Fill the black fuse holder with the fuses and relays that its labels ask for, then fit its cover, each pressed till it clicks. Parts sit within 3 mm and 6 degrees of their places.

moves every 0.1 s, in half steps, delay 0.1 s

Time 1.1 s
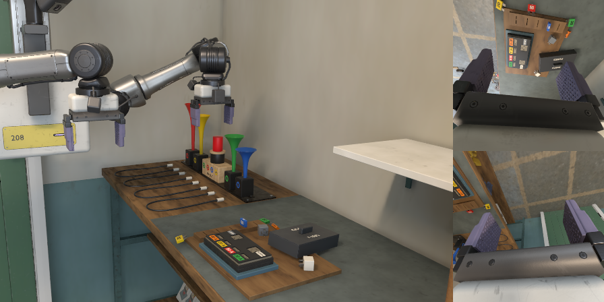C513 R430557489500600500411500454094e351523504 L491558575500600500589500546094e486511656

hold
R500494500 L500494500
R500482500e500482500 L500482500e500482500
R500464500e500464500 L500464500e500464500
R501450499e501452501 L500450500e500452500
R500446500e501452501 L500448500e497452500
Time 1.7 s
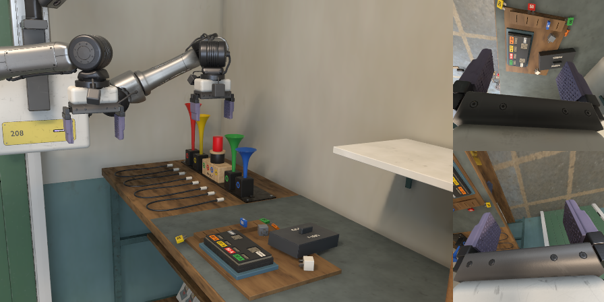C513 R430550489500600500411500454094e351517504 L491552575500600500589500546094e485505657

R500452500e501456501 L500452500e499456499
R500458500e500458500 L500458500e500458500
R500464500e499460499 L500462500e501460499
R501474501e499466496 L500474500e503466500
R500490500
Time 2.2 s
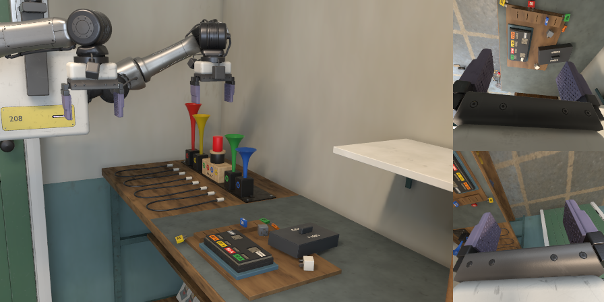C513 R430540489500600500411500454094e351506504 L491541575500600500589500546094e485494656

hold
hold
hold
hold
L500498500 B500501498
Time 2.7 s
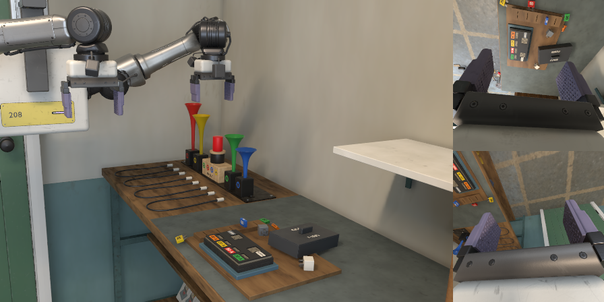C513 R430540489500600500411500454094e351506504 L491541575500600500589500546094e486493656

B500503489
B500506475
B500510460
B500513446
B499516436
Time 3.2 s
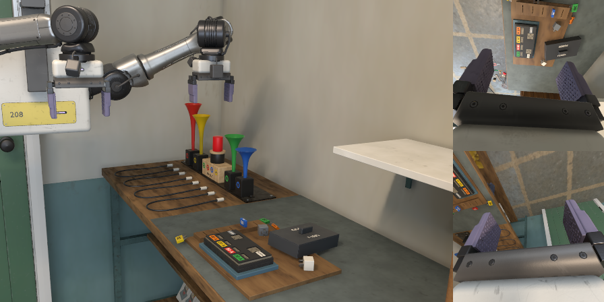C513 R422540484500600500408500462094e346506505 L490541565500600500592500539094e490493649

B498518428
B497519425
B496518424
B495517427
B495516433
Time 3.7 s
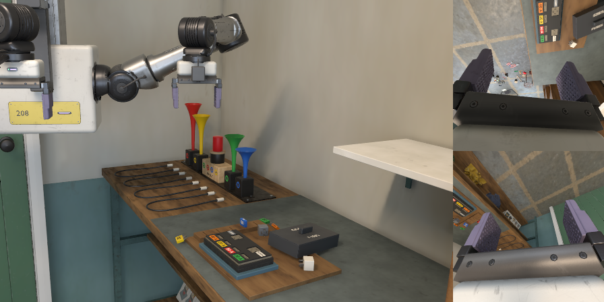C513 R391539474500600500401500489094e322506516 L479541532500600500599500511094e503493610

B495514442
B495511454
B496507468
B498503483
hold
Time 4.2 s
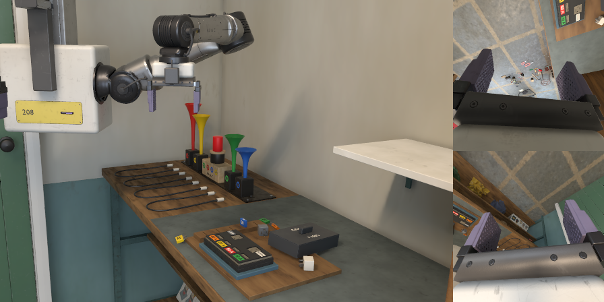C513 R374540474500600500400500504094e312506525 L469541518500600500600500496094e505493592

hold
hold
hold
hold
L512500495497494500500
L528500486494486503460
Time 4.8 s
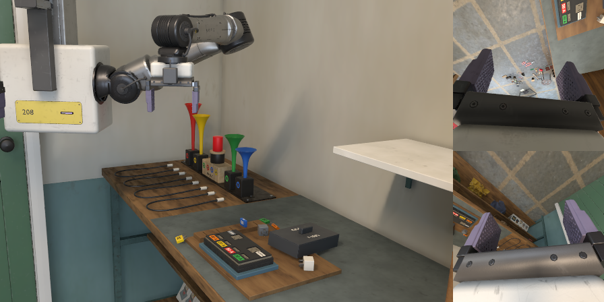C513 R374539473500600500400500504094e312506525 L469541518500600500600500496094e505493591

L554500476488474505460
L579502469484464506460
L601508468481456506500
L612516472481452506460
L617526477483452508460
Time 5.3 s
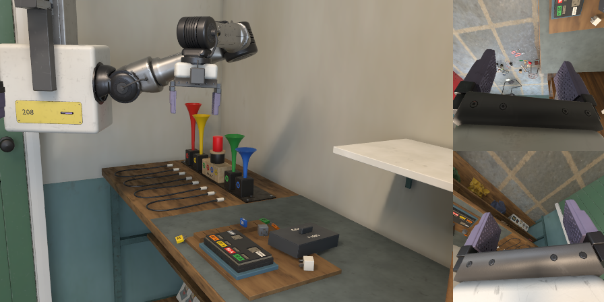C513 R374539473500600500400500504094e312506525 L485541512497599489598505521082e509501595

L615536484485454508463
L614546491490454507500
L611554497493454507500
L606562501495456507500e513608499
L600570504498458507500e506624492
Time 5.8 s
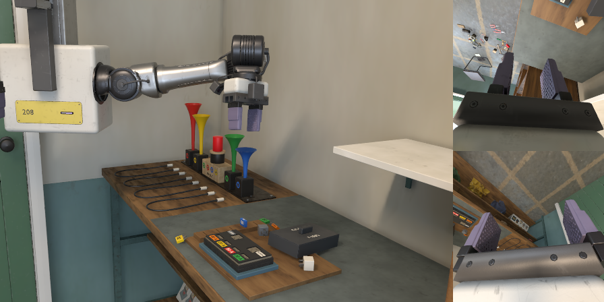C513 R374539473500600500400500504094e312506525 L514551508497597477580516557037e515520599

L592580509500458506500e499614490
L586588511503460506500e493590493
L581596515505462506500e493560498
L573598515505462506500e495540494
L564604514508464506500
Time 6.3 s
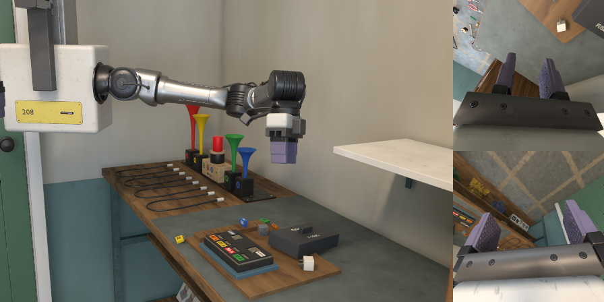C513 R374539473500600500400500504094e312506525 L539574511499597477551520584036e514547597

L556610517510466505500
L546614515511468503500
L539616516514468504500
L531618513517470504500
L525618510518472502500
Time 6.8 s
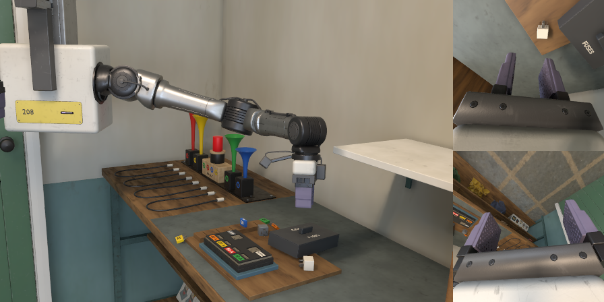C513 R374540473500600500400500504094e312505525 L552603515500599487523513596036e510560590

L518610508517476501500
L512596508516482499500
L508572506510488499500
L506552503506494500500
L504530502
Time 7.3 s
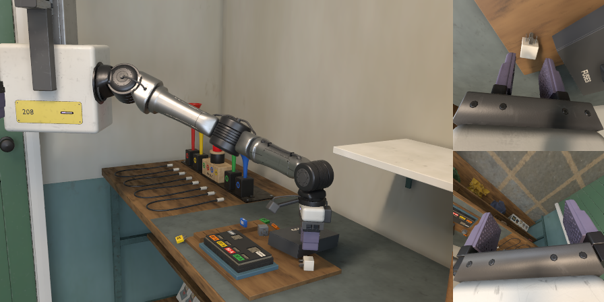C513 R374539473500600500400500504094e312505525 L555627516500600499506501600036e503569578

L503516500501500499500
L503506500
hold
hold
hold
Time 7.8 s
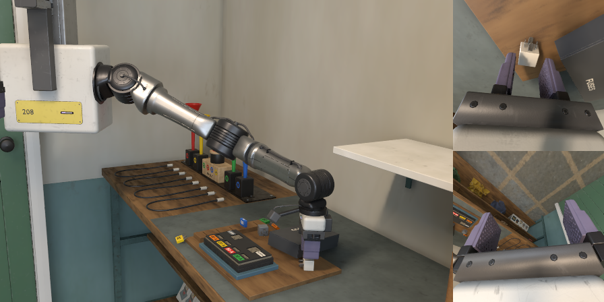C513 R374539473500600500400500504094e312505525 L556631517500600500506500600036e502569576

L499506499
L497514500
L496524498
L499530499
L499528499
L500524500
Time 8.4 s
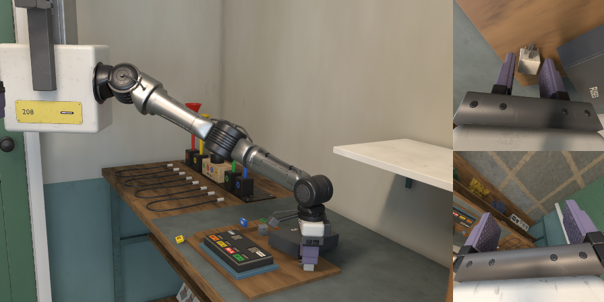C513 R374540473500600500400500504094e312505525 L555635516500600500506500600036e500571574

L501516501
L500508500
hold
L500502500500500500464
hold
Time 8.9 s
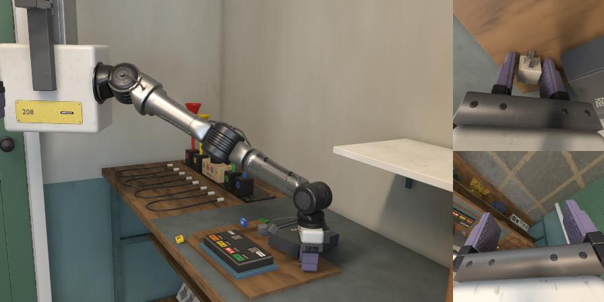C513 R374539473500600500400500504094e312505525 L555639516500600500506500600036e499572572

hold
hold
hold
hold
hold
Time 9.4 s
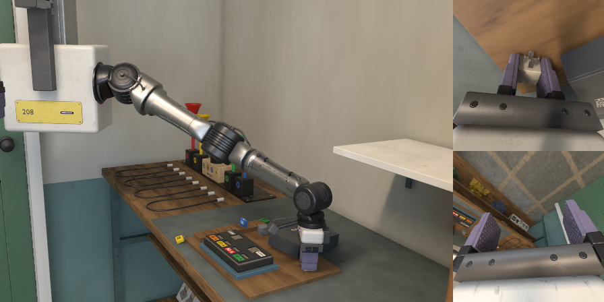C513 R374539473500600500400500504094e312505525 L555639516500600500506500600027e499572571

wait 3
L500496500500506500500
L500494500500516500500
L500494500500534500500
L499496499500552500500
L499498499500562500500
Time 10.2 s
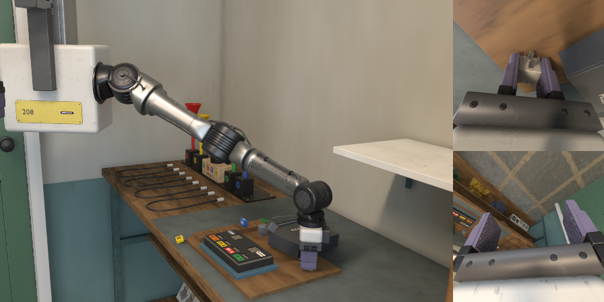C513 R374539473500600500400500504094e312505525 L555638516500600500518500598027e499571572

L497498500500564500500
L497498500500564500500
L499500501500566500500
L500500500500566500500
L499500499500564500500
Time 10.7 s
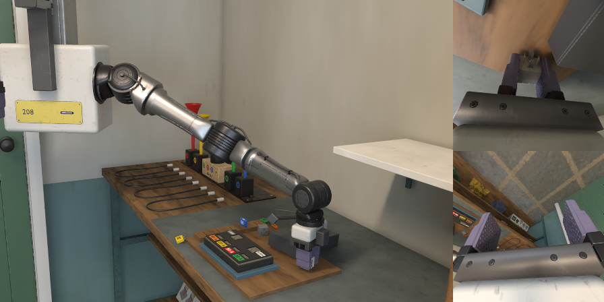C513 R374539473500600500400500504094e312505525 L555638516500600500573500568027e500571573

L499500499500564500500
L497500500500566500500
L497500500500566500500
L497500500500566500500
L499500499500564500500
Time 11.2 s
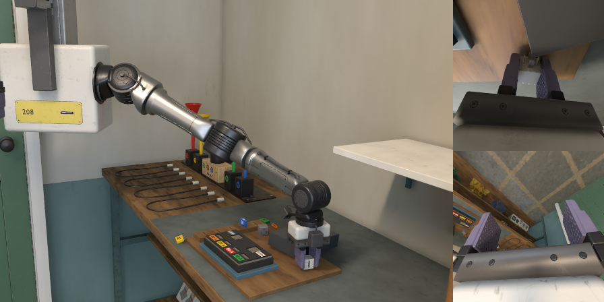C513 R374539473500600500400500504094e312505525 L554638516500600500597500523027e500571574

L499500499500564500500
L499500499500566500500
L497500500500566500500
L497500500500564500500
L497500500500564500500
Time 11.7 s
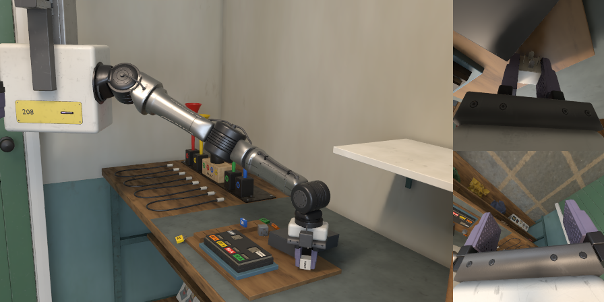C513 R374539473500600500400500504094e312505525 L553638516500600500591500459027e501571574

L499500499499562499500
L500502500499556499500
L500504500500538500500
L500506500500520500510
L499504499500508500509
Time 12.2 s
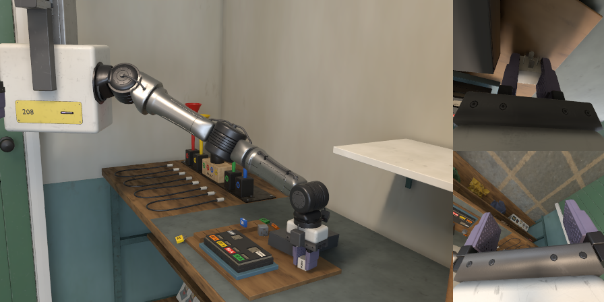C513 R374540473500600500400500504094e312505525 L553639516500600500564500423027e501571575

hold
hold
hold
L500496500503500497500
L500492500508500490500
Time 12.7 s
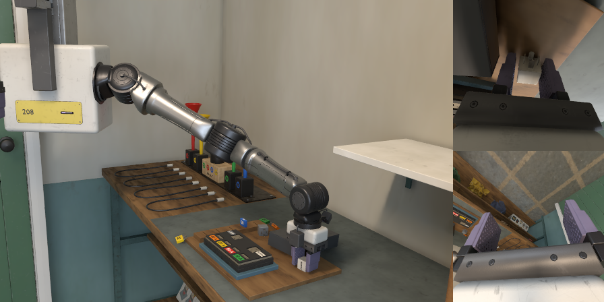C513 R374539473500600500400500504094e312505525 L553639516500600500563500422036e501571575

L500484500518500478500e510488508
L500480500527498467500
L500478500533500459500
L499480499536500456500
L499478499536500456500
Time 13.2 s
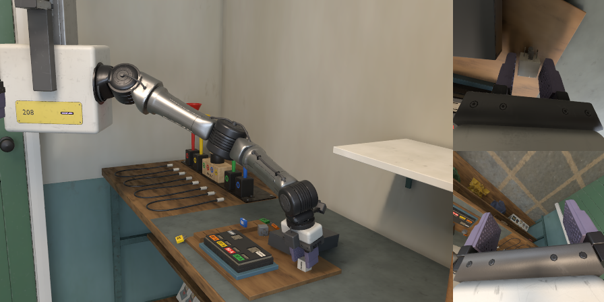C513 R374539473500600500400500504094e312506525 L553635516522596518563500422036e502569575

L497476497536500454500
L497474497536500454500
L496476498535500458500
L496480498529500466500
L499484499520500474500
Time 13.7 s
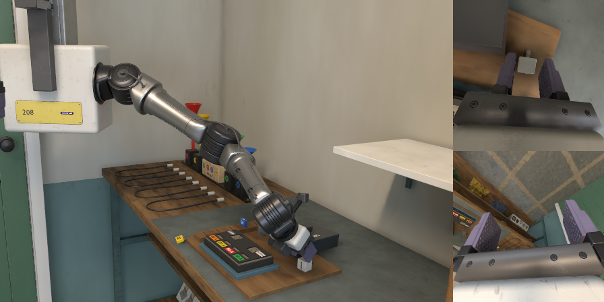C513 R374539473500600500400500504094e312506525 L552628515558567547563500422036e495571564

hold
hold
hold
hold
L500508500503500500500
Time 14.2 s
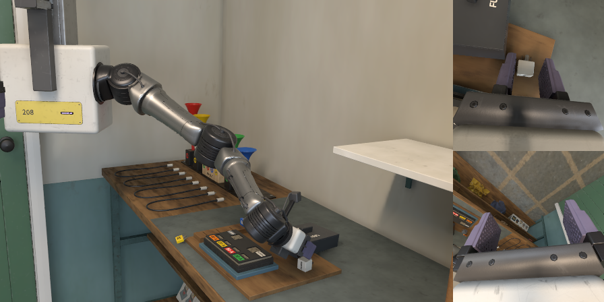C513 R374539473500600500400500504094e312506525 L552627515563559550563499422036e494572563

L500518500
L499528499
L499534499
L499534499
L497530500
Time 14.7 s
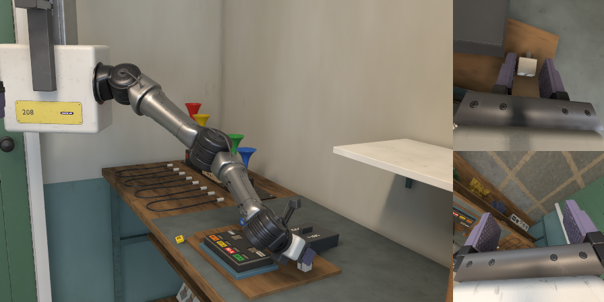C513 R374539473500600500400500504094e312506525 L552633515563558551563501422036e489575558

L500520500
L500512500
hold
hold
L500500500500500500464
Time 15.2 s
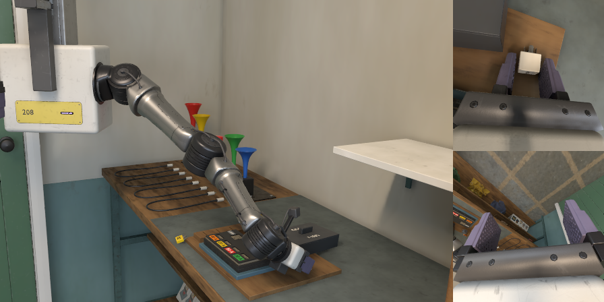C513 R374539473500600500400500504094e312506525 L552637515563558551563501422036e486576556

hold
hold
hold
hold
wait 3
L500492500
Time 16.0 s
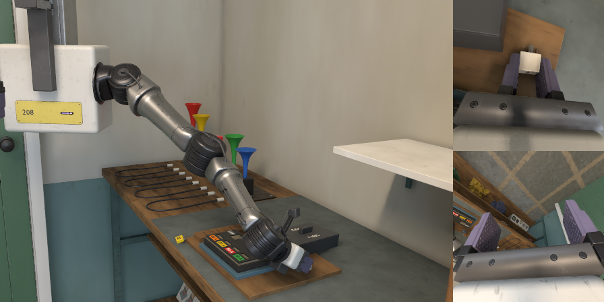C513 R374539473500600500400500504094e312506525 L552637515563559551563501422026e486576556

L500482500
L501462501
L501448501
L497442503493496501500
L491446502486490502500
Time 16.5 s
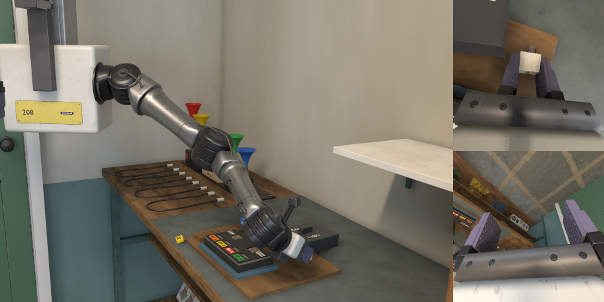C513 R374539473500600500400500504094e312506525 L552628515563559551563500422026e492573561

L481460509473482506500
L471476510460474509500
L465486512450466510500
L463492512446462511500
L461494514446462511500
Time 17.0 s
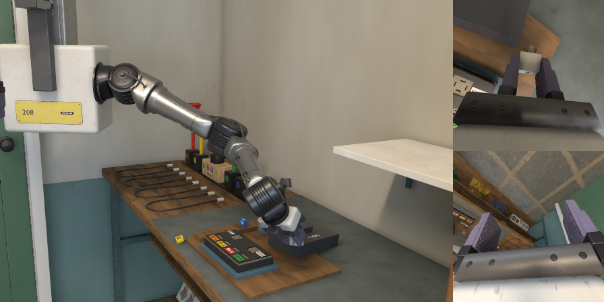C513 R374539473500600500400500504094e312506525 L546620517549577540578482440026e502568574

L460496512444462513500e536468573
L461498511443462511500e536454575
L463498509443462511500
L464498508443464511500
L464498508444464513500
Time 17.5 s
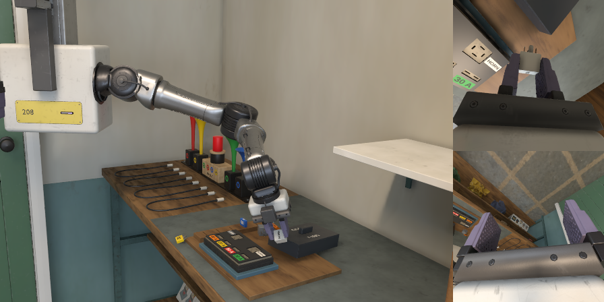C513 R374539473500600500400500504094e312505525 L536619520533594510593470482026e511558593

L466498507447466513500
L466498504450468510500
L467498503453470510500
L470500506456470511500
L476500509458472511500
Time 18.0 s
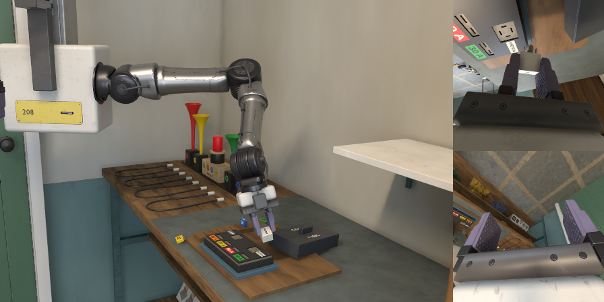C513 R374539473500600500400500504094e312506525 L526619522527593473595480525026e515523597

L478502509460476509500
L480502508464478508500
L480504508469478507500
L484510503476482506500
L489516502483488505500
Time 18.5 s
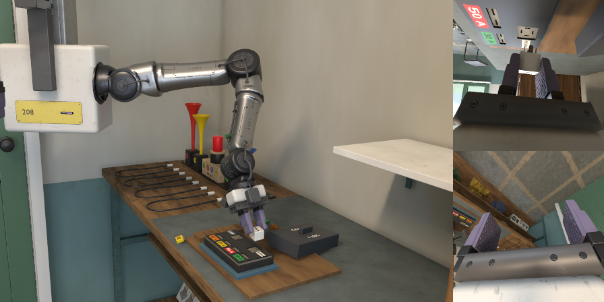C513 R374539473500600500400500504094e312505525 L521620524528583452589497546026e515522601

L494516500490494504500
L499512501
hold
L500502500
hold
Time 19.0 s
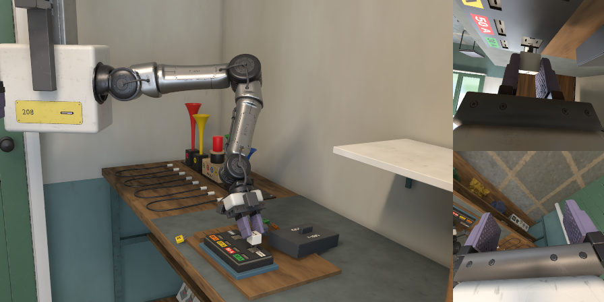C513 R374539473500600500400500504094e312505525 L520622524528581449587500548026e515524602

hold
L500508500
L503516500501498499500
L503516500
L503508500
L501502501
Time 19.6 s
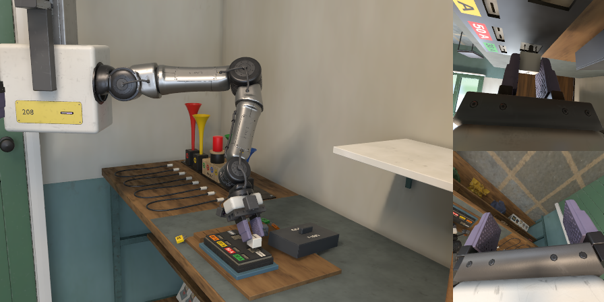C513 R374539473500600500400500504094e312505525 L520625524529581450587500549026e516527602

L497502503
L497500500
L497500497
L500500497
L503502497
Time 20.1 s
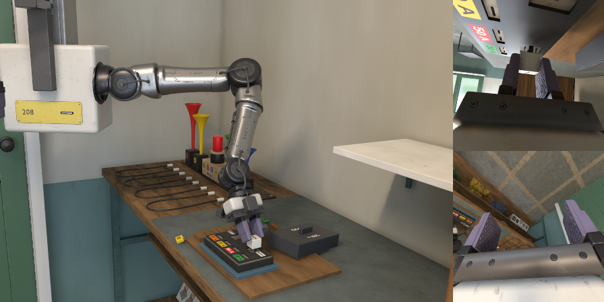C513 R374539473500600500400500504094e312505525 L520625524529581450587499549026e516527602

L503504497
L501508499501500501500
L501514499
L501522499501500501500
L502526496
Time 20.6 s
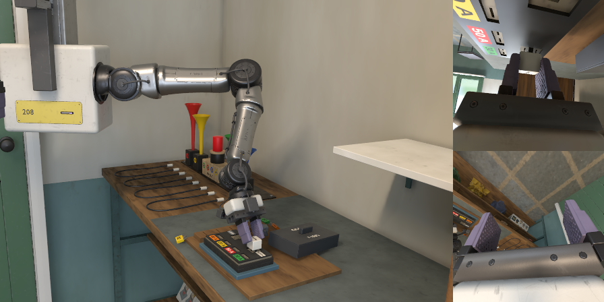C513 R374539473500600500400500504094e312505525 L520626524528582450587500549026e516528602

L502530496503500500500
L502532496
L502532496
L502530496501500501500
L502528496
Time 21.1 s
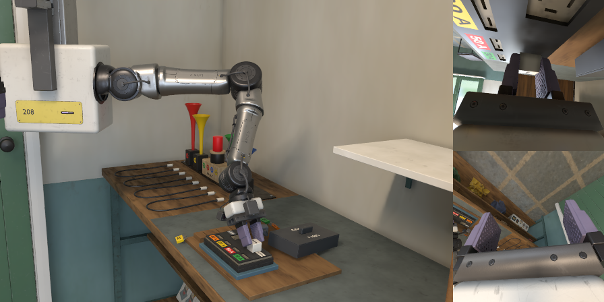C513 R374540474500600500400500504094e312505525 L521628524528583451587500549026e516530601

L501520499500500500500
L500512500499500499500
L500504500
L500500500497500500500
L500498500
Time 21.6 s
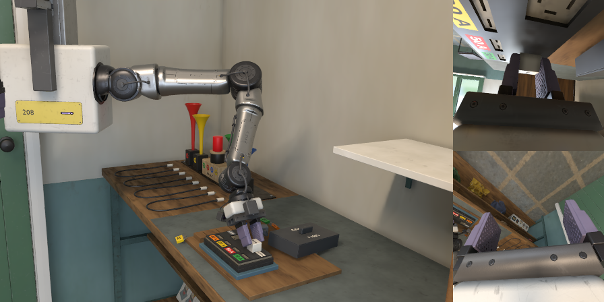C513 R374540473500600500400500504094e312506525 L520628524528582450587500549026e516530601

hold
hold
L500498500500500500510
L500498500500500500506
hold
hold
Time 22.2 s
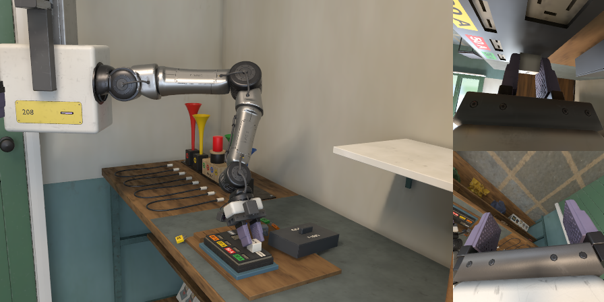C513 R374539473500600500400500504094e312505525 L520628524528582449587500549027e516530602

hold
hold
L500498500
L500490500
L500478500
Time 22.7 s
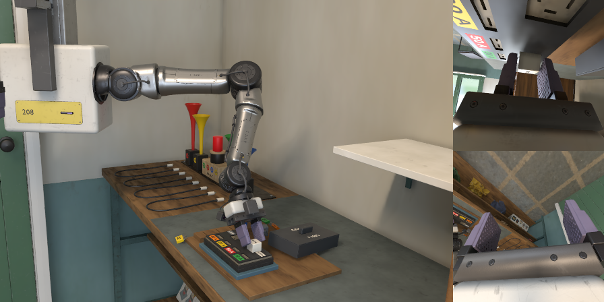C513 R374539473500600500400500504094e312505525 L520627524528582449587500549032e516529602

L501466504
L506462516504504499503
L518466535510510499500
L527480559517518501500
L531498582527526503500
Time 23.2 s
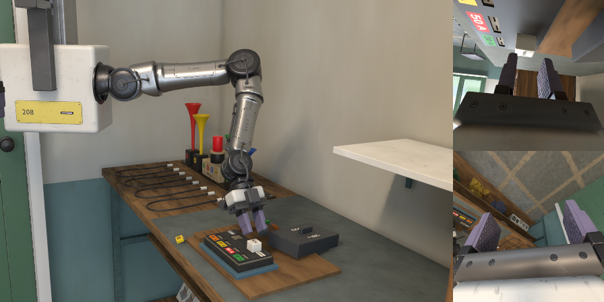C513 R374539473500600500400500504094e312505525 L523619529526584452590498545035e514515602

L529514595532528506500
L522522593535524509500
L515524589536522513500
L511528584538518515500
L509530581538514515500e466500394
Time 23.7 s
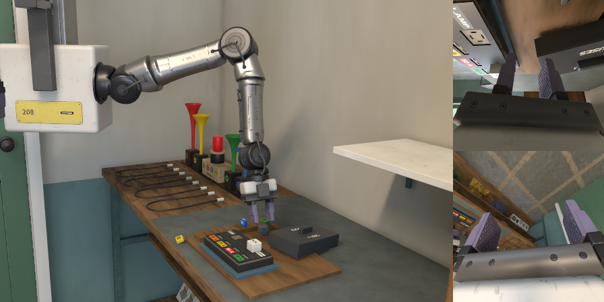C513 R374540474500600500400500504094e312505525 L529622550513595471597495524035e509503590

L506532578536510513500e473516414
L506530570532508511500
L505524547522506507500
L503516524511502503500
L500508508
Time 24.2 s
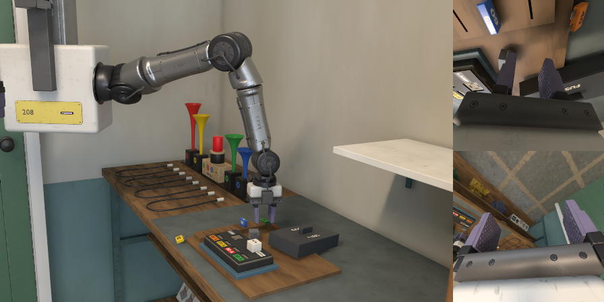C513 R374539473500600500400500504094e312505525 L530630567500600498599500514035e503506570

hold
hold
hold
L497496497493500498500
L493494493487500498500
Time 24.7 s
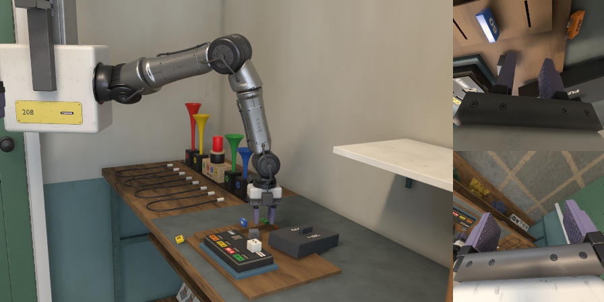C513 R374539473500600500400500504094e312506525 L530630568500600498599500514035e503507571

L489494491482500498500
L489496491482500498500
L488498489480500496500
L488498492480500496500
L486498491482500498500
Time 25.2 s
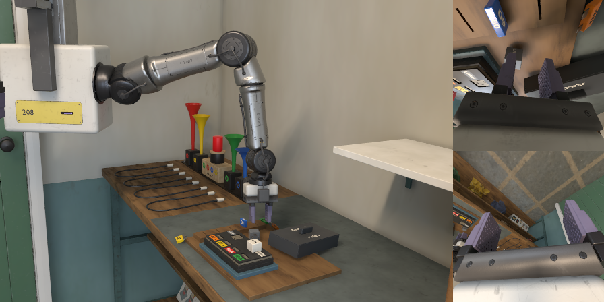C513 R374539473500600500400500504094e312506525 L528629566503599483599500514035e508505585

L486498491482500498500
L488498489482500498500
L489500491482500498500
L489498491482500498500
L488498489482500498500
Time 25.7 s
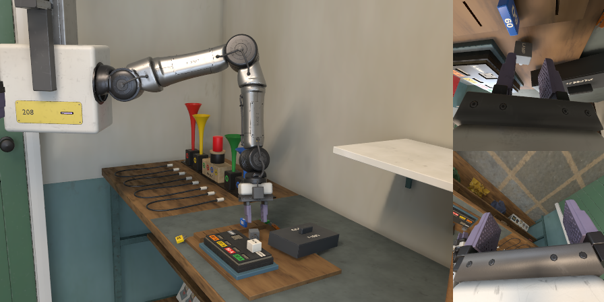C513 R374539473500600500400500504094e312506525 L524629564505594466599500514035e513510609

L489498488485500498500
hold
L499500496497500500500
L500500500
hold
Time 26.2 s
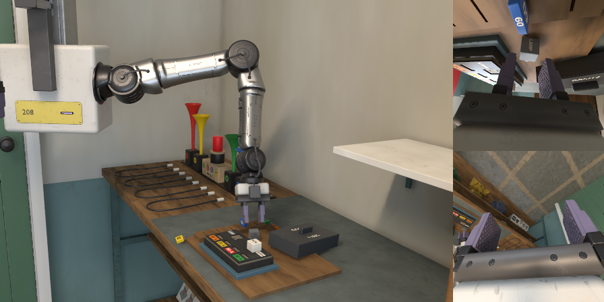C513 R374539473500600500400500504094e312506525 L523629562506591460599500514035e514513616

hold
L501506499
L501516499
L500528500
L499534501
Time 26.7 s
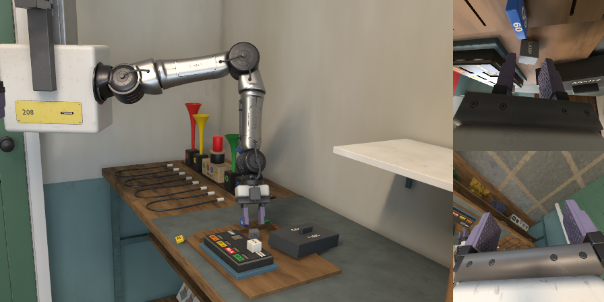C513 R374539473500600500400500504094e312506525 L523632562506591460599500514035e514516617

L501532501
L500528500
L500520500
L500512500
hold
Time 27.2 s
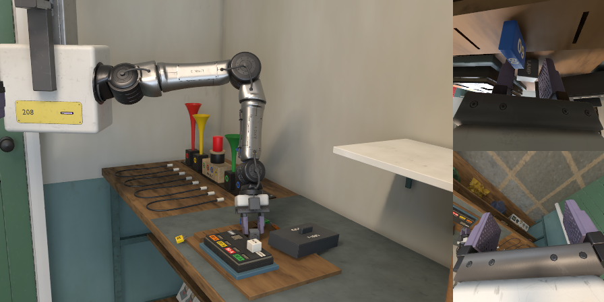C513 R374539473500600500400500504094e312506525 L523638562506591460599500514035e515523617

hold
L500500500500500500464
hold
hold
hold
hold
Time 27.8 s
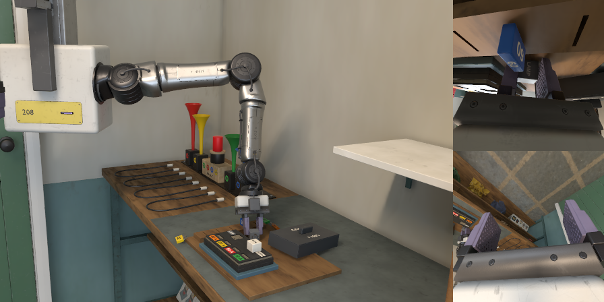C513 R374539473500600500400500504094e312506525 L523638562506591460599500514027e515523617

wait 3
L500492500
L500486500
L500476500
L500470500
L500466500
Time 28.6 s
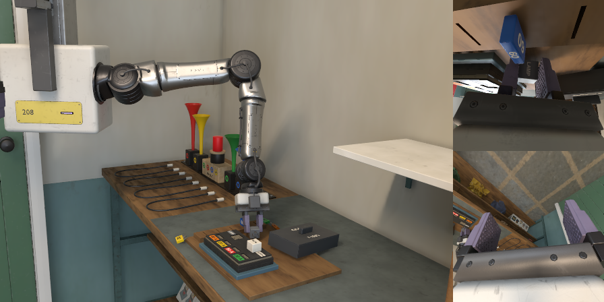C513 R374539473500600500400500504094e312506525 L523635562506591460599500514027e515518617

L500468500
L500468500
L500468500
L500468500501502499500
L499472499503506494500
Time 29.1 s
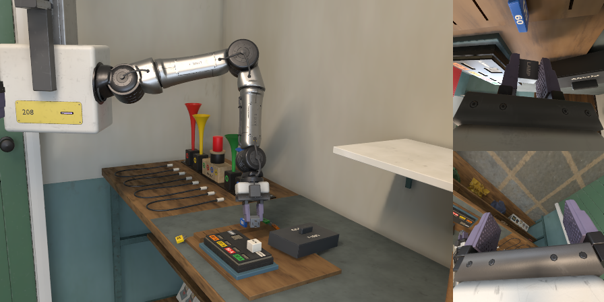C513 R374539473500600500400500504094e312506525 L523626562506591460599500514027e513510616

L497480494505518482500
L495490491510532469500
L494498487513542461500
L492500485515546457500
L492500485514546455500
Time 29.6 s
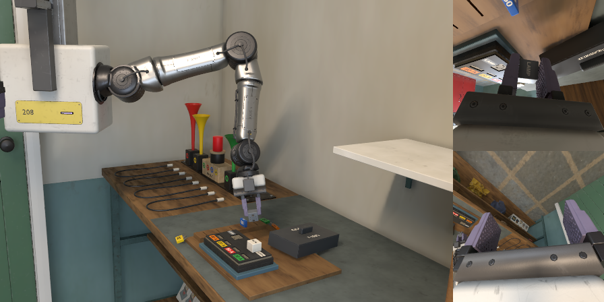C513 R374539473500600500400500504094e312506525 L522623560518592464597477489027e512507612

L492498485515546454500
L494498484515546454500
L494498484516546455500
L494498484515546457500
L492496483514546455500
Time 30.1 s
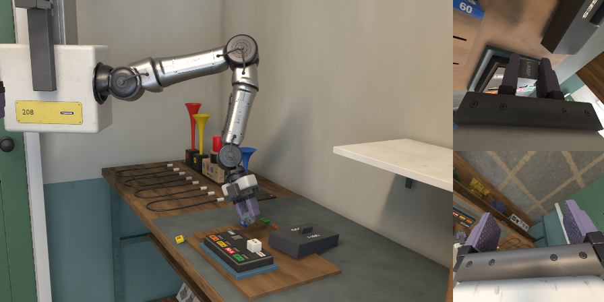C513 R374539473500600500400500504094e312506525 L520623556539585465567447448027e513511607

L492496483514546455500
L490498482515546454500
L491498481515546454500
L490498482515546457500
L491496481515546457500
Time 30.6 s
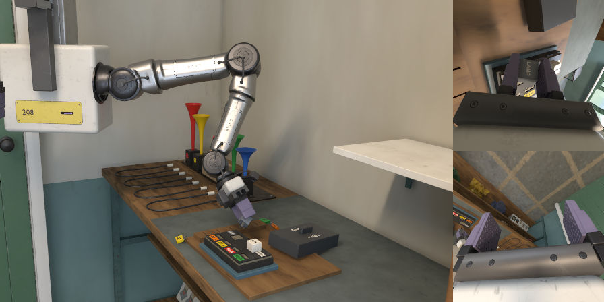C513 R374539473500600500400500504094e312506525 L518622552555571455515439422027e515517604

L491496481514546455500
L490496482515546454500
L488496481515546454500
L488496481516546455500
L488498481515546457500
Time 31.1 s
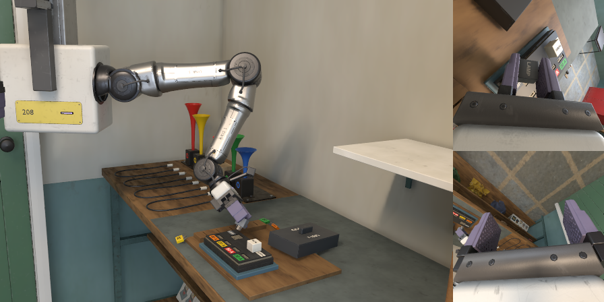C513 R374539473500600500400500504094e312506525 L515621547558555440459456420027e515524602

L487498482514548455500
L487498482514548455500
L487498482515544457500
L488500484513540461500
L491502490510528472500
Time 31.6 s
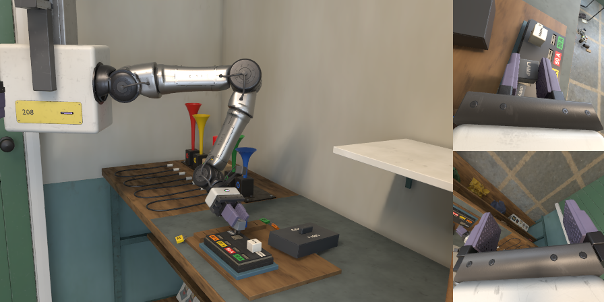C513 R374539473500600500400500504094e312506525 L512620542549543424419490442027e516527602

L495504494505516485500
L497504497
hold
hold
hold
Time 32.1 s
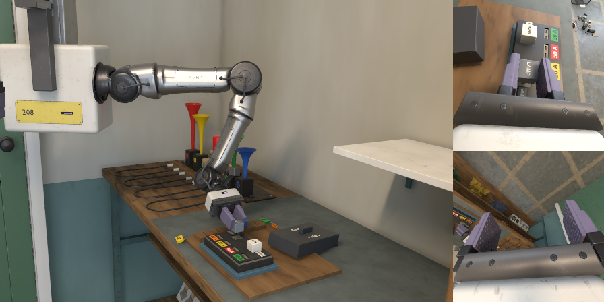C513 R374539473500600500400500504094e312506525 L510621541545541420413500451027e516528602

L501508501
L501514501
L500514503
L501510501
L501504501
L499502501
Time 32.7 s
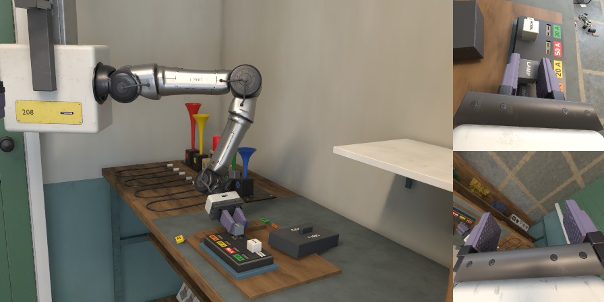C513 R374539473500600500400500504094e312506525 L511624541545541420413500451027e516531602

L497500500
L497500497
L500500497
L503500497
L503504497
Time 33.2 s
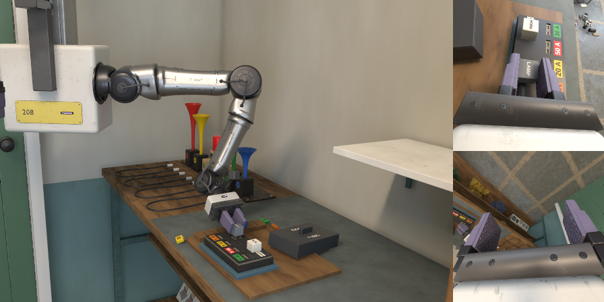C513 R374539473500600500400500504094e312506525 L511624541545541420413500451027e516531602

L501506499
L501512499
L501520499501500501500
L501524499
L501526499504500502500
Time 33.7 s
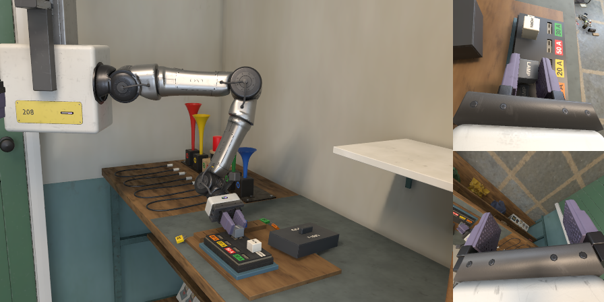C513 R374540474500600500400500504094e312505525 L511625541544541420413500451027e516533603

L501530499
L501530499
hold
hold
L501516499501500501500
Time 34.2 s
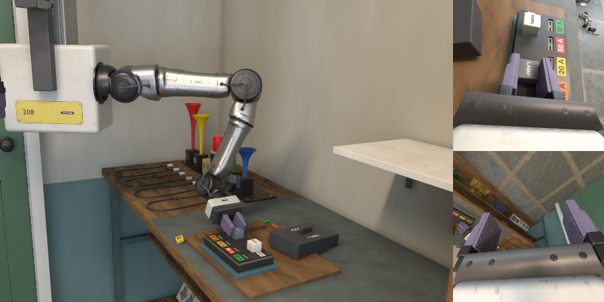C513 R374540473500600500400500504094e312506525 L511626541544541420413500451027e516534603

L500508500500500500500
L500504500
L500498500499500499500
hold
hold
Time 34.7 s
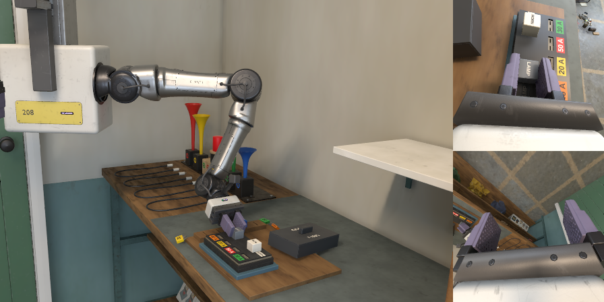C513 R374539473500600500400500504094e312506525 L511626541544541420413500451027e516534603

L499498501499500499510
L499498501499500499506
hold
hold
hold
hold
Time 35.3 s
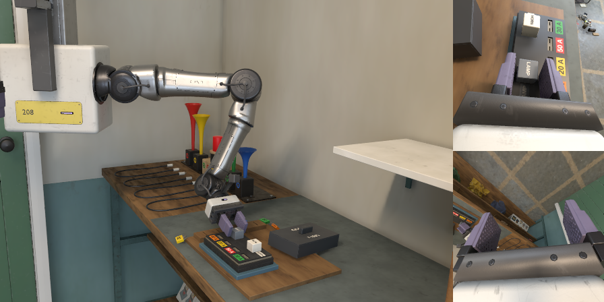C513 R374539473500600500400500504094e312505525 L510626541545540420413500451033e516534603

hold
L500494500
L500484500
L500468500
L497456497499502501500
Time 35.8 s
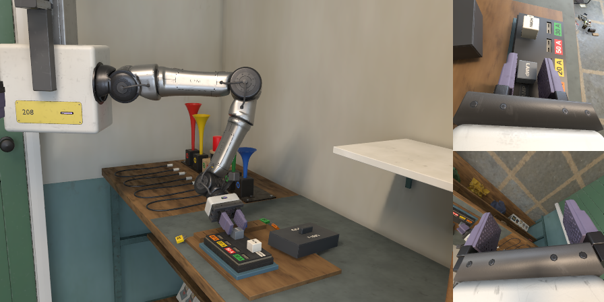C513 R374539473500600500400500504094e312506525 L510623542545540420413500451033e516530602

L482456492501510504500
L461466484504520510503
L432486475506534516500
L409502471509546519500
L395510476512554519500
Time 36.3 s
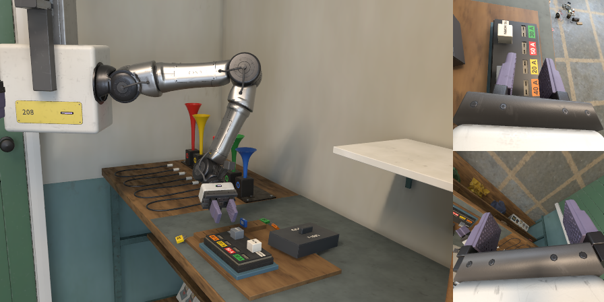C513 R374539473500600500400500504094e312506525 L498616537522547414404493472036e515522601

L389514485516558518500
L388516496518562514500
L391516507519562512500
L400516521521560508500
L408518529522560504500
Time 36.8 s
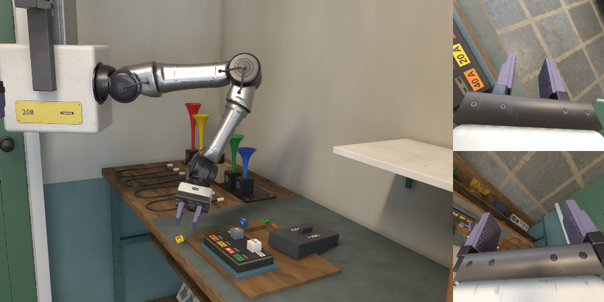C513 R374539473500600500400500504094e312506525 L470620537472560425404481521036e515523601

L419520538523560498500
L430520545523560493500
L447520548522556488500
L458520549519552485500
L472522547519550480500
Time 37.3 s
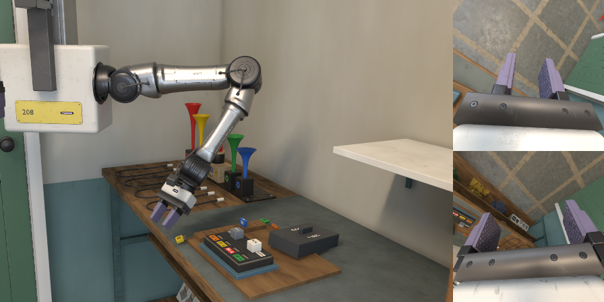C513 R374539473500600500400500504094e312506525 L455625547448573456422479558036e515525601

L485526549520552474500
L502526547517550465500
L514524542515548462500
L531522531512544457500
L543518521509542454500
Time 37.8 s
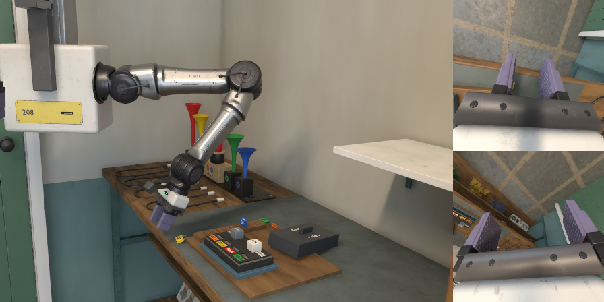C513 R374539473500600500400500504094e312506525 L455631559462592493452487587036e515530600

L550514511505536452500
L554512503502530452500
L545514497500522462500
L533516495500516473500
L519516497499508484500
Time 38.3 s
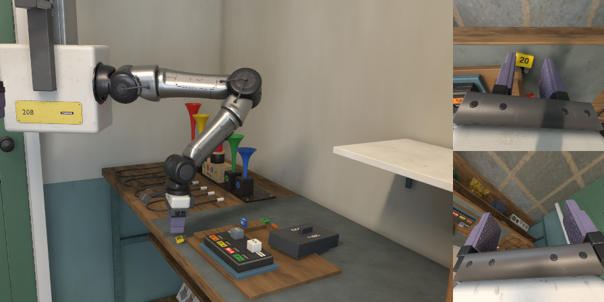C513 R374539473500600500400500504094e312506525 L466635560495600500471498596036e516535600

L507514499
L501508499500500497500
L500504500
hold
hold
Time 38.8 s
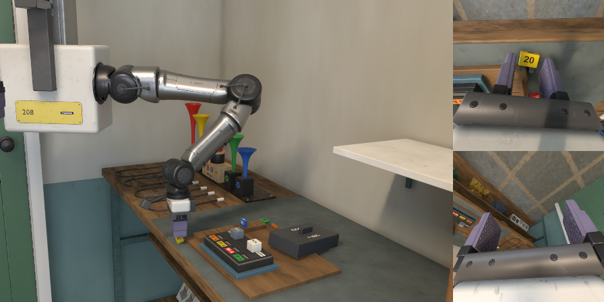C513 R374539473500600500400500504094e312506525 L468637559500600500473500596036e516539601

L499508501499500499500
L499516501497500497500
L499526501497502497500
L501530501
L501524501
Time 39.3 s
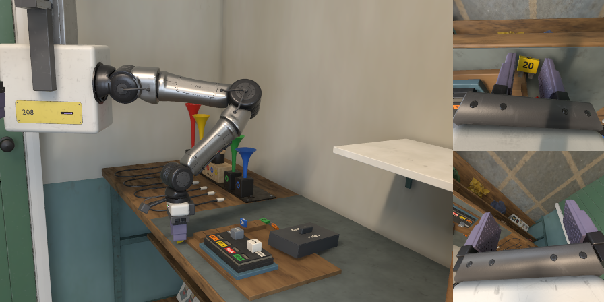C513 R374539473500600500400500504094e312506525 L468642560502600498474502597036e515545602

L500512500
hold
hold
L501500499501500499464
hold
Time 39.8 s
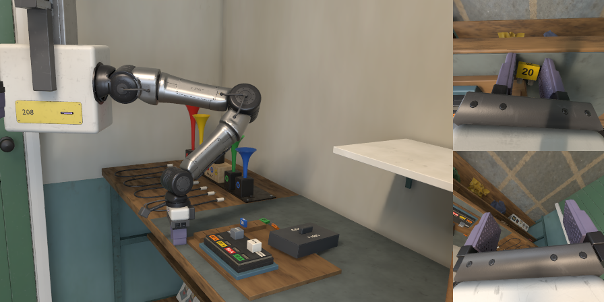C513 R374539473500600500400500504094e312506525 L468643560502600499474502597036e515547603

L500500500
hold
hold
hold
hold
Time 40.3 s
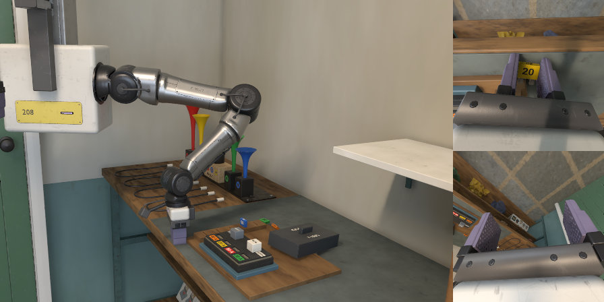C513 R374539473500600500400500504094e312506525 L468643560503600499474502597028e515547603

hold
L500494500
L500488500
L501482501499496501500
L500478506499490501500
L499482514500476500500
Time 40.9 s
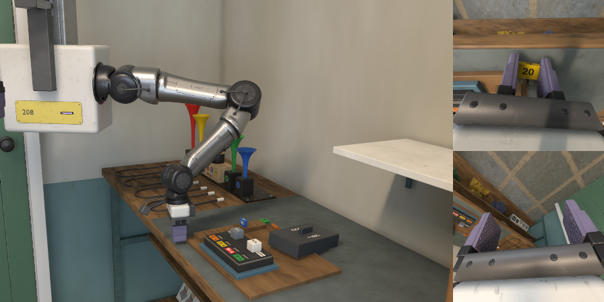C513 R374539473500600500400500504094e312506525 L468640560502600499471502596028e515542602

L500490521501460501500
L501498528500446503500
L503500533500442503500
L501500534500440503500
L501500531500442503500
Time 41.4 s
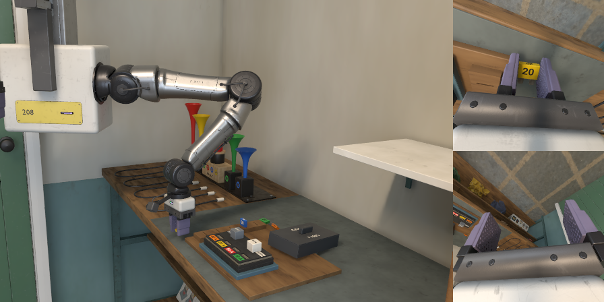C513 R374539473500600500400500504094e312506525 L468639566501600499436501577028e516537601

L502504526500452503500
L502510517501468501500
L501516510501484501500
L500520503500494500500
L500516500
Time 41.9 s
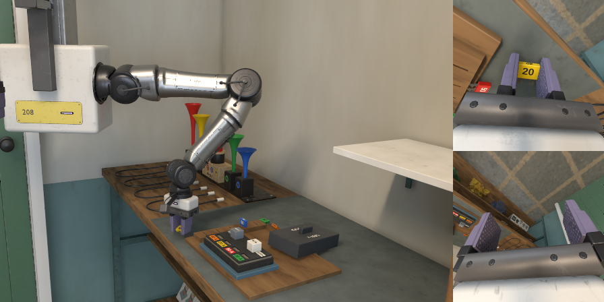C513 R374539473500600500400500504094e312506525 L468641571499600500416500554028e516534601

L500512500500500500510
L500506500500500500508
hold
hold
L499498499
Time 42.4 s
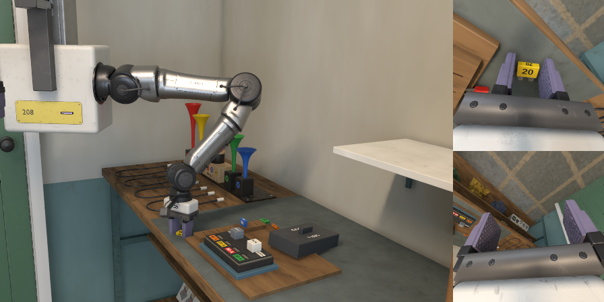C513 R374539473500600500400500504094e312506525 L468643571500600500415500553038e516537602

L499492496
L497484494500498500500
L496478493
L495476491500498500500
L496484493
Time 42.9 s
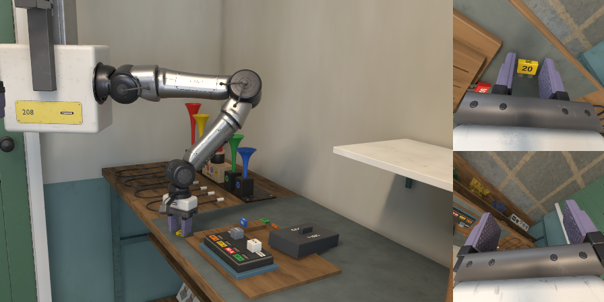C513 R374539473500600500400500504094e312506525 L467639570500600500415500552036e516534601

hold
hold
hold
L500508500
L500516500501498499500
L499522501
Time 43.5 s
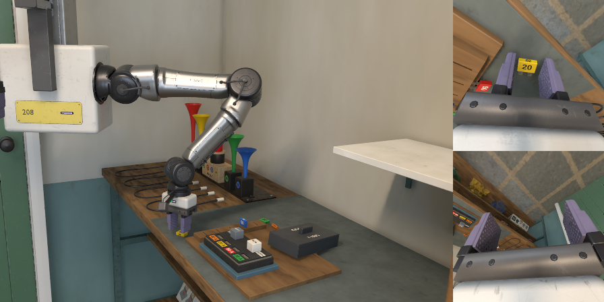C513 R374539473500600500400500504094e312506525 L467639569500600500415500552036e516536601

L500522500
L500516500
L500510500
L500504500
hold
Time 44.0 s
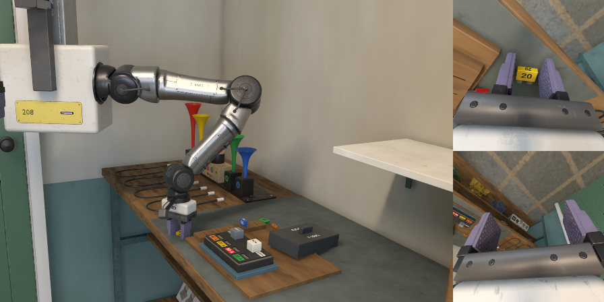C513 R374539473500600500400500504094e312506525 L467644569500600500414500551036e516540602

L501500501500500500464
L500500500
L500500500
hold
hold
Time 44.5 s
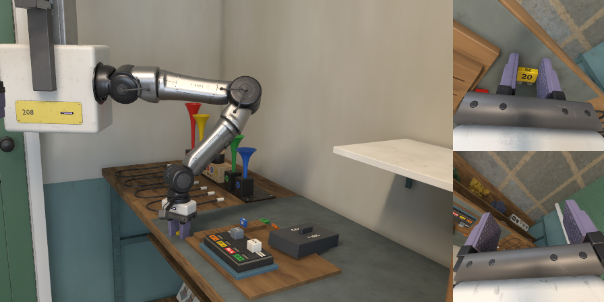C513 R374539473500600500400500504094e312506525 L467644569500600500414500551028e516540602

hold
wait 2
L500492500
L499482499
L492470494500494503500
L482466486502486509500
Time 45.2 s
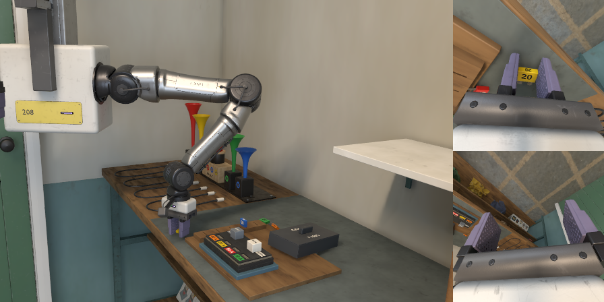C513 R374539473500600500400500504094e312506525 L467640569500600500413499550028e516537601

L463472471505472517500
L444484459509458524500
L429490451513450532500
L422488444515448538500
L421478439518450541500
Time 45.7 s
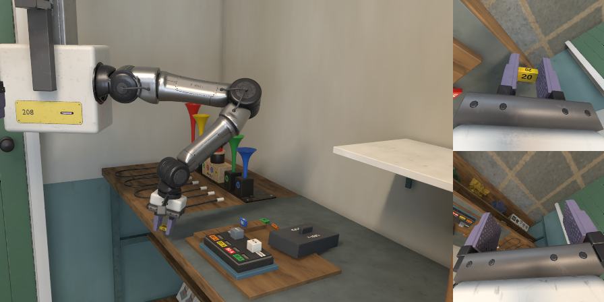C513 R374540473500600500400500504094e312506525 L452635559476597505404475515028e515546602

L420470438518452543500e488560489
L421460439520454546500
L421450439522458548500
L426438440523462552500
L431428439523466555500
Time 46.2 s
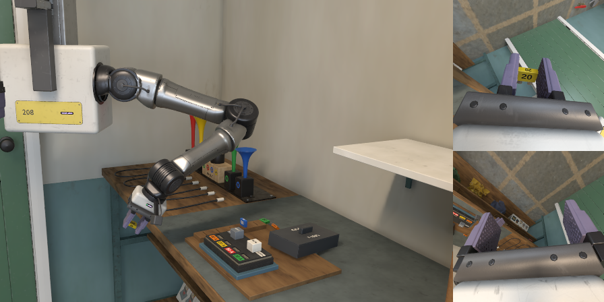C513 R374539473500600500400500504094e312506525 L432624543437577505425440472028e511560599

L441418440524470556500
L448410442524474556500
L459402446524476559500
L469396447521480562500
L480392451521484565500
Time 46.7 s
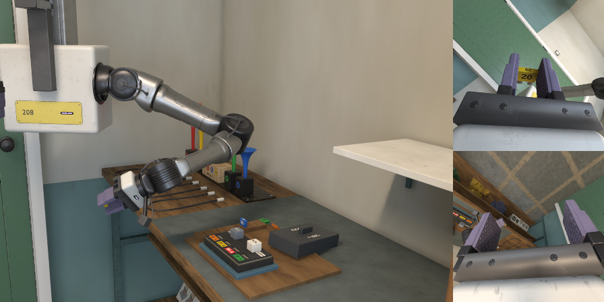C513 R374539473500600500400500504094e312506525 L419600528406535498472422444028e507571596

L491388454521488565500
L506386459518494565500e469558498
L519388464517496566500
L533392470515500567500
L544394477512502567500
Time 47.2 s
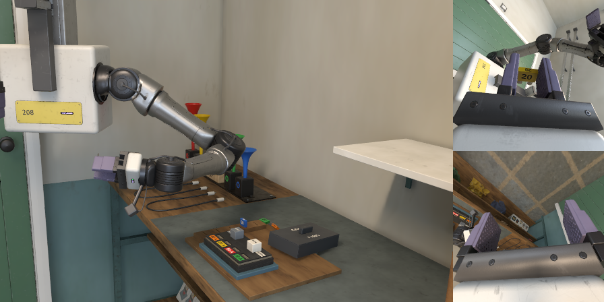C513 R374539473500600500400500504094e312506525 L422571518403479494520430431028e499585595

L558400480508506568500
L569408486508508568500
L578418494505510568500
L588430499502512568500
L596442502498514569500
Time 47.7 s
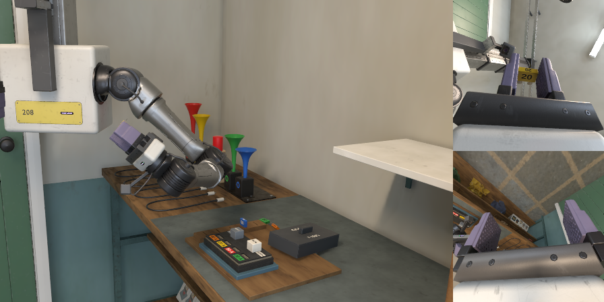C513 R374539473500600500400500504094e312506525 L440548514431427497549456425028e489598594

L600454506494514568500
L606470512491514568500
L611486518490516566500
L612504520487516566500
L611518521484516566500
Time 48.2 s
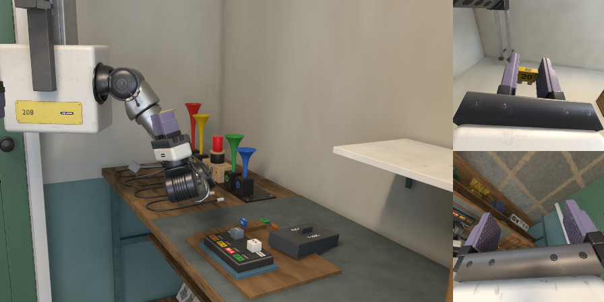C513 R374539473500600500400500504094e312506525 L465541517478403508557480420028e478607592

L608536524480514564500
L604550525477514564500
L596568526476514563500
L588582528474512564500
L578598529473510562500
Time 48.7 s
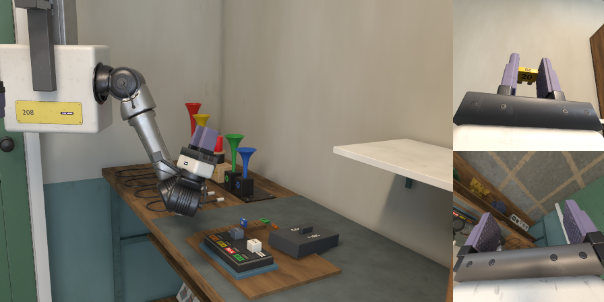C513 R374539473500600500400500504094e312506525 L492553523535410526552496415028e463616589

L567608526472508561500
L554620524469506561500
L540628523469506561500
L523636522469504558500
L509638519467500556500
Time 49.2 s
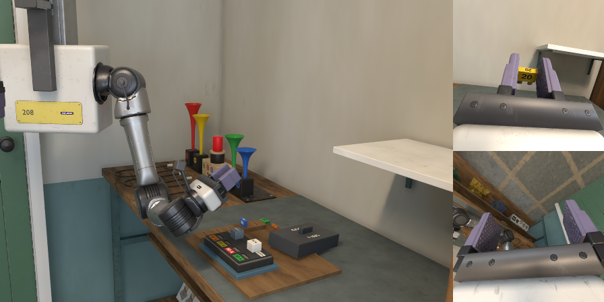C513 R374539473500600500400500504094e312506525 L507583529577450541547501412028e445622586

L495636515470498554500
L487628512472498550500
L485610511478498539500
L490584507484498528500
L494550503492498515500
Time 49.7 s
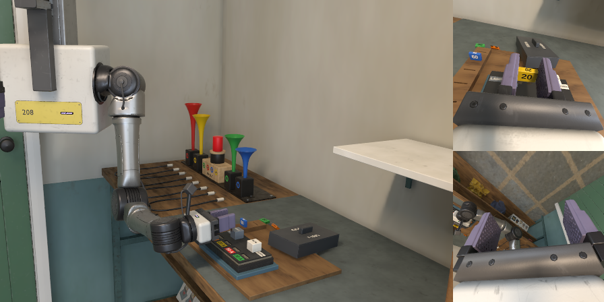C513 R374540473500600500400500504094e312506525 L505617533587498548548500413028e426623583

L499524501
L500510500
hold
hold
hold
L500504500
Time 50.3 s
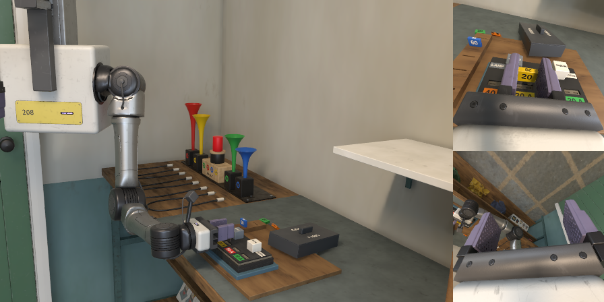C513 R374539473500600500400500504094e312506525 L505621533587501549549500413028e426623582

L500512500500500497500
L499512499
L499508499
L501504499
L504504502
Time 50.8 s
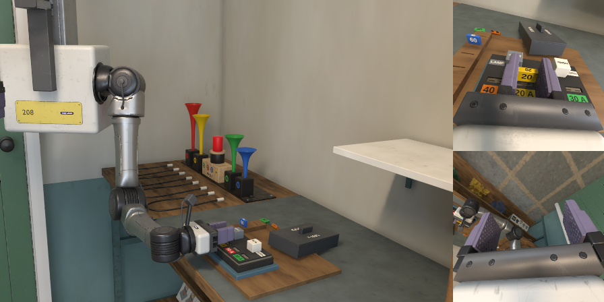C513 R374539473500600500400500504094e312506525 L505623533587500549549500413028e426623582

L504504502
L501506501500500503500
L501512501
L501518501500500503500
L500522503
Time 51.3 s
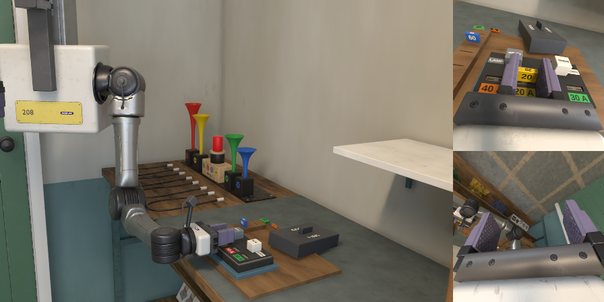C513 R374539473500600500400500504094e312506525 L505624533587501549549500413028e426623582

L500524503498502504500
L500526503497502506500
L500528503e506500503
hold
L499520501
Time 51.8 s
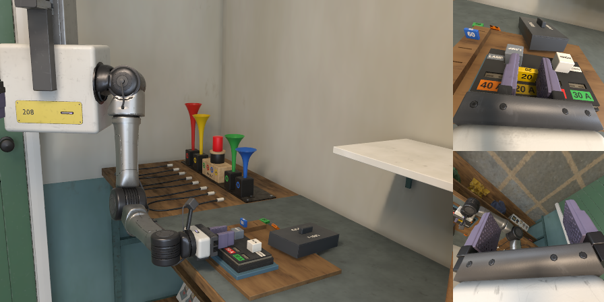C513 R374539473500600500400500504094e312505525 L505626533587501549549500413028e426623583

L499512501500500503500
L499506501500500500500
L499502501
L499498501500500500500
hold
L499496501501500499500
hold
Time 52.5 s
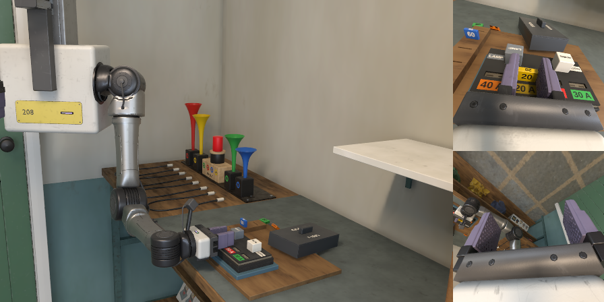C513 R374539473500600500400500504094e312505525 L505626533588500548548499412028e427623583

hold
L499496501500500500510
L499496501500500500506
hold
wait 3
L500496500
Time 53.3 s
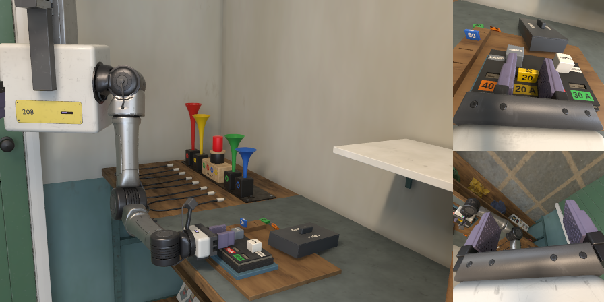C513 R374539473500600500400500504094e312505525 L505625533587500548548500413034e426623583

L500490500
L501478501500498500500
L506464503496496501500
L514458512488492505500
L524460527478484509500
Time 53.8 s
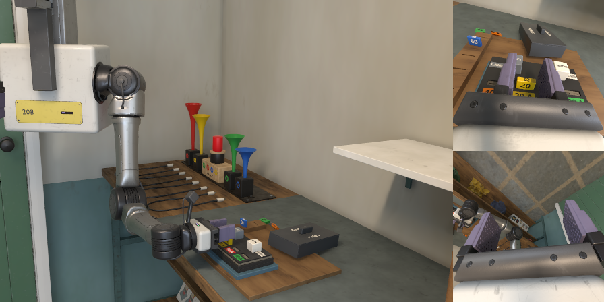C513 R374539473500600500400500504094e312505525 L506619534586503551551497414034e426623582

L532472544468476513500
L538482554459470518500
L537494561454466520500e513488469
L530500562451464520500e513488469
L522506563450464519500
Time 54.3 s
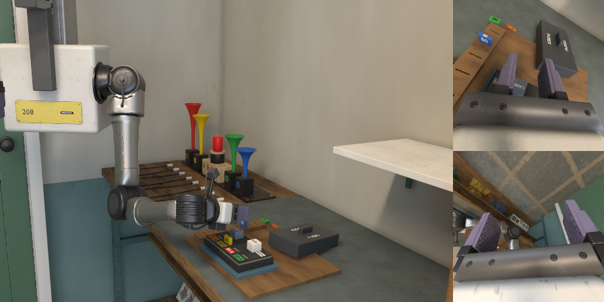C513 R374539473500600500400500504094e312505525 L515615548567537564573479435034e428620574

L514510560451464517500
L506516557451464517500e487478450
L497520557450462516500e483476448
L489524553451462515500e480472445
L482528552453462513500e483468448
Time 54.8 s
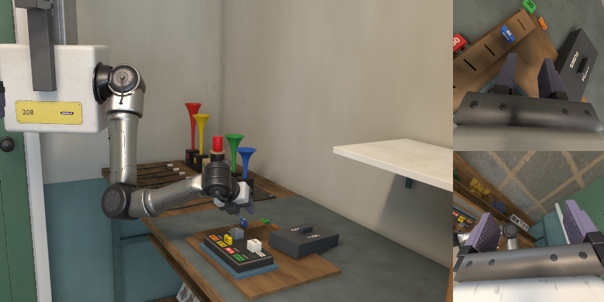C513 R374539473500600500400500504094e312506525 L516619563538573557592471475034e426615563

L474532545451462515500e485470451
L467532541451462515500e486462445
L459532538453460513500e487464450
L450532532454460512500e486458448
L443534530457458512500e487458450
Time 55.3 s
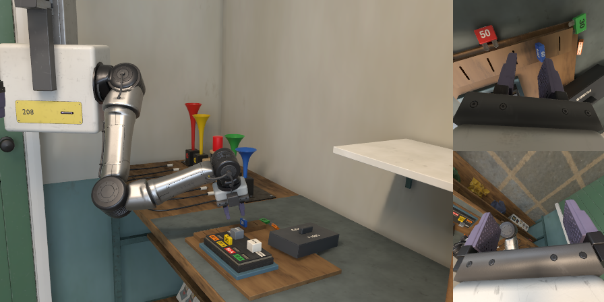C513 R374539473500600500400500504094e312505525 L506627574513595528596481520034e422605550

L438534524457458512500e491450446
L443532517464464511500e495452450
L453530510473472509500
L469524507483482505500
L484518503491490502500
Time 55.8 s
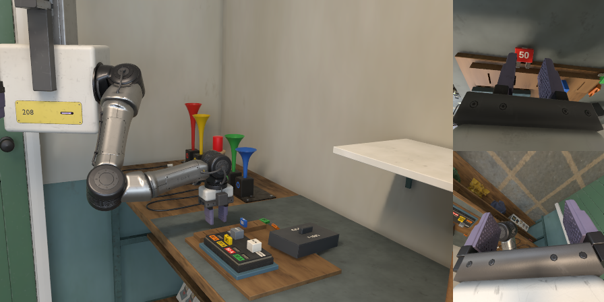C513 R374539473500600500400500504094e312506525 L494635578501600502587498549034e421597540

L496510501
hold
hold
hold
L500508500499502501500
L500518500
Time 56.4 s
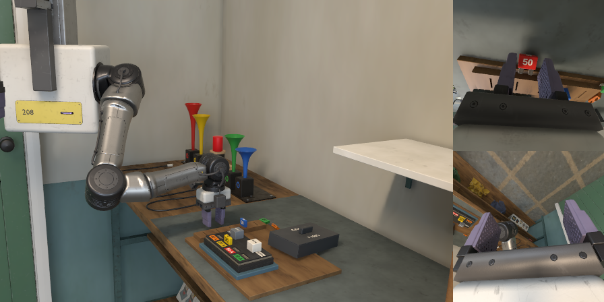C513 R374539473500600500400500504094e312506525 L493637578500600500586500551034e420596540

L499526501
L499530501
L500522500
L501512499
L501504499500502500500
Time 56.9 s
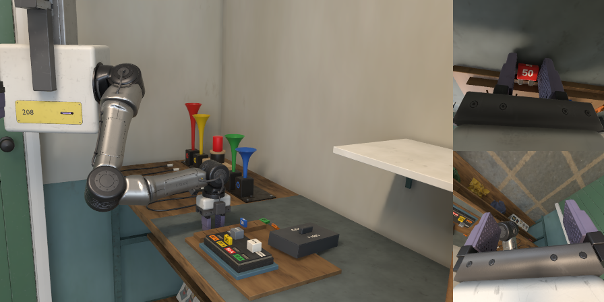C513 R374539473500600500400500504094e312506525 L493643578500600499586501550034e420598542

hold
hold
L500500500500500500466
hold
hold
hold
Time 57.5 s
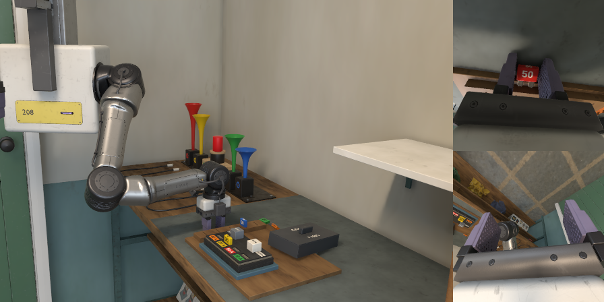C513 R374539473500600500400500504094e312506525 L493643578500600499587501549030e420598542

hold
hold
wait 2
L498496504501498501500
L497494508
L491496517501496501500
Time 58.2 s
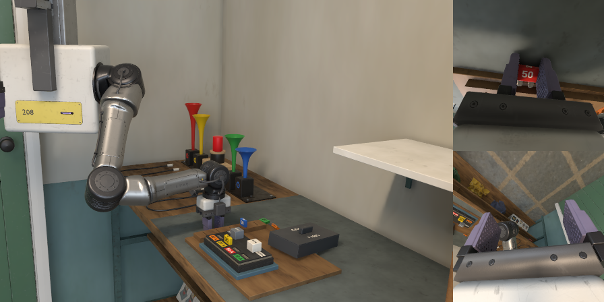C513 R374539473500600500400500504094e312506525 L493643579499600500587501550028e420598542

L487500525504496502500
L489504521504496502500
L494504511503498503510
L498502504501500501508
hold
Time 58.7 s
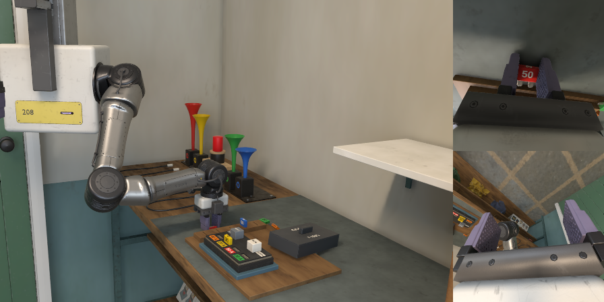C513 R374539473500600500400500504094e312506525 L490643583497600502585501552028e420599543

hold
hold
L500492500499500499500
L499484501
L497478503497500497500
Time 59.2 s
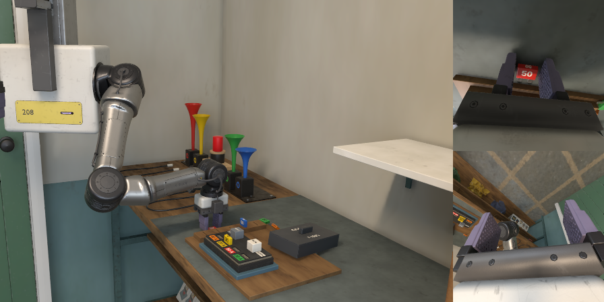C513 R374539473500600500400500504094e312506525 L490642583498600502585501552036e420599542

L497478503497500497500e503488489
L499484501497500497500
L500494500
hold
hold
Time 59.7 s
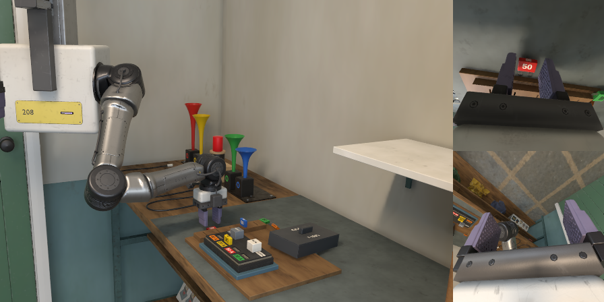C513 R374539473500600500400500504094e312506525 L490638583500600500585500552036e420597541

hold
L500506500
L500514500500498500500
L500522500
L500524500
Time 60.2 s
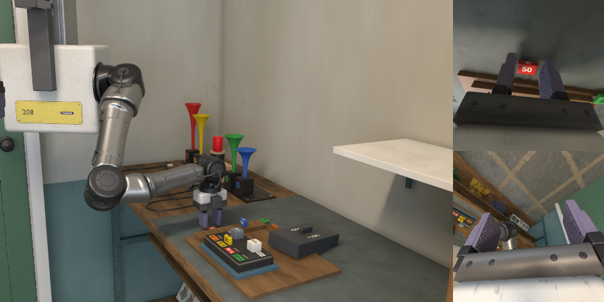C513 R374539473500600500400500504094e312506525 L490641583500600500585500553036e420597541

L500518500
L500508500
hold
hold
L500500500500500500464
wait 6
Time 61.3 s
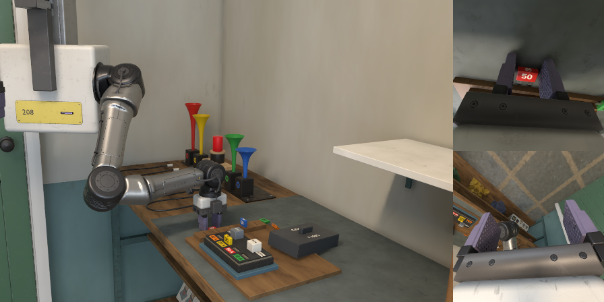C513 R374539473500600500400500504094e312506525 L490643583500600500585500553036e419598542

hold
hold
hold
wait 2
L500492500
L500482500
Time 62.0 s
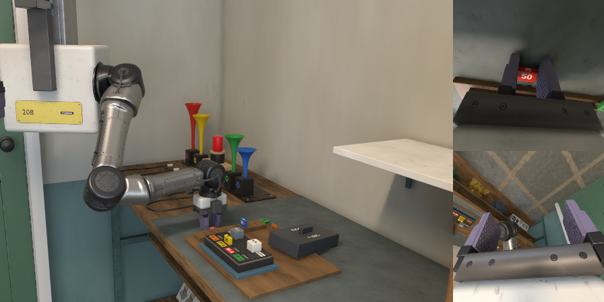C513 R374539473500600500400500504094e312506525 L490643583500600500585500553028e419598542

L506466497503502500500
L516454494507508499500
L538448485516520497500
L558452477527530494500e515506505
L572456467536540492500e512514513
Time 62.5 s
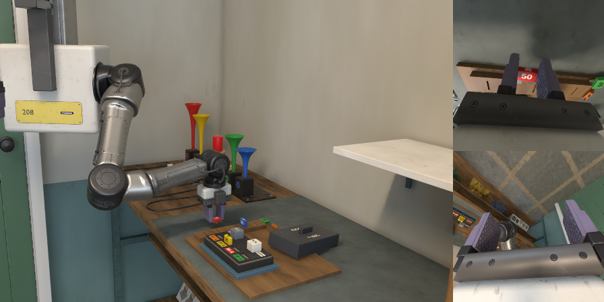C513 R374540473500600500400500504094e312506525 L497632580503599511591493541028e423596540

L576460458543544488500
L572460451547546487500
L562460446549546488500
L552460442550544487500
L543462437550544484500
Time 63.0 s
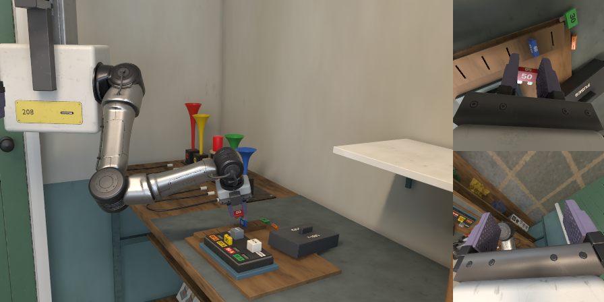C513 R374539473500600500400500504094e312505525 L513622569521588543597477500028e424599543

L532464434550542484500
L523468430550542484500e489524526
L515472427552540483500
L505476425550540481500
L494480422550538481500
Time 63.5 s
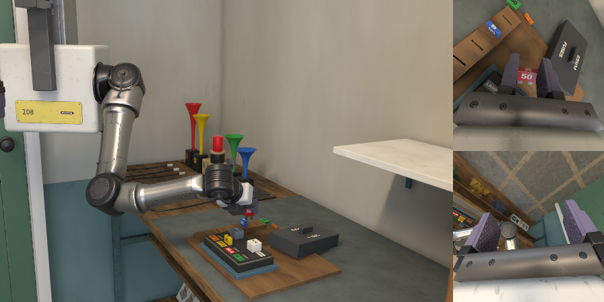C513 R374539473500600500400500504094e312505525 L520613549555553564583475450028e420606550

L487486420552538480500
L478492420552538477500
L470500422551538478500
L464514430545534481500
L466526442538528482500
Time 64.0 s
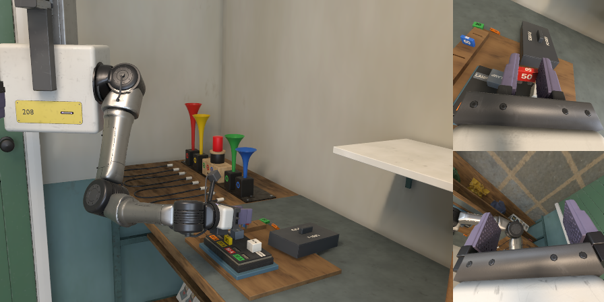C513 R374539473500600500400500504094e312505525 L513612529582512556557493418028e416612559

L478538461526520487500
L490542480515510492500
L496532493506504497500
L500520497
hold
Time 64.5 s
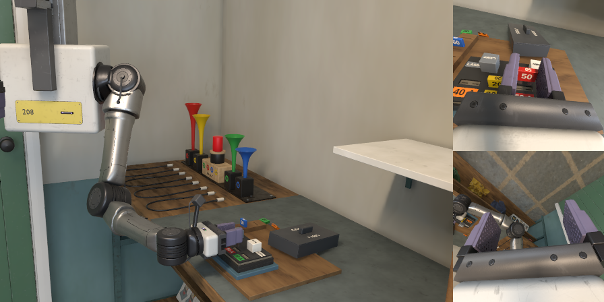C513 R374539473500600500400500504094e312505525 L510620523587500548548500413028e417615563

hold
hold
hold
L500508500499500501500
L500514500
L497514500
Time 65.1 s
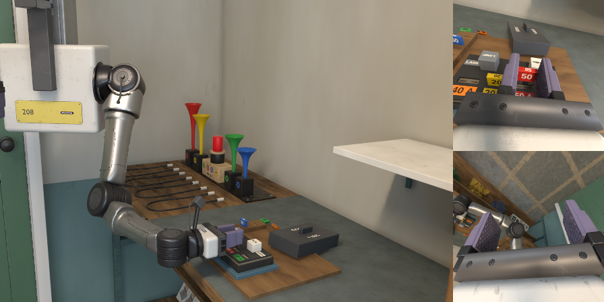C513 R374539473500600500400500504094e312505525 L510621523587500549549500413028e417615563

L497508500
L500504500
L504502502
L504504502
L501508501499500501500
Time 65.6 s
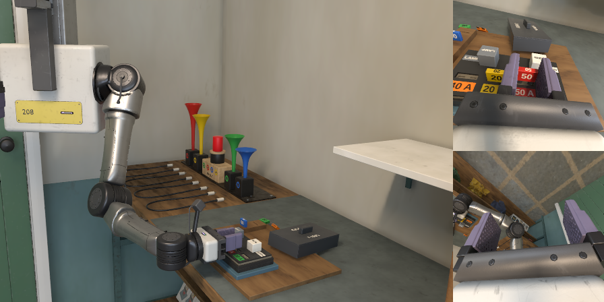C513 R374539473500600500400500504094e312505525 L510623523587501549549500413028e418615563

L501512501
L500518500
L499524501498500504500
L499526501
L499528501497500506500
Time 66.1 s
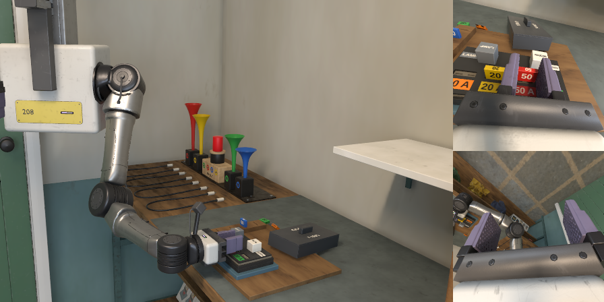C513 R374539473500600500400500504094e312505525 L510625523587501549549500413028e418614563

L499528501
L499526501
L499520501
L499514501498502504500
L499508501499502501500
L499504501500500500500
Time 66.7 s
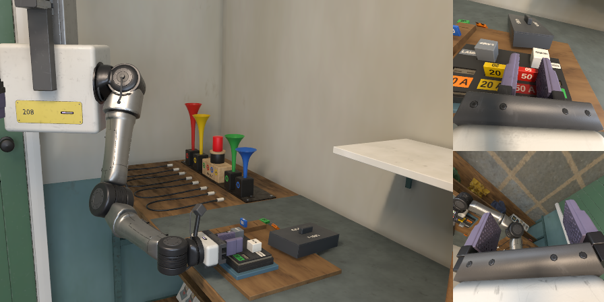C513 R374540473500600500400500504094e312506525 L510626523587501549549500413028e418615563

L499500501500500500500
L499498501500500500500
hold
hold
L499498501500500500510
L499498501500500500506
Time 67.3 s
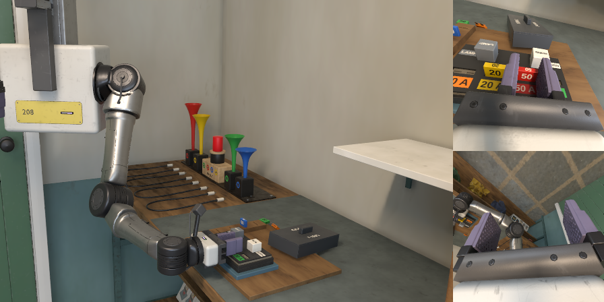C513 R374539473500600500400500504094e312505525 L510626523587501549549500413028e418615563

hold
hold
L499496501
L500488500
L501476501
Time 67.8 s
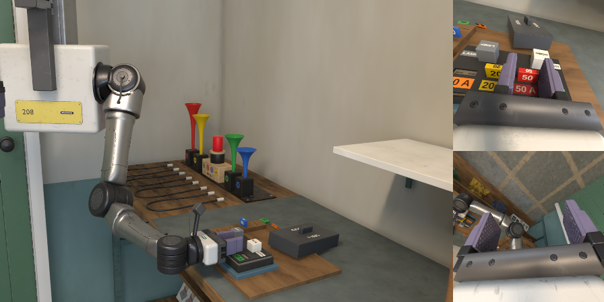C513 R374539473500600500400500504094e312505525 L510625523587501549549500413034e418615564

L504462507497498503500
L510460526492498512503
L520470549482498525500
L530488575474496537500e473496497
L536506594468494548500e481492488
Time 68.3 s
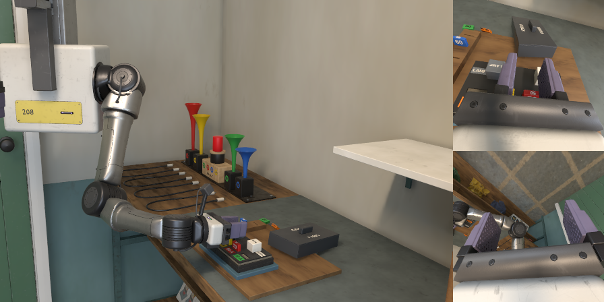C513 R374539473500600500400500504094e312505525 L514617533585520549551498414034e412614563

L542516605465494553500e495486477
L540520607462492553500e516482470
L539522605462492553500e543484470
L539526602462494556500e567486472
L539528602462494556500e590486478
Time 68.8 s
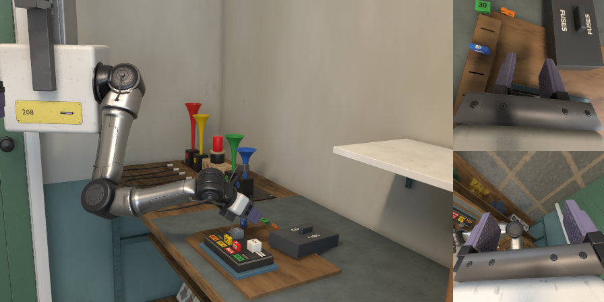C513 R374539473500600500400500504094e312505525 L523622557563567540557496418037e415611557

L537530604461494555500e611484486
L536532602461494555500e626484499
L536534602462494556500e640478511
L534534594466494552500e638460507
L529532579471494542500e625446500
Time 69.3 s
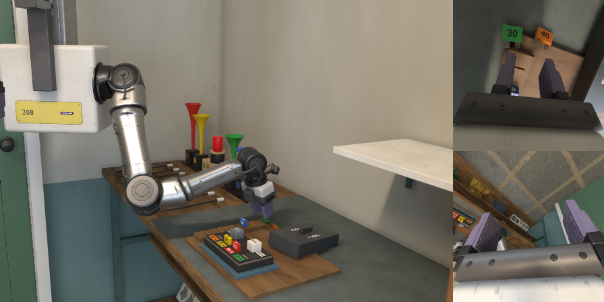C513 R374539474500600500400500504094e312506525 L534631587515598511563499423037e452604556

L517526552479496530500e591452499
L507520529488498516500e554468500
L502512511495500507500e523484498
L500506503e509494498
hold
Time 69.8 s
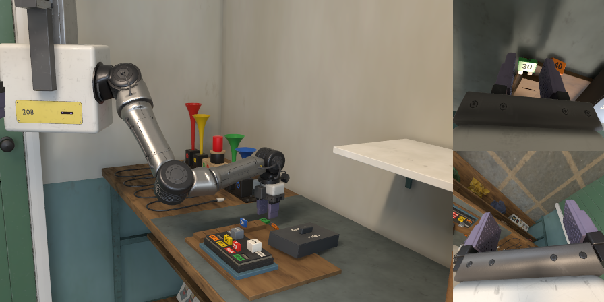C513 R374540473500600500400500504094e312506525 L536636594500600499565499424037e465597555

hold
hold
L500506500
L501514501
L501520501501498501500
L500522500
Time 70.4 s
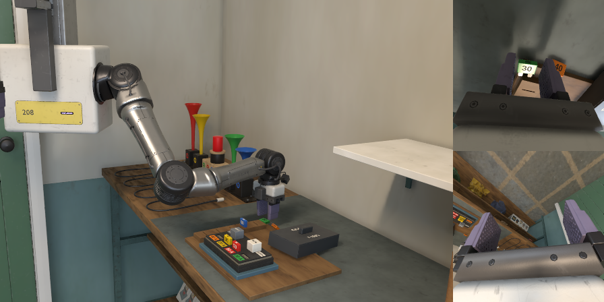C513 R374539473500600500400500504094e312506525 L536637594500600500565500424037e465597556

L500516500
L500510500
hold
hold
L500500500501500499463
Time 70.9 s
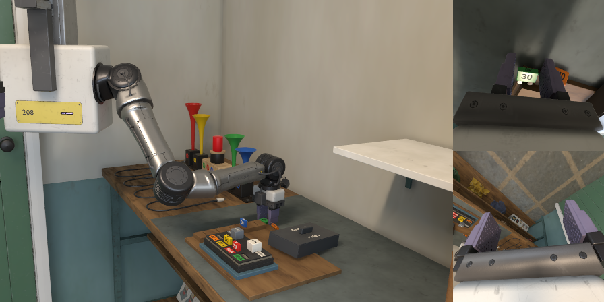C513 R374539473500600500400500504094e312506525 L536640595500600500565501424037e464598556

hold
L500500500500500500500
hold
hold
hold
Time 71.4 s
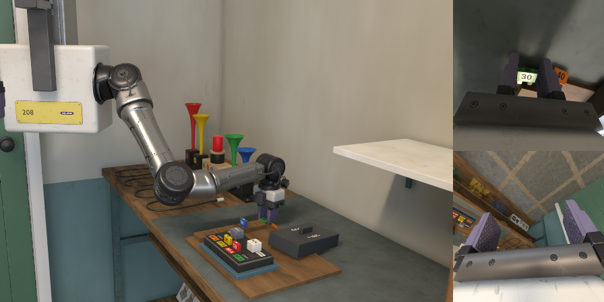C513 R374539473500600500400500504094e312506525 L536640595500600501565501424028e464598556

hold
hold
L500492500
L499482499
L499464499
L499450493502500496500e503476476
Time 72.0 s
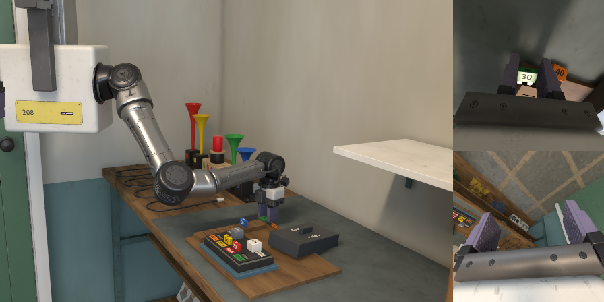C513 R374540473500600500400500504094e312506525 L536637594500600500565500424028e465597555

L494444476508502488500e482468454
L490444453515504478500
L481450425524504467500
L475456407532504458500
L473460392536506451500
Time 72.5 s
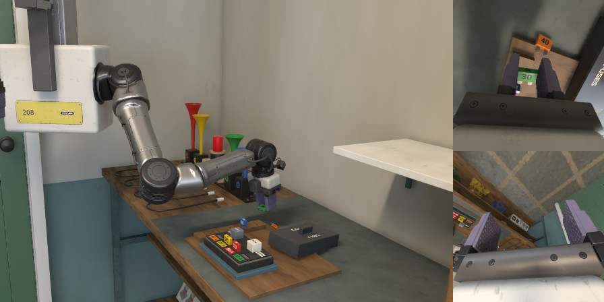C513 R374540473500600500400500504094e312506525 L533623581523596516563498423028e448593542

L473462387537508448500
L473466387537508445500e367526505
L473468387537508445500e388536528
L470470384538506447500e412538540
L469472382538506447500e437534538
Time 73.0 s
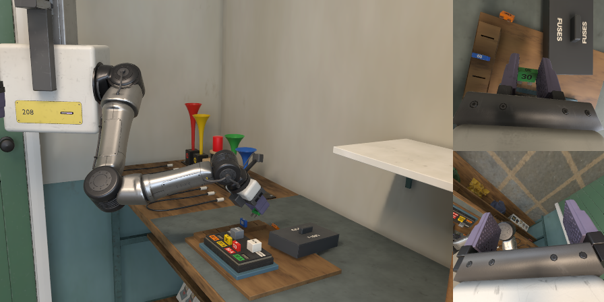C513 R374539473500600500400500504094e312505525 L527614554560570539557496418028e422598542

L469474380537508445500
L469478380537510445500
L469486385537508448500
L471496394534506451500
L479516417527506462500
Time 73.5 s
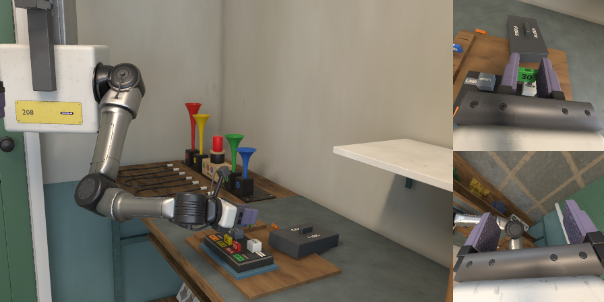C513 R374539473500600500400500504094e312506525 L517608521585515550550499414028e415606551

L484536444518504473500
L493552474509502486500
L499552490
L501540499
L501522501
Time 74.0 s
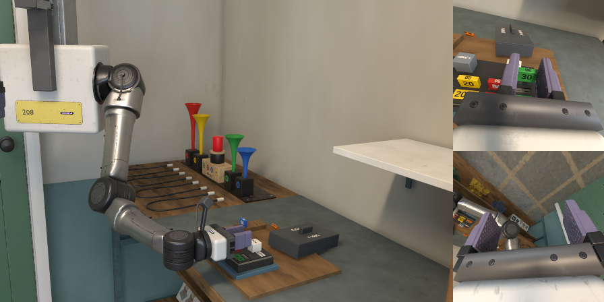C513 R374539473500600500400500504094e312506525 L515619513587500549549500413028e422608553

L501510501
hold
hold
hold
L500508500501500499500
L500514500
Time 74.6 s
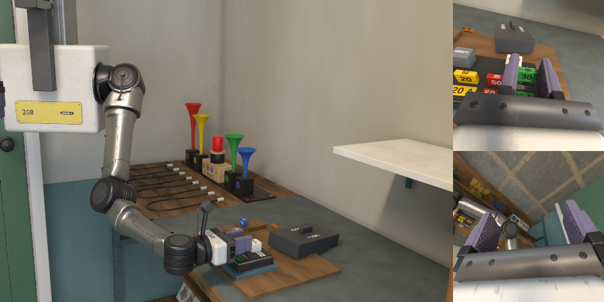C513 R374539473500600500400500504094e312506525 L515621514587500549549500413028e423608553

L499514501
L497508500
L500504500
L504502502
L504504502
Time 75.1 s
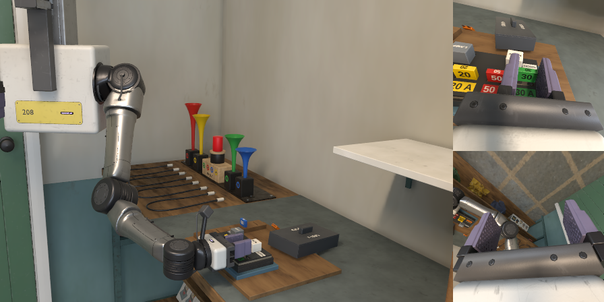C513 R374539473500600500400500504094e312506525 L515623514587499549549500413028e424608553

L501508501500500503500
L501512501
L501518501500500503500
L500524503498500504500
L500526503
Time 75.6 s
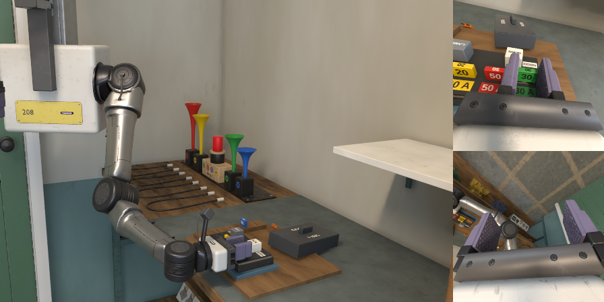C513 R374539473500600500400500504094e312506525 L516624513587500549549500413028e424608553

L499528501497500506500
L499528501
L500528503
L500524503
L499516501500502503500
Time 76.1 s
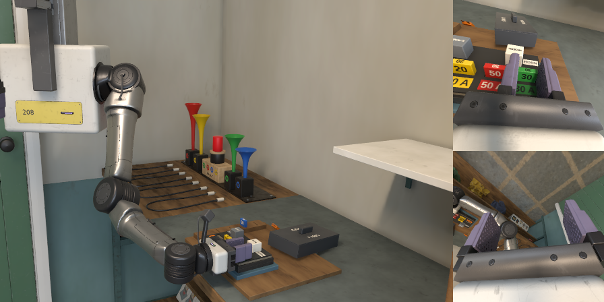C513 R374540473500600500400500504094e312506525 L516625513587501550550500413028e425608553

L499508501500502500500
L499502501
L499500501500500500500
L499498501
hold
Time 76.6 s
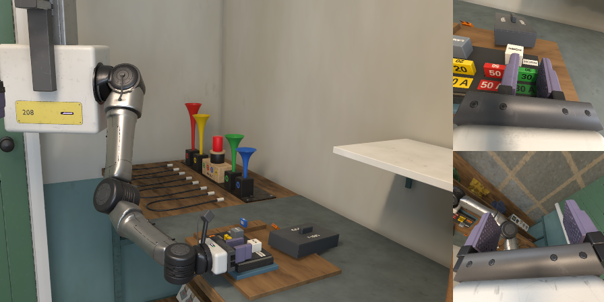C513 R374539473500600500400500504094e312506525 L515625513587500549549500413028e425608553

hold
L499498501501500499510
L499498501501500499506
hold
hold
hold
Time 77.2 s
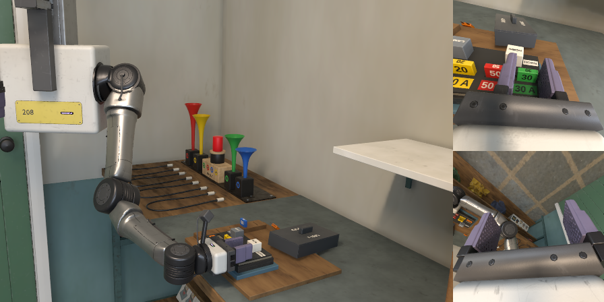C513 R374539473500600500400500504094e312506525 L515625514587499549549500413034e425608553

hold
L500496500
L500490500
L501478501499500501500
L503464506498500504500
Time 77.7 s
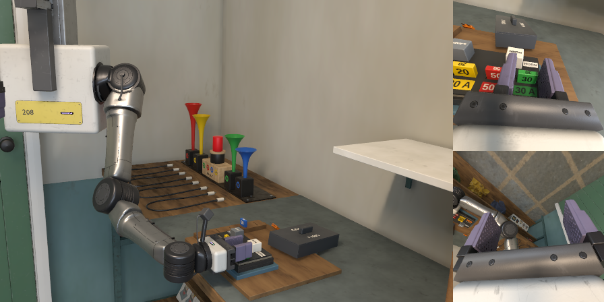C513 R374539473500600500400500504094e312506525 L515623514587500549549500413034e424608553

L508458517494500511503
L517464533489500521500
L527478557483502535500
L536492575478502547500
L540504585473502554500
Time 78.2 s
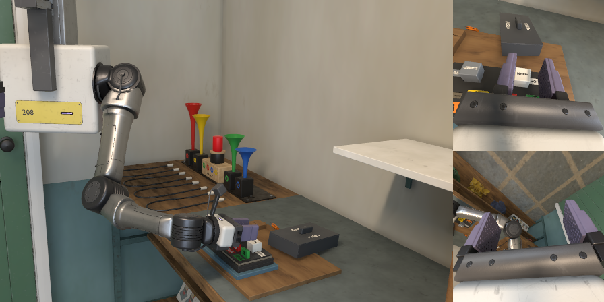C513 R374539473500600500400500504094e312506525 L521616525585526547548502412037e415606551

L541510587472502555500e499468463
L540514588473502557500e525466462
L541516590473502557500
L540520588472502558500
L537524585472502558500
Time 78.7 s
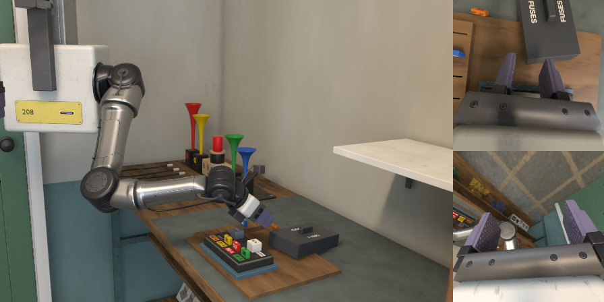C513 R374539473500600500400500504094e312506525 L531620548559574533545503411037e423597541

L534526585472502558500
L534530585472502558500
L535532587472502558500
L535534587472502558500
L533534584472502555500e639480555
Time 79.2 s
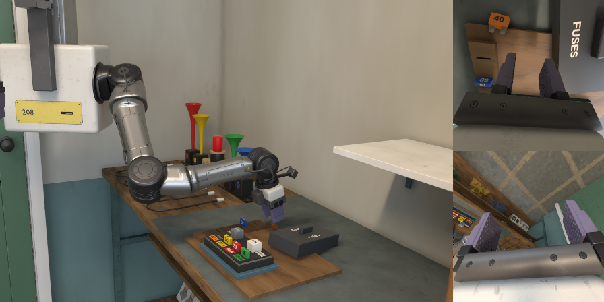C513 R374539473500600500400500504094e312506525 L540628570513599509542503409037e456589542

L530534578475502550500
L524526562480502540500
L515516540487502528500e572470538
L508510520492500515500e542470516
Le520482504
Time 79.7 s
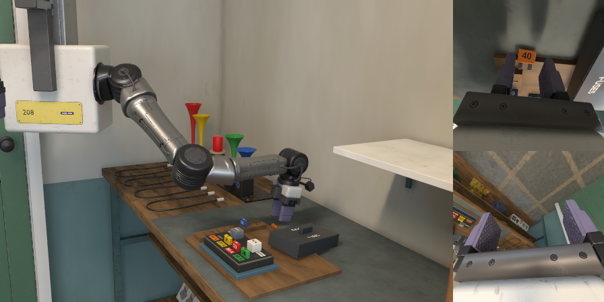C513 R374539473500600500400500504094e312505525 L546634584482598493540501409037e479583554

hold
hold
hold
L503506500501500499500
L501514501
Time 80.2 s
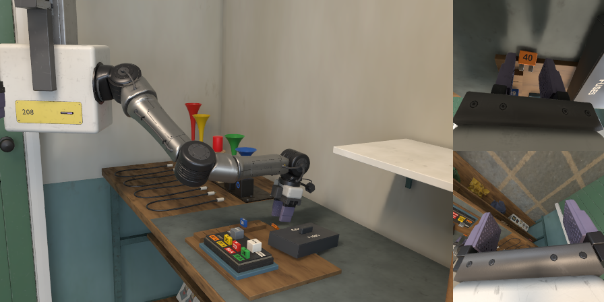C513 R374539473500600500400500504094e312505525 L546634584482598493541501409037e480583554

L500524503500500497500
L500530500500500497500
L500530500
L500524500
L500514500
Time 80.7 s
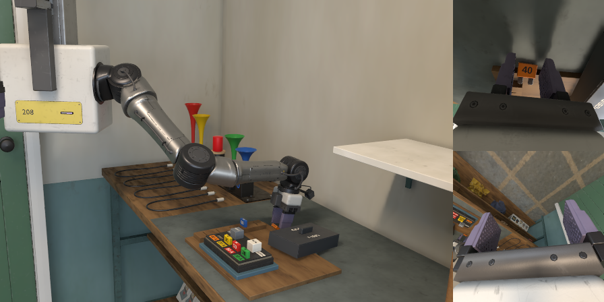C513 R374539473500600500400500504094e312505525 L546641585483598493541501409037e479585556

L500508500
hold
hold
L500500500500500500463
hold
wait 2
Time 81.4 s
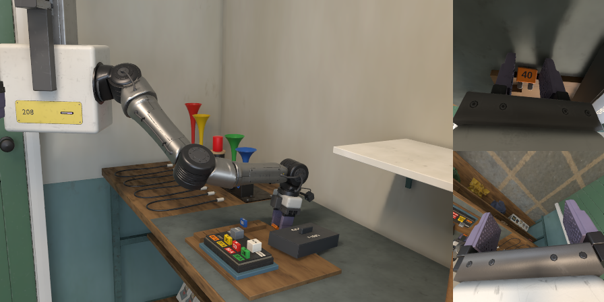C513 R374539473500600500400500504094e312505525 L546642585483598493541501409033e479585556

hold
hold
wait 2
L500496500500500497500
L501492501503500492500
L506492503509500481500
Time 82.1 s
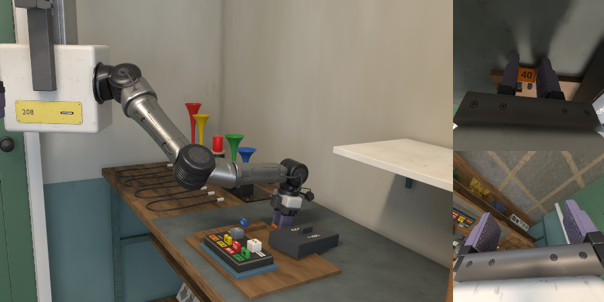C513 R374539473500600500400500504094e312505525 L546641585485599494541500409028e478585555

L508494503516500467500
L513498505521500454500
L513500505522500447500e423542478
L512498508524500446500
L512496508524500446500
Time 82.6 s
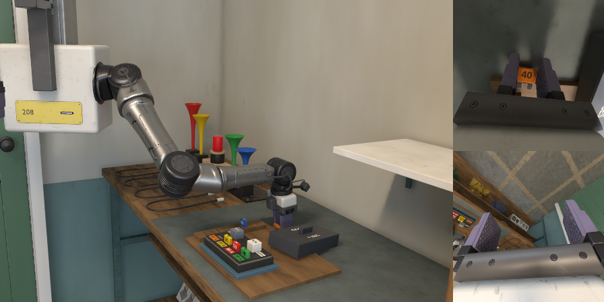C513 R374539473500600500400500504094e312506525 L548640586515599507541500409028e466591550

L512496508522500450500
L511498506519500456500
L507502505513500469500
L504504502506500483510
L503502500503500494500
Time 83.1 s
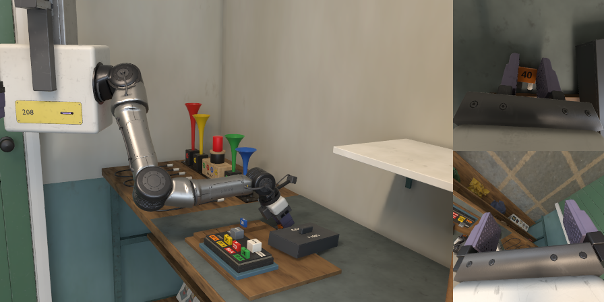C513 R374539473500600500400500504094e312506525 L551640587552582524541500409028e450601550

hold
hold
hold
hold
hold
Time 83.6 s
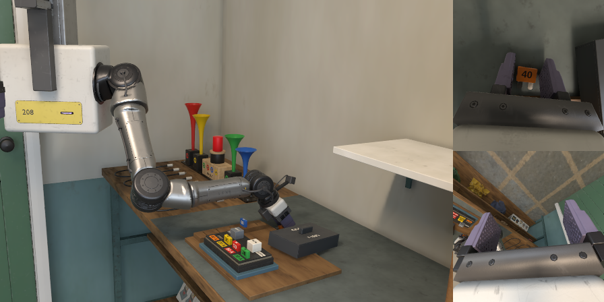C513 R374539473500600500400500504094e312506525 L551640587554581525541500409038e449601551

L500498500497500506500
L500494500494500514500
L501494499486500532500
L501496499478500547500
L503494500473500557500
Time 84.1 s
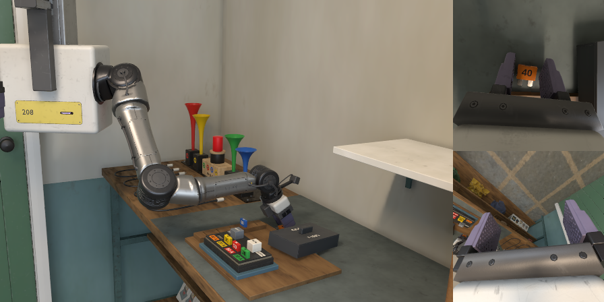C513 R374539473500600500400500504094e312506525 L551640587541589519541500409038e454598550

L500494500474500558500
L497494500479500549500
L497496500484500536500
L497498500491500519500
hold
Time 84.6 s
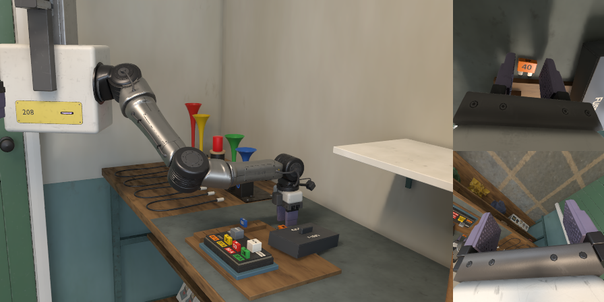C513 R374539473500600500400500504094e312506525 L551638587500600500541500409038e476586554

hold
hold
hold
L503506500
L501514501
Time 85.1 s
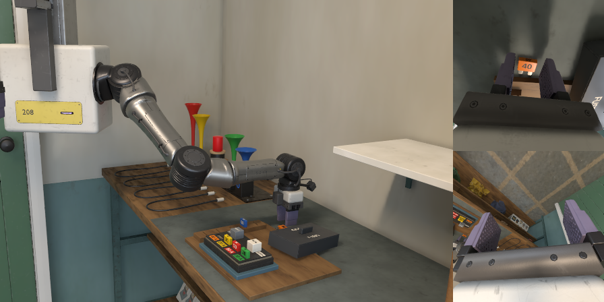C513 R374539473500600500400500504094e312506525 L551639587500600500541500409038e476586554

L501522501
L501524501
L500518500
L500510500
hold
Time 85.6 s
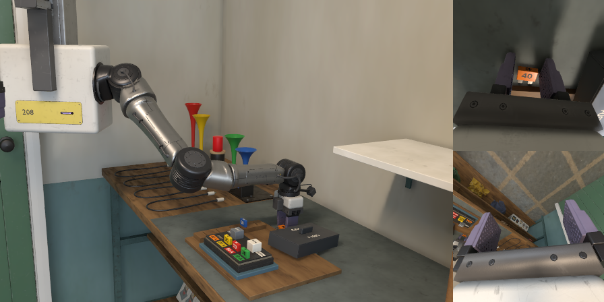C513 R374539473500600500400500504094e312506525 L551643588500600500541500409038e477588556

hold
L500500500500500500462
hold
hold
hold
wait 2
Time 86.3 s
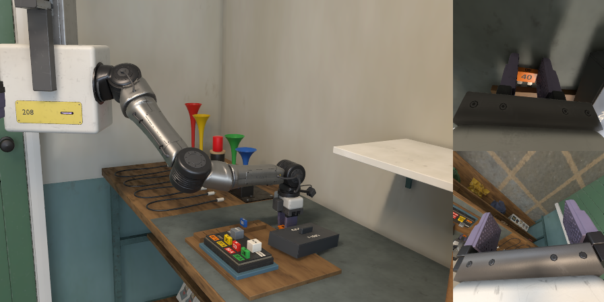C513 R374539473500600500400500504094e312506525 L551643587500600500541500409028e476588556

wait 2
Le495510507
Le492522515
Le489530521
L500498500e491526519
L500490500e497508506
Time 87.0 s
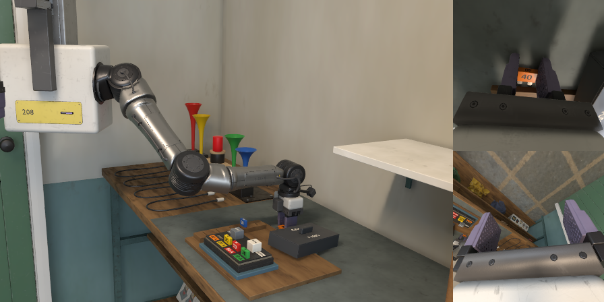C513 R374540473500600500400500504094e312506525 L551643587500600500541500409028e475593559

L500480500501500499500e502490490
L501464501504498499500e501486486
L501452504514496498500
L501446510529494493500
L501446510542492486500
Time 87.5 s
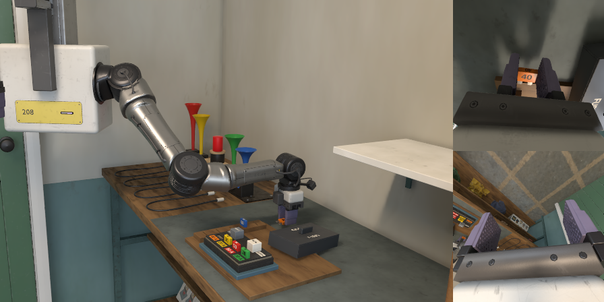C513 R374540474500600500400500504094e312505525 L551635588502600507543506410028e473591556

L498446507550492481500
L496446498556490476500
L491446484558492469500
L484448471556494463500e429544499
L475452455552498456500
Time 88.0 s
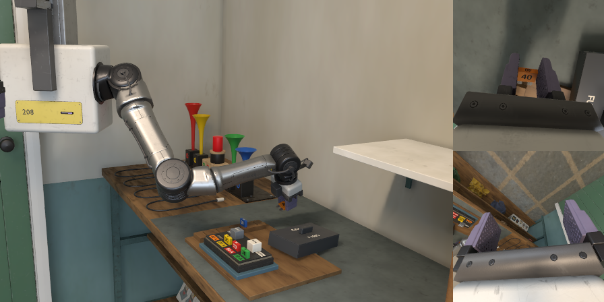C513 R374539473500600500400500504094e312506525 L550621587520583552554535423028e460598553

L465456443546502450500
L452462430539508448500
L440470422534512445500
L426480416528516445500
L418488415521520449500e400546547
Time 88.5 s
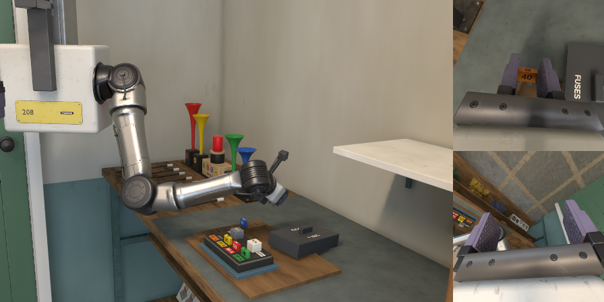C513 R374539473500600500400500504094e312506525 L539610570552543573567532433028e435610558

L409496418512524451500
L403502423507526454500e413540565
L396508430502528458500e417534570
L395512438499528463500e423526567
L406522450497526470500
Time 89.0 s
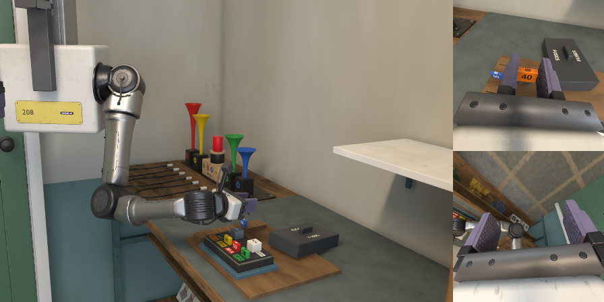C513 R374539473500600500400500504094e312506525 L514610550579511561560511420028e412619573

L424532461495522477500e460516560
L450542478495514486500e493516555
L475544490e507512537
L494534497500502497500e506508516
L501520499
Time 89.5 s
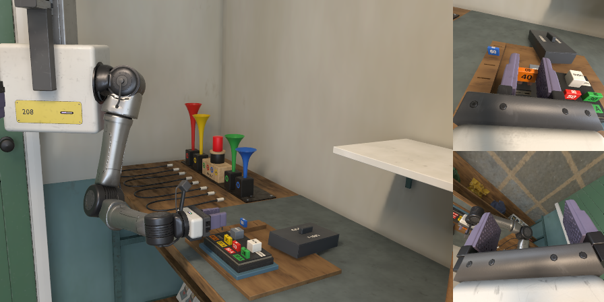C513 R374540474500600500400500504094e312505525 L499618543587500549549500413028e408622583

hold
hold
hold
hold
L500508500499500501500
L497516500
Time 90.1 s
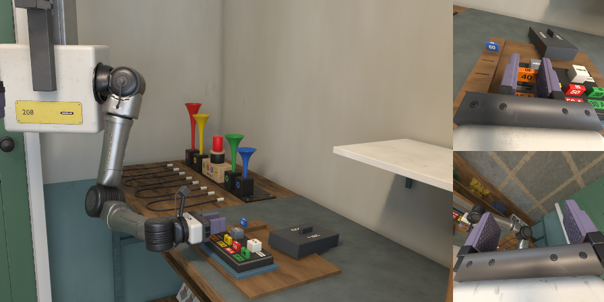C513 R374539473500600500400500504094e312506525 L499620543587500549549500413028e408623584

L497516500
L497510500
L501504499
L504502502
L504504502
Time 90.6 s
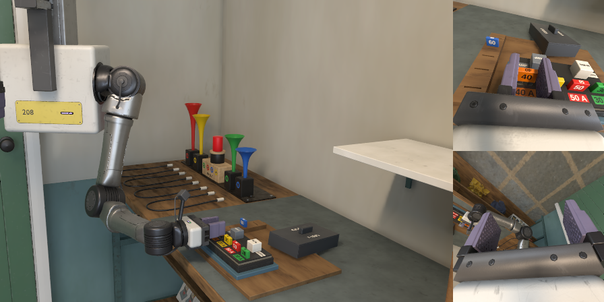C513 R374539473500600500400500504094e312506525 L499623542587500549549500413028e408623584

L501506501499500501500
L501512501500500503500
L501518501498500504500
L500524503
L500526503498500504500
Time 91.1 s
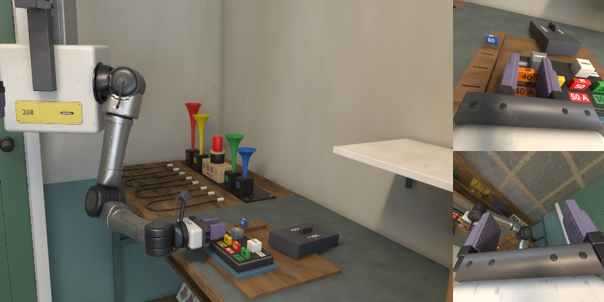C513 R374539473500600500400500504094e312506525 L499624542587501549549500413028e408623584

L500528503
L500528503497500506500
hold
hold
L500514503498500504500
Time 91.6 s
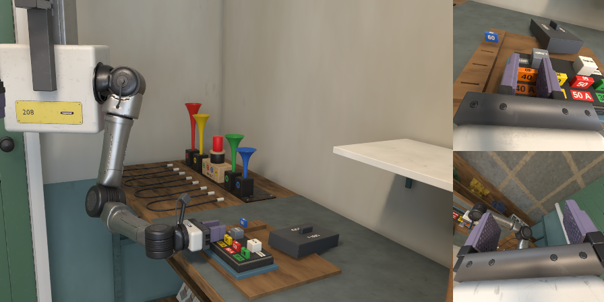C513 R374540473500600500400500504094e312506525 L499626542587501549549500413028e408623584

L499508501500500503500
L499504501500500500500
L499500501501500499500
hold
hold
L499498501500500500510
L499498501500500500506
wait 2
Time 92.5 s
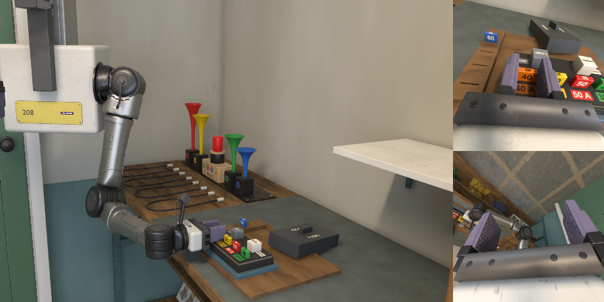C513 R374539473500600500400500504094e312506525 L499626542587501549549500413028e409623584

hold
hold
hold
L500494500
L503484500
L513470502497498506500
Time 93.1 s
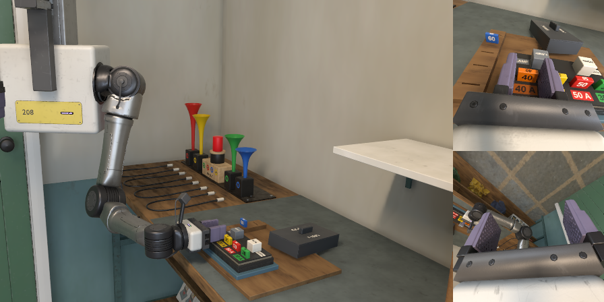C513 R374539473500600500400500504094e312506525 L499624543587501549549500413034e408623584

L527462506492498512492
L555466510483496523500
L583476514476492536500
L605486518468490545500e565474422
L617494518463490552500e586466416
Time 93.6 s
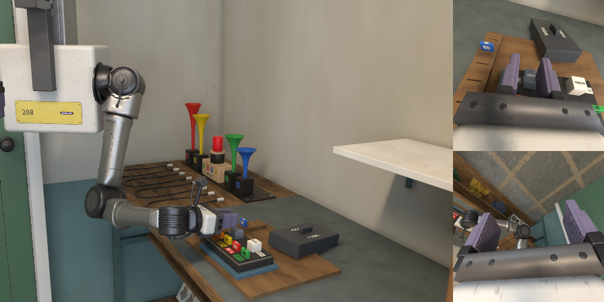C513 R374540474500600500400500504094e312506525 L512617545582525551553499415026e416619572

L619502521463488555500e603454414
L619506519462488556500e620442418
L617510516461490555500
L614510516462490553500
L604512516465490551500
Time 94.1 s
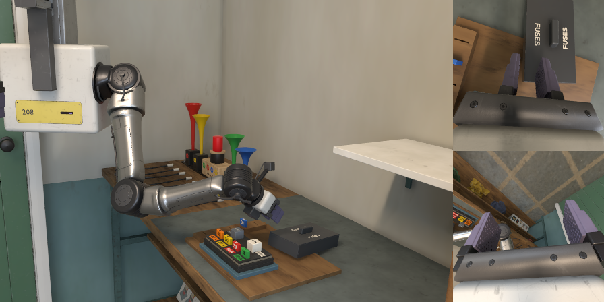C513 R374539473500600500400500504094e312505525 L543618550553575541562499422026e447604553

L590512513470492544500
L565510509479494530500
L537508505488496519500
L513506502
hold
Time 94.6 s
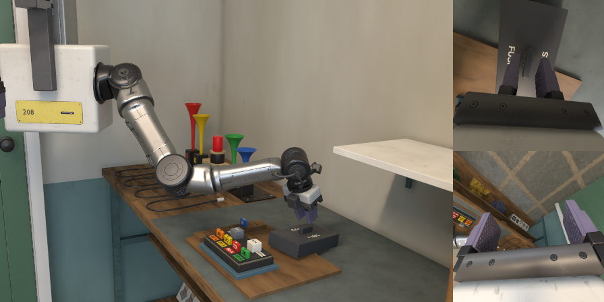C513 R374540473500600500400500504094e312505525 L561621552526593526567503425026e469590551

L500500500500500500500
L500500500
hold
L500506500
L499514501
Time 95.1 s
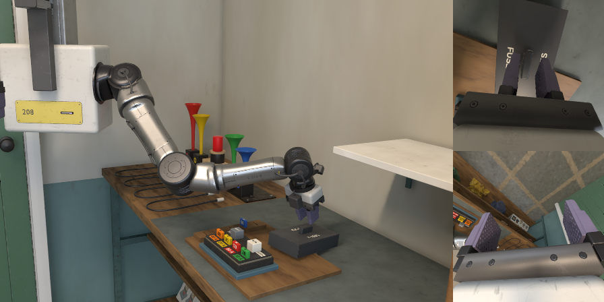C513 R374539473500600500400500504094e312505525 L561621553525593526567503425026e469590551

L499524501499500501500e498512510
L499530501e499514511
L501528501e498510510
L500522500
L500514500
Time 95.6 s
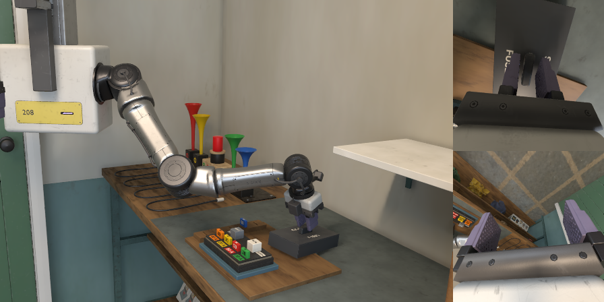C513 R374539474500600500400500504094e312506525 L561627553525593525567503425026e469592553

L499508499
L500504500
hold
hold
L500500500500500500474
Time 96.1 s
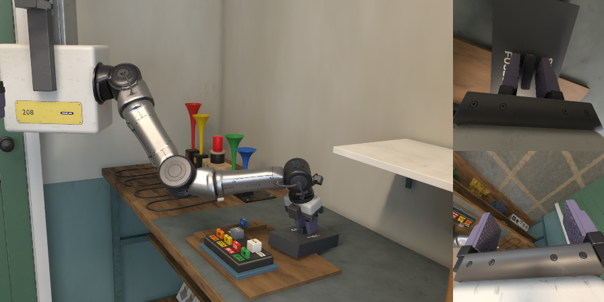C513 R374539473500600500400500504094e312506525 L561629553525594525567503425026e469592554

hold
hold
hold
hold
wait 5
L496492498500498500500
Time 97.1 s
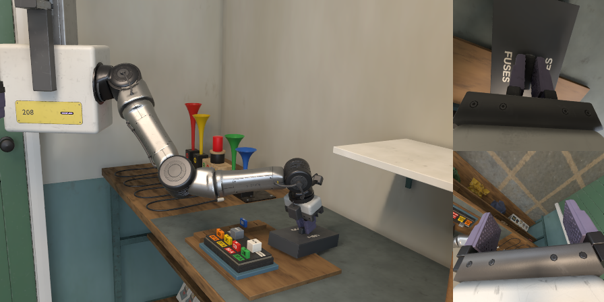C513 R374539473500600500400500504094e312506525 L561629553525594525567503425013e469592554

L492480497501494499500
L475460490501482499500
L457446482501466499500
L436438474504452499500
L421436469507440499500e458476454
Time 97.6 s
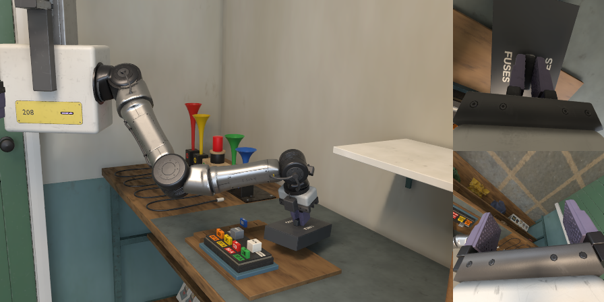C513 R374539473500600500400500504094e312506525 L554620550521593530578502438013e466590549

L414444465507434499500e453464445
L411454464506434497500e447444432
L410466463506434497500e440426425
L410476463507432499500e443418431
L411488462507434499500e449426444
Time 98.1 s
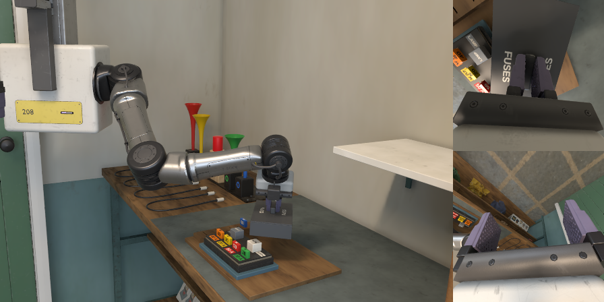C513 R374539473500600500400500504094e312505525 L530608541499591542600502497013e449575530

L413500463507434499500e453434457
L417514465506438500500e458450468
L428526468504446499500e466460477
L449534476504462499500e474482489
L468536486501478499500e486498496
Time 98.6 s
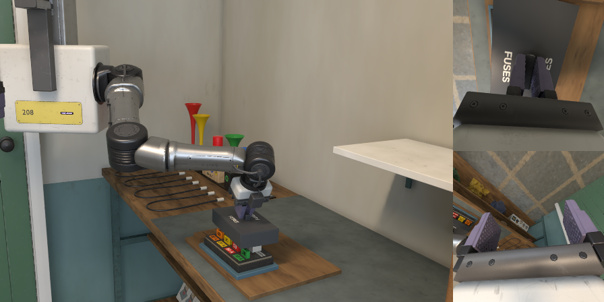C513 R374539473500600500400500504094e312505525 L511612532480589541589500545013e439563523

L486530494500490500500
L496518498
L501508499
hold
hold
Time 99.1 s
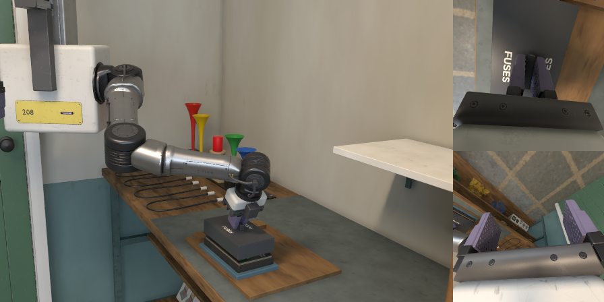C513 R374539473500600500400500504094e312506525 L509617531478589540587500549013e439564523

hold
L500506500
L500512500
L500514500
L501510501
L501512501
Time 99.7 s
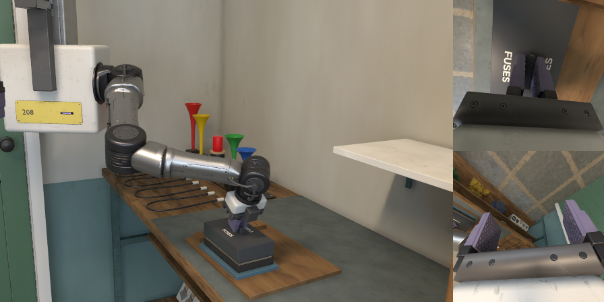C513 R374539473500600500400500504094e312506525 L509619532478589540587500549013e439566523

L499516501497500500500
L499520501
L499522501
L497528503
L498528504
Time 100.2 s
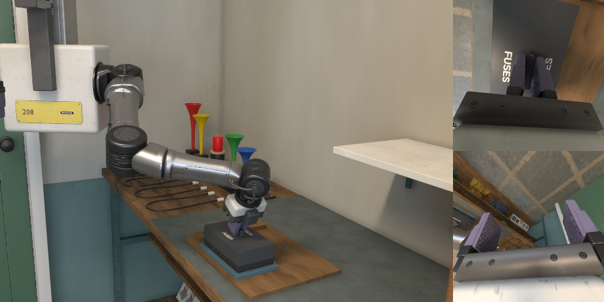C513 R374539473500600500400500504094e312505525 L509621532478589540587500549013e439566524

L497530503
L497528503
L497502503500500500500
R499500501
hold
hold
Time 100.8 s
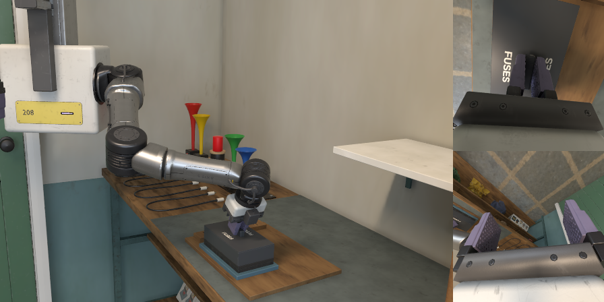C513 R374540473500600500400500504094e312506525 L509621532478589539587500549013e439567524

hold
L499500501
hold
L499498501
hold
hold
L499498501500500500510
L499498501500500500509
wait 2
L499500501
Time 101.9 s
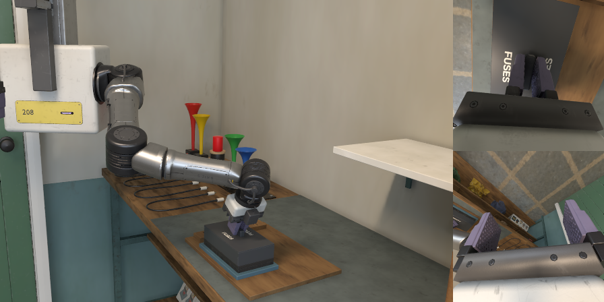C513 R374540473500600500400500504094e312506525 L509621532478589540587500549023e439566524

hold
L500496500
L500486500
L499470501500500500540
L493452504500500500540
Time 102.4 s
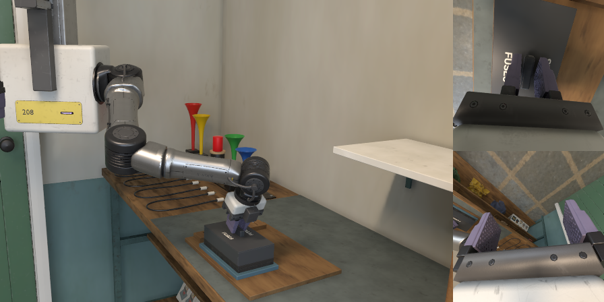C513 R374540473500600500400500504094e312506525 L509618532478589539587500549022e439565523

L482436510500500500540
L468428518500500500540e466452480
L459424526501500501539e456438478
L453426529e451444482
L458436528e455464489
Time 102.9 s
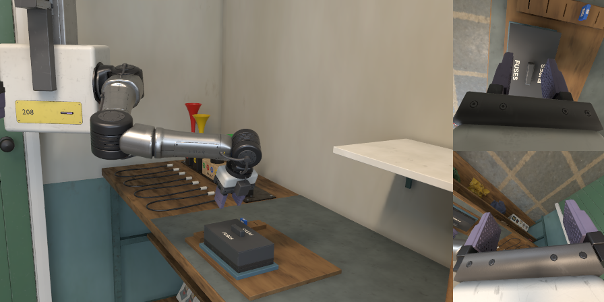C513 R374540473500600500400500504094e312506525 L501600537478589539587500549052e429553518

L469456520e468478494
L484476512e483486496
L494490505
hold
hold
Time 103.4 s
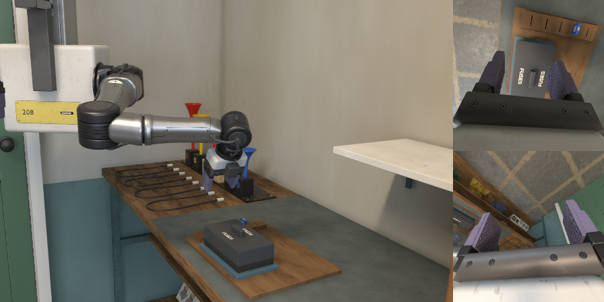C513 R374540473500600500400500504094e312506525 L496593540478589540587500549064e425549518

hold
hold
hold
hold
hold
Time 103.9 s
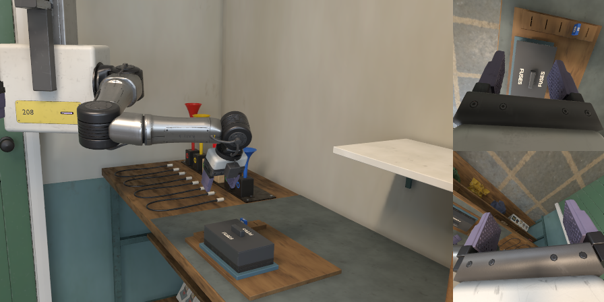C513 R374540473500600500400500504094e312506525 L496593540477589540587501549064e425549518

hold
hold
hold
hold
hold
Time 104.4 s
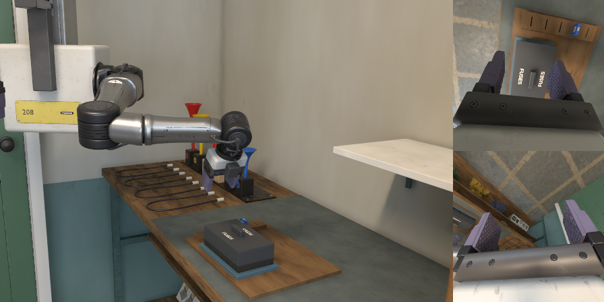C513 R374540473500600500400500504094e312506525 L496593540477589540587501549064e425549518

done
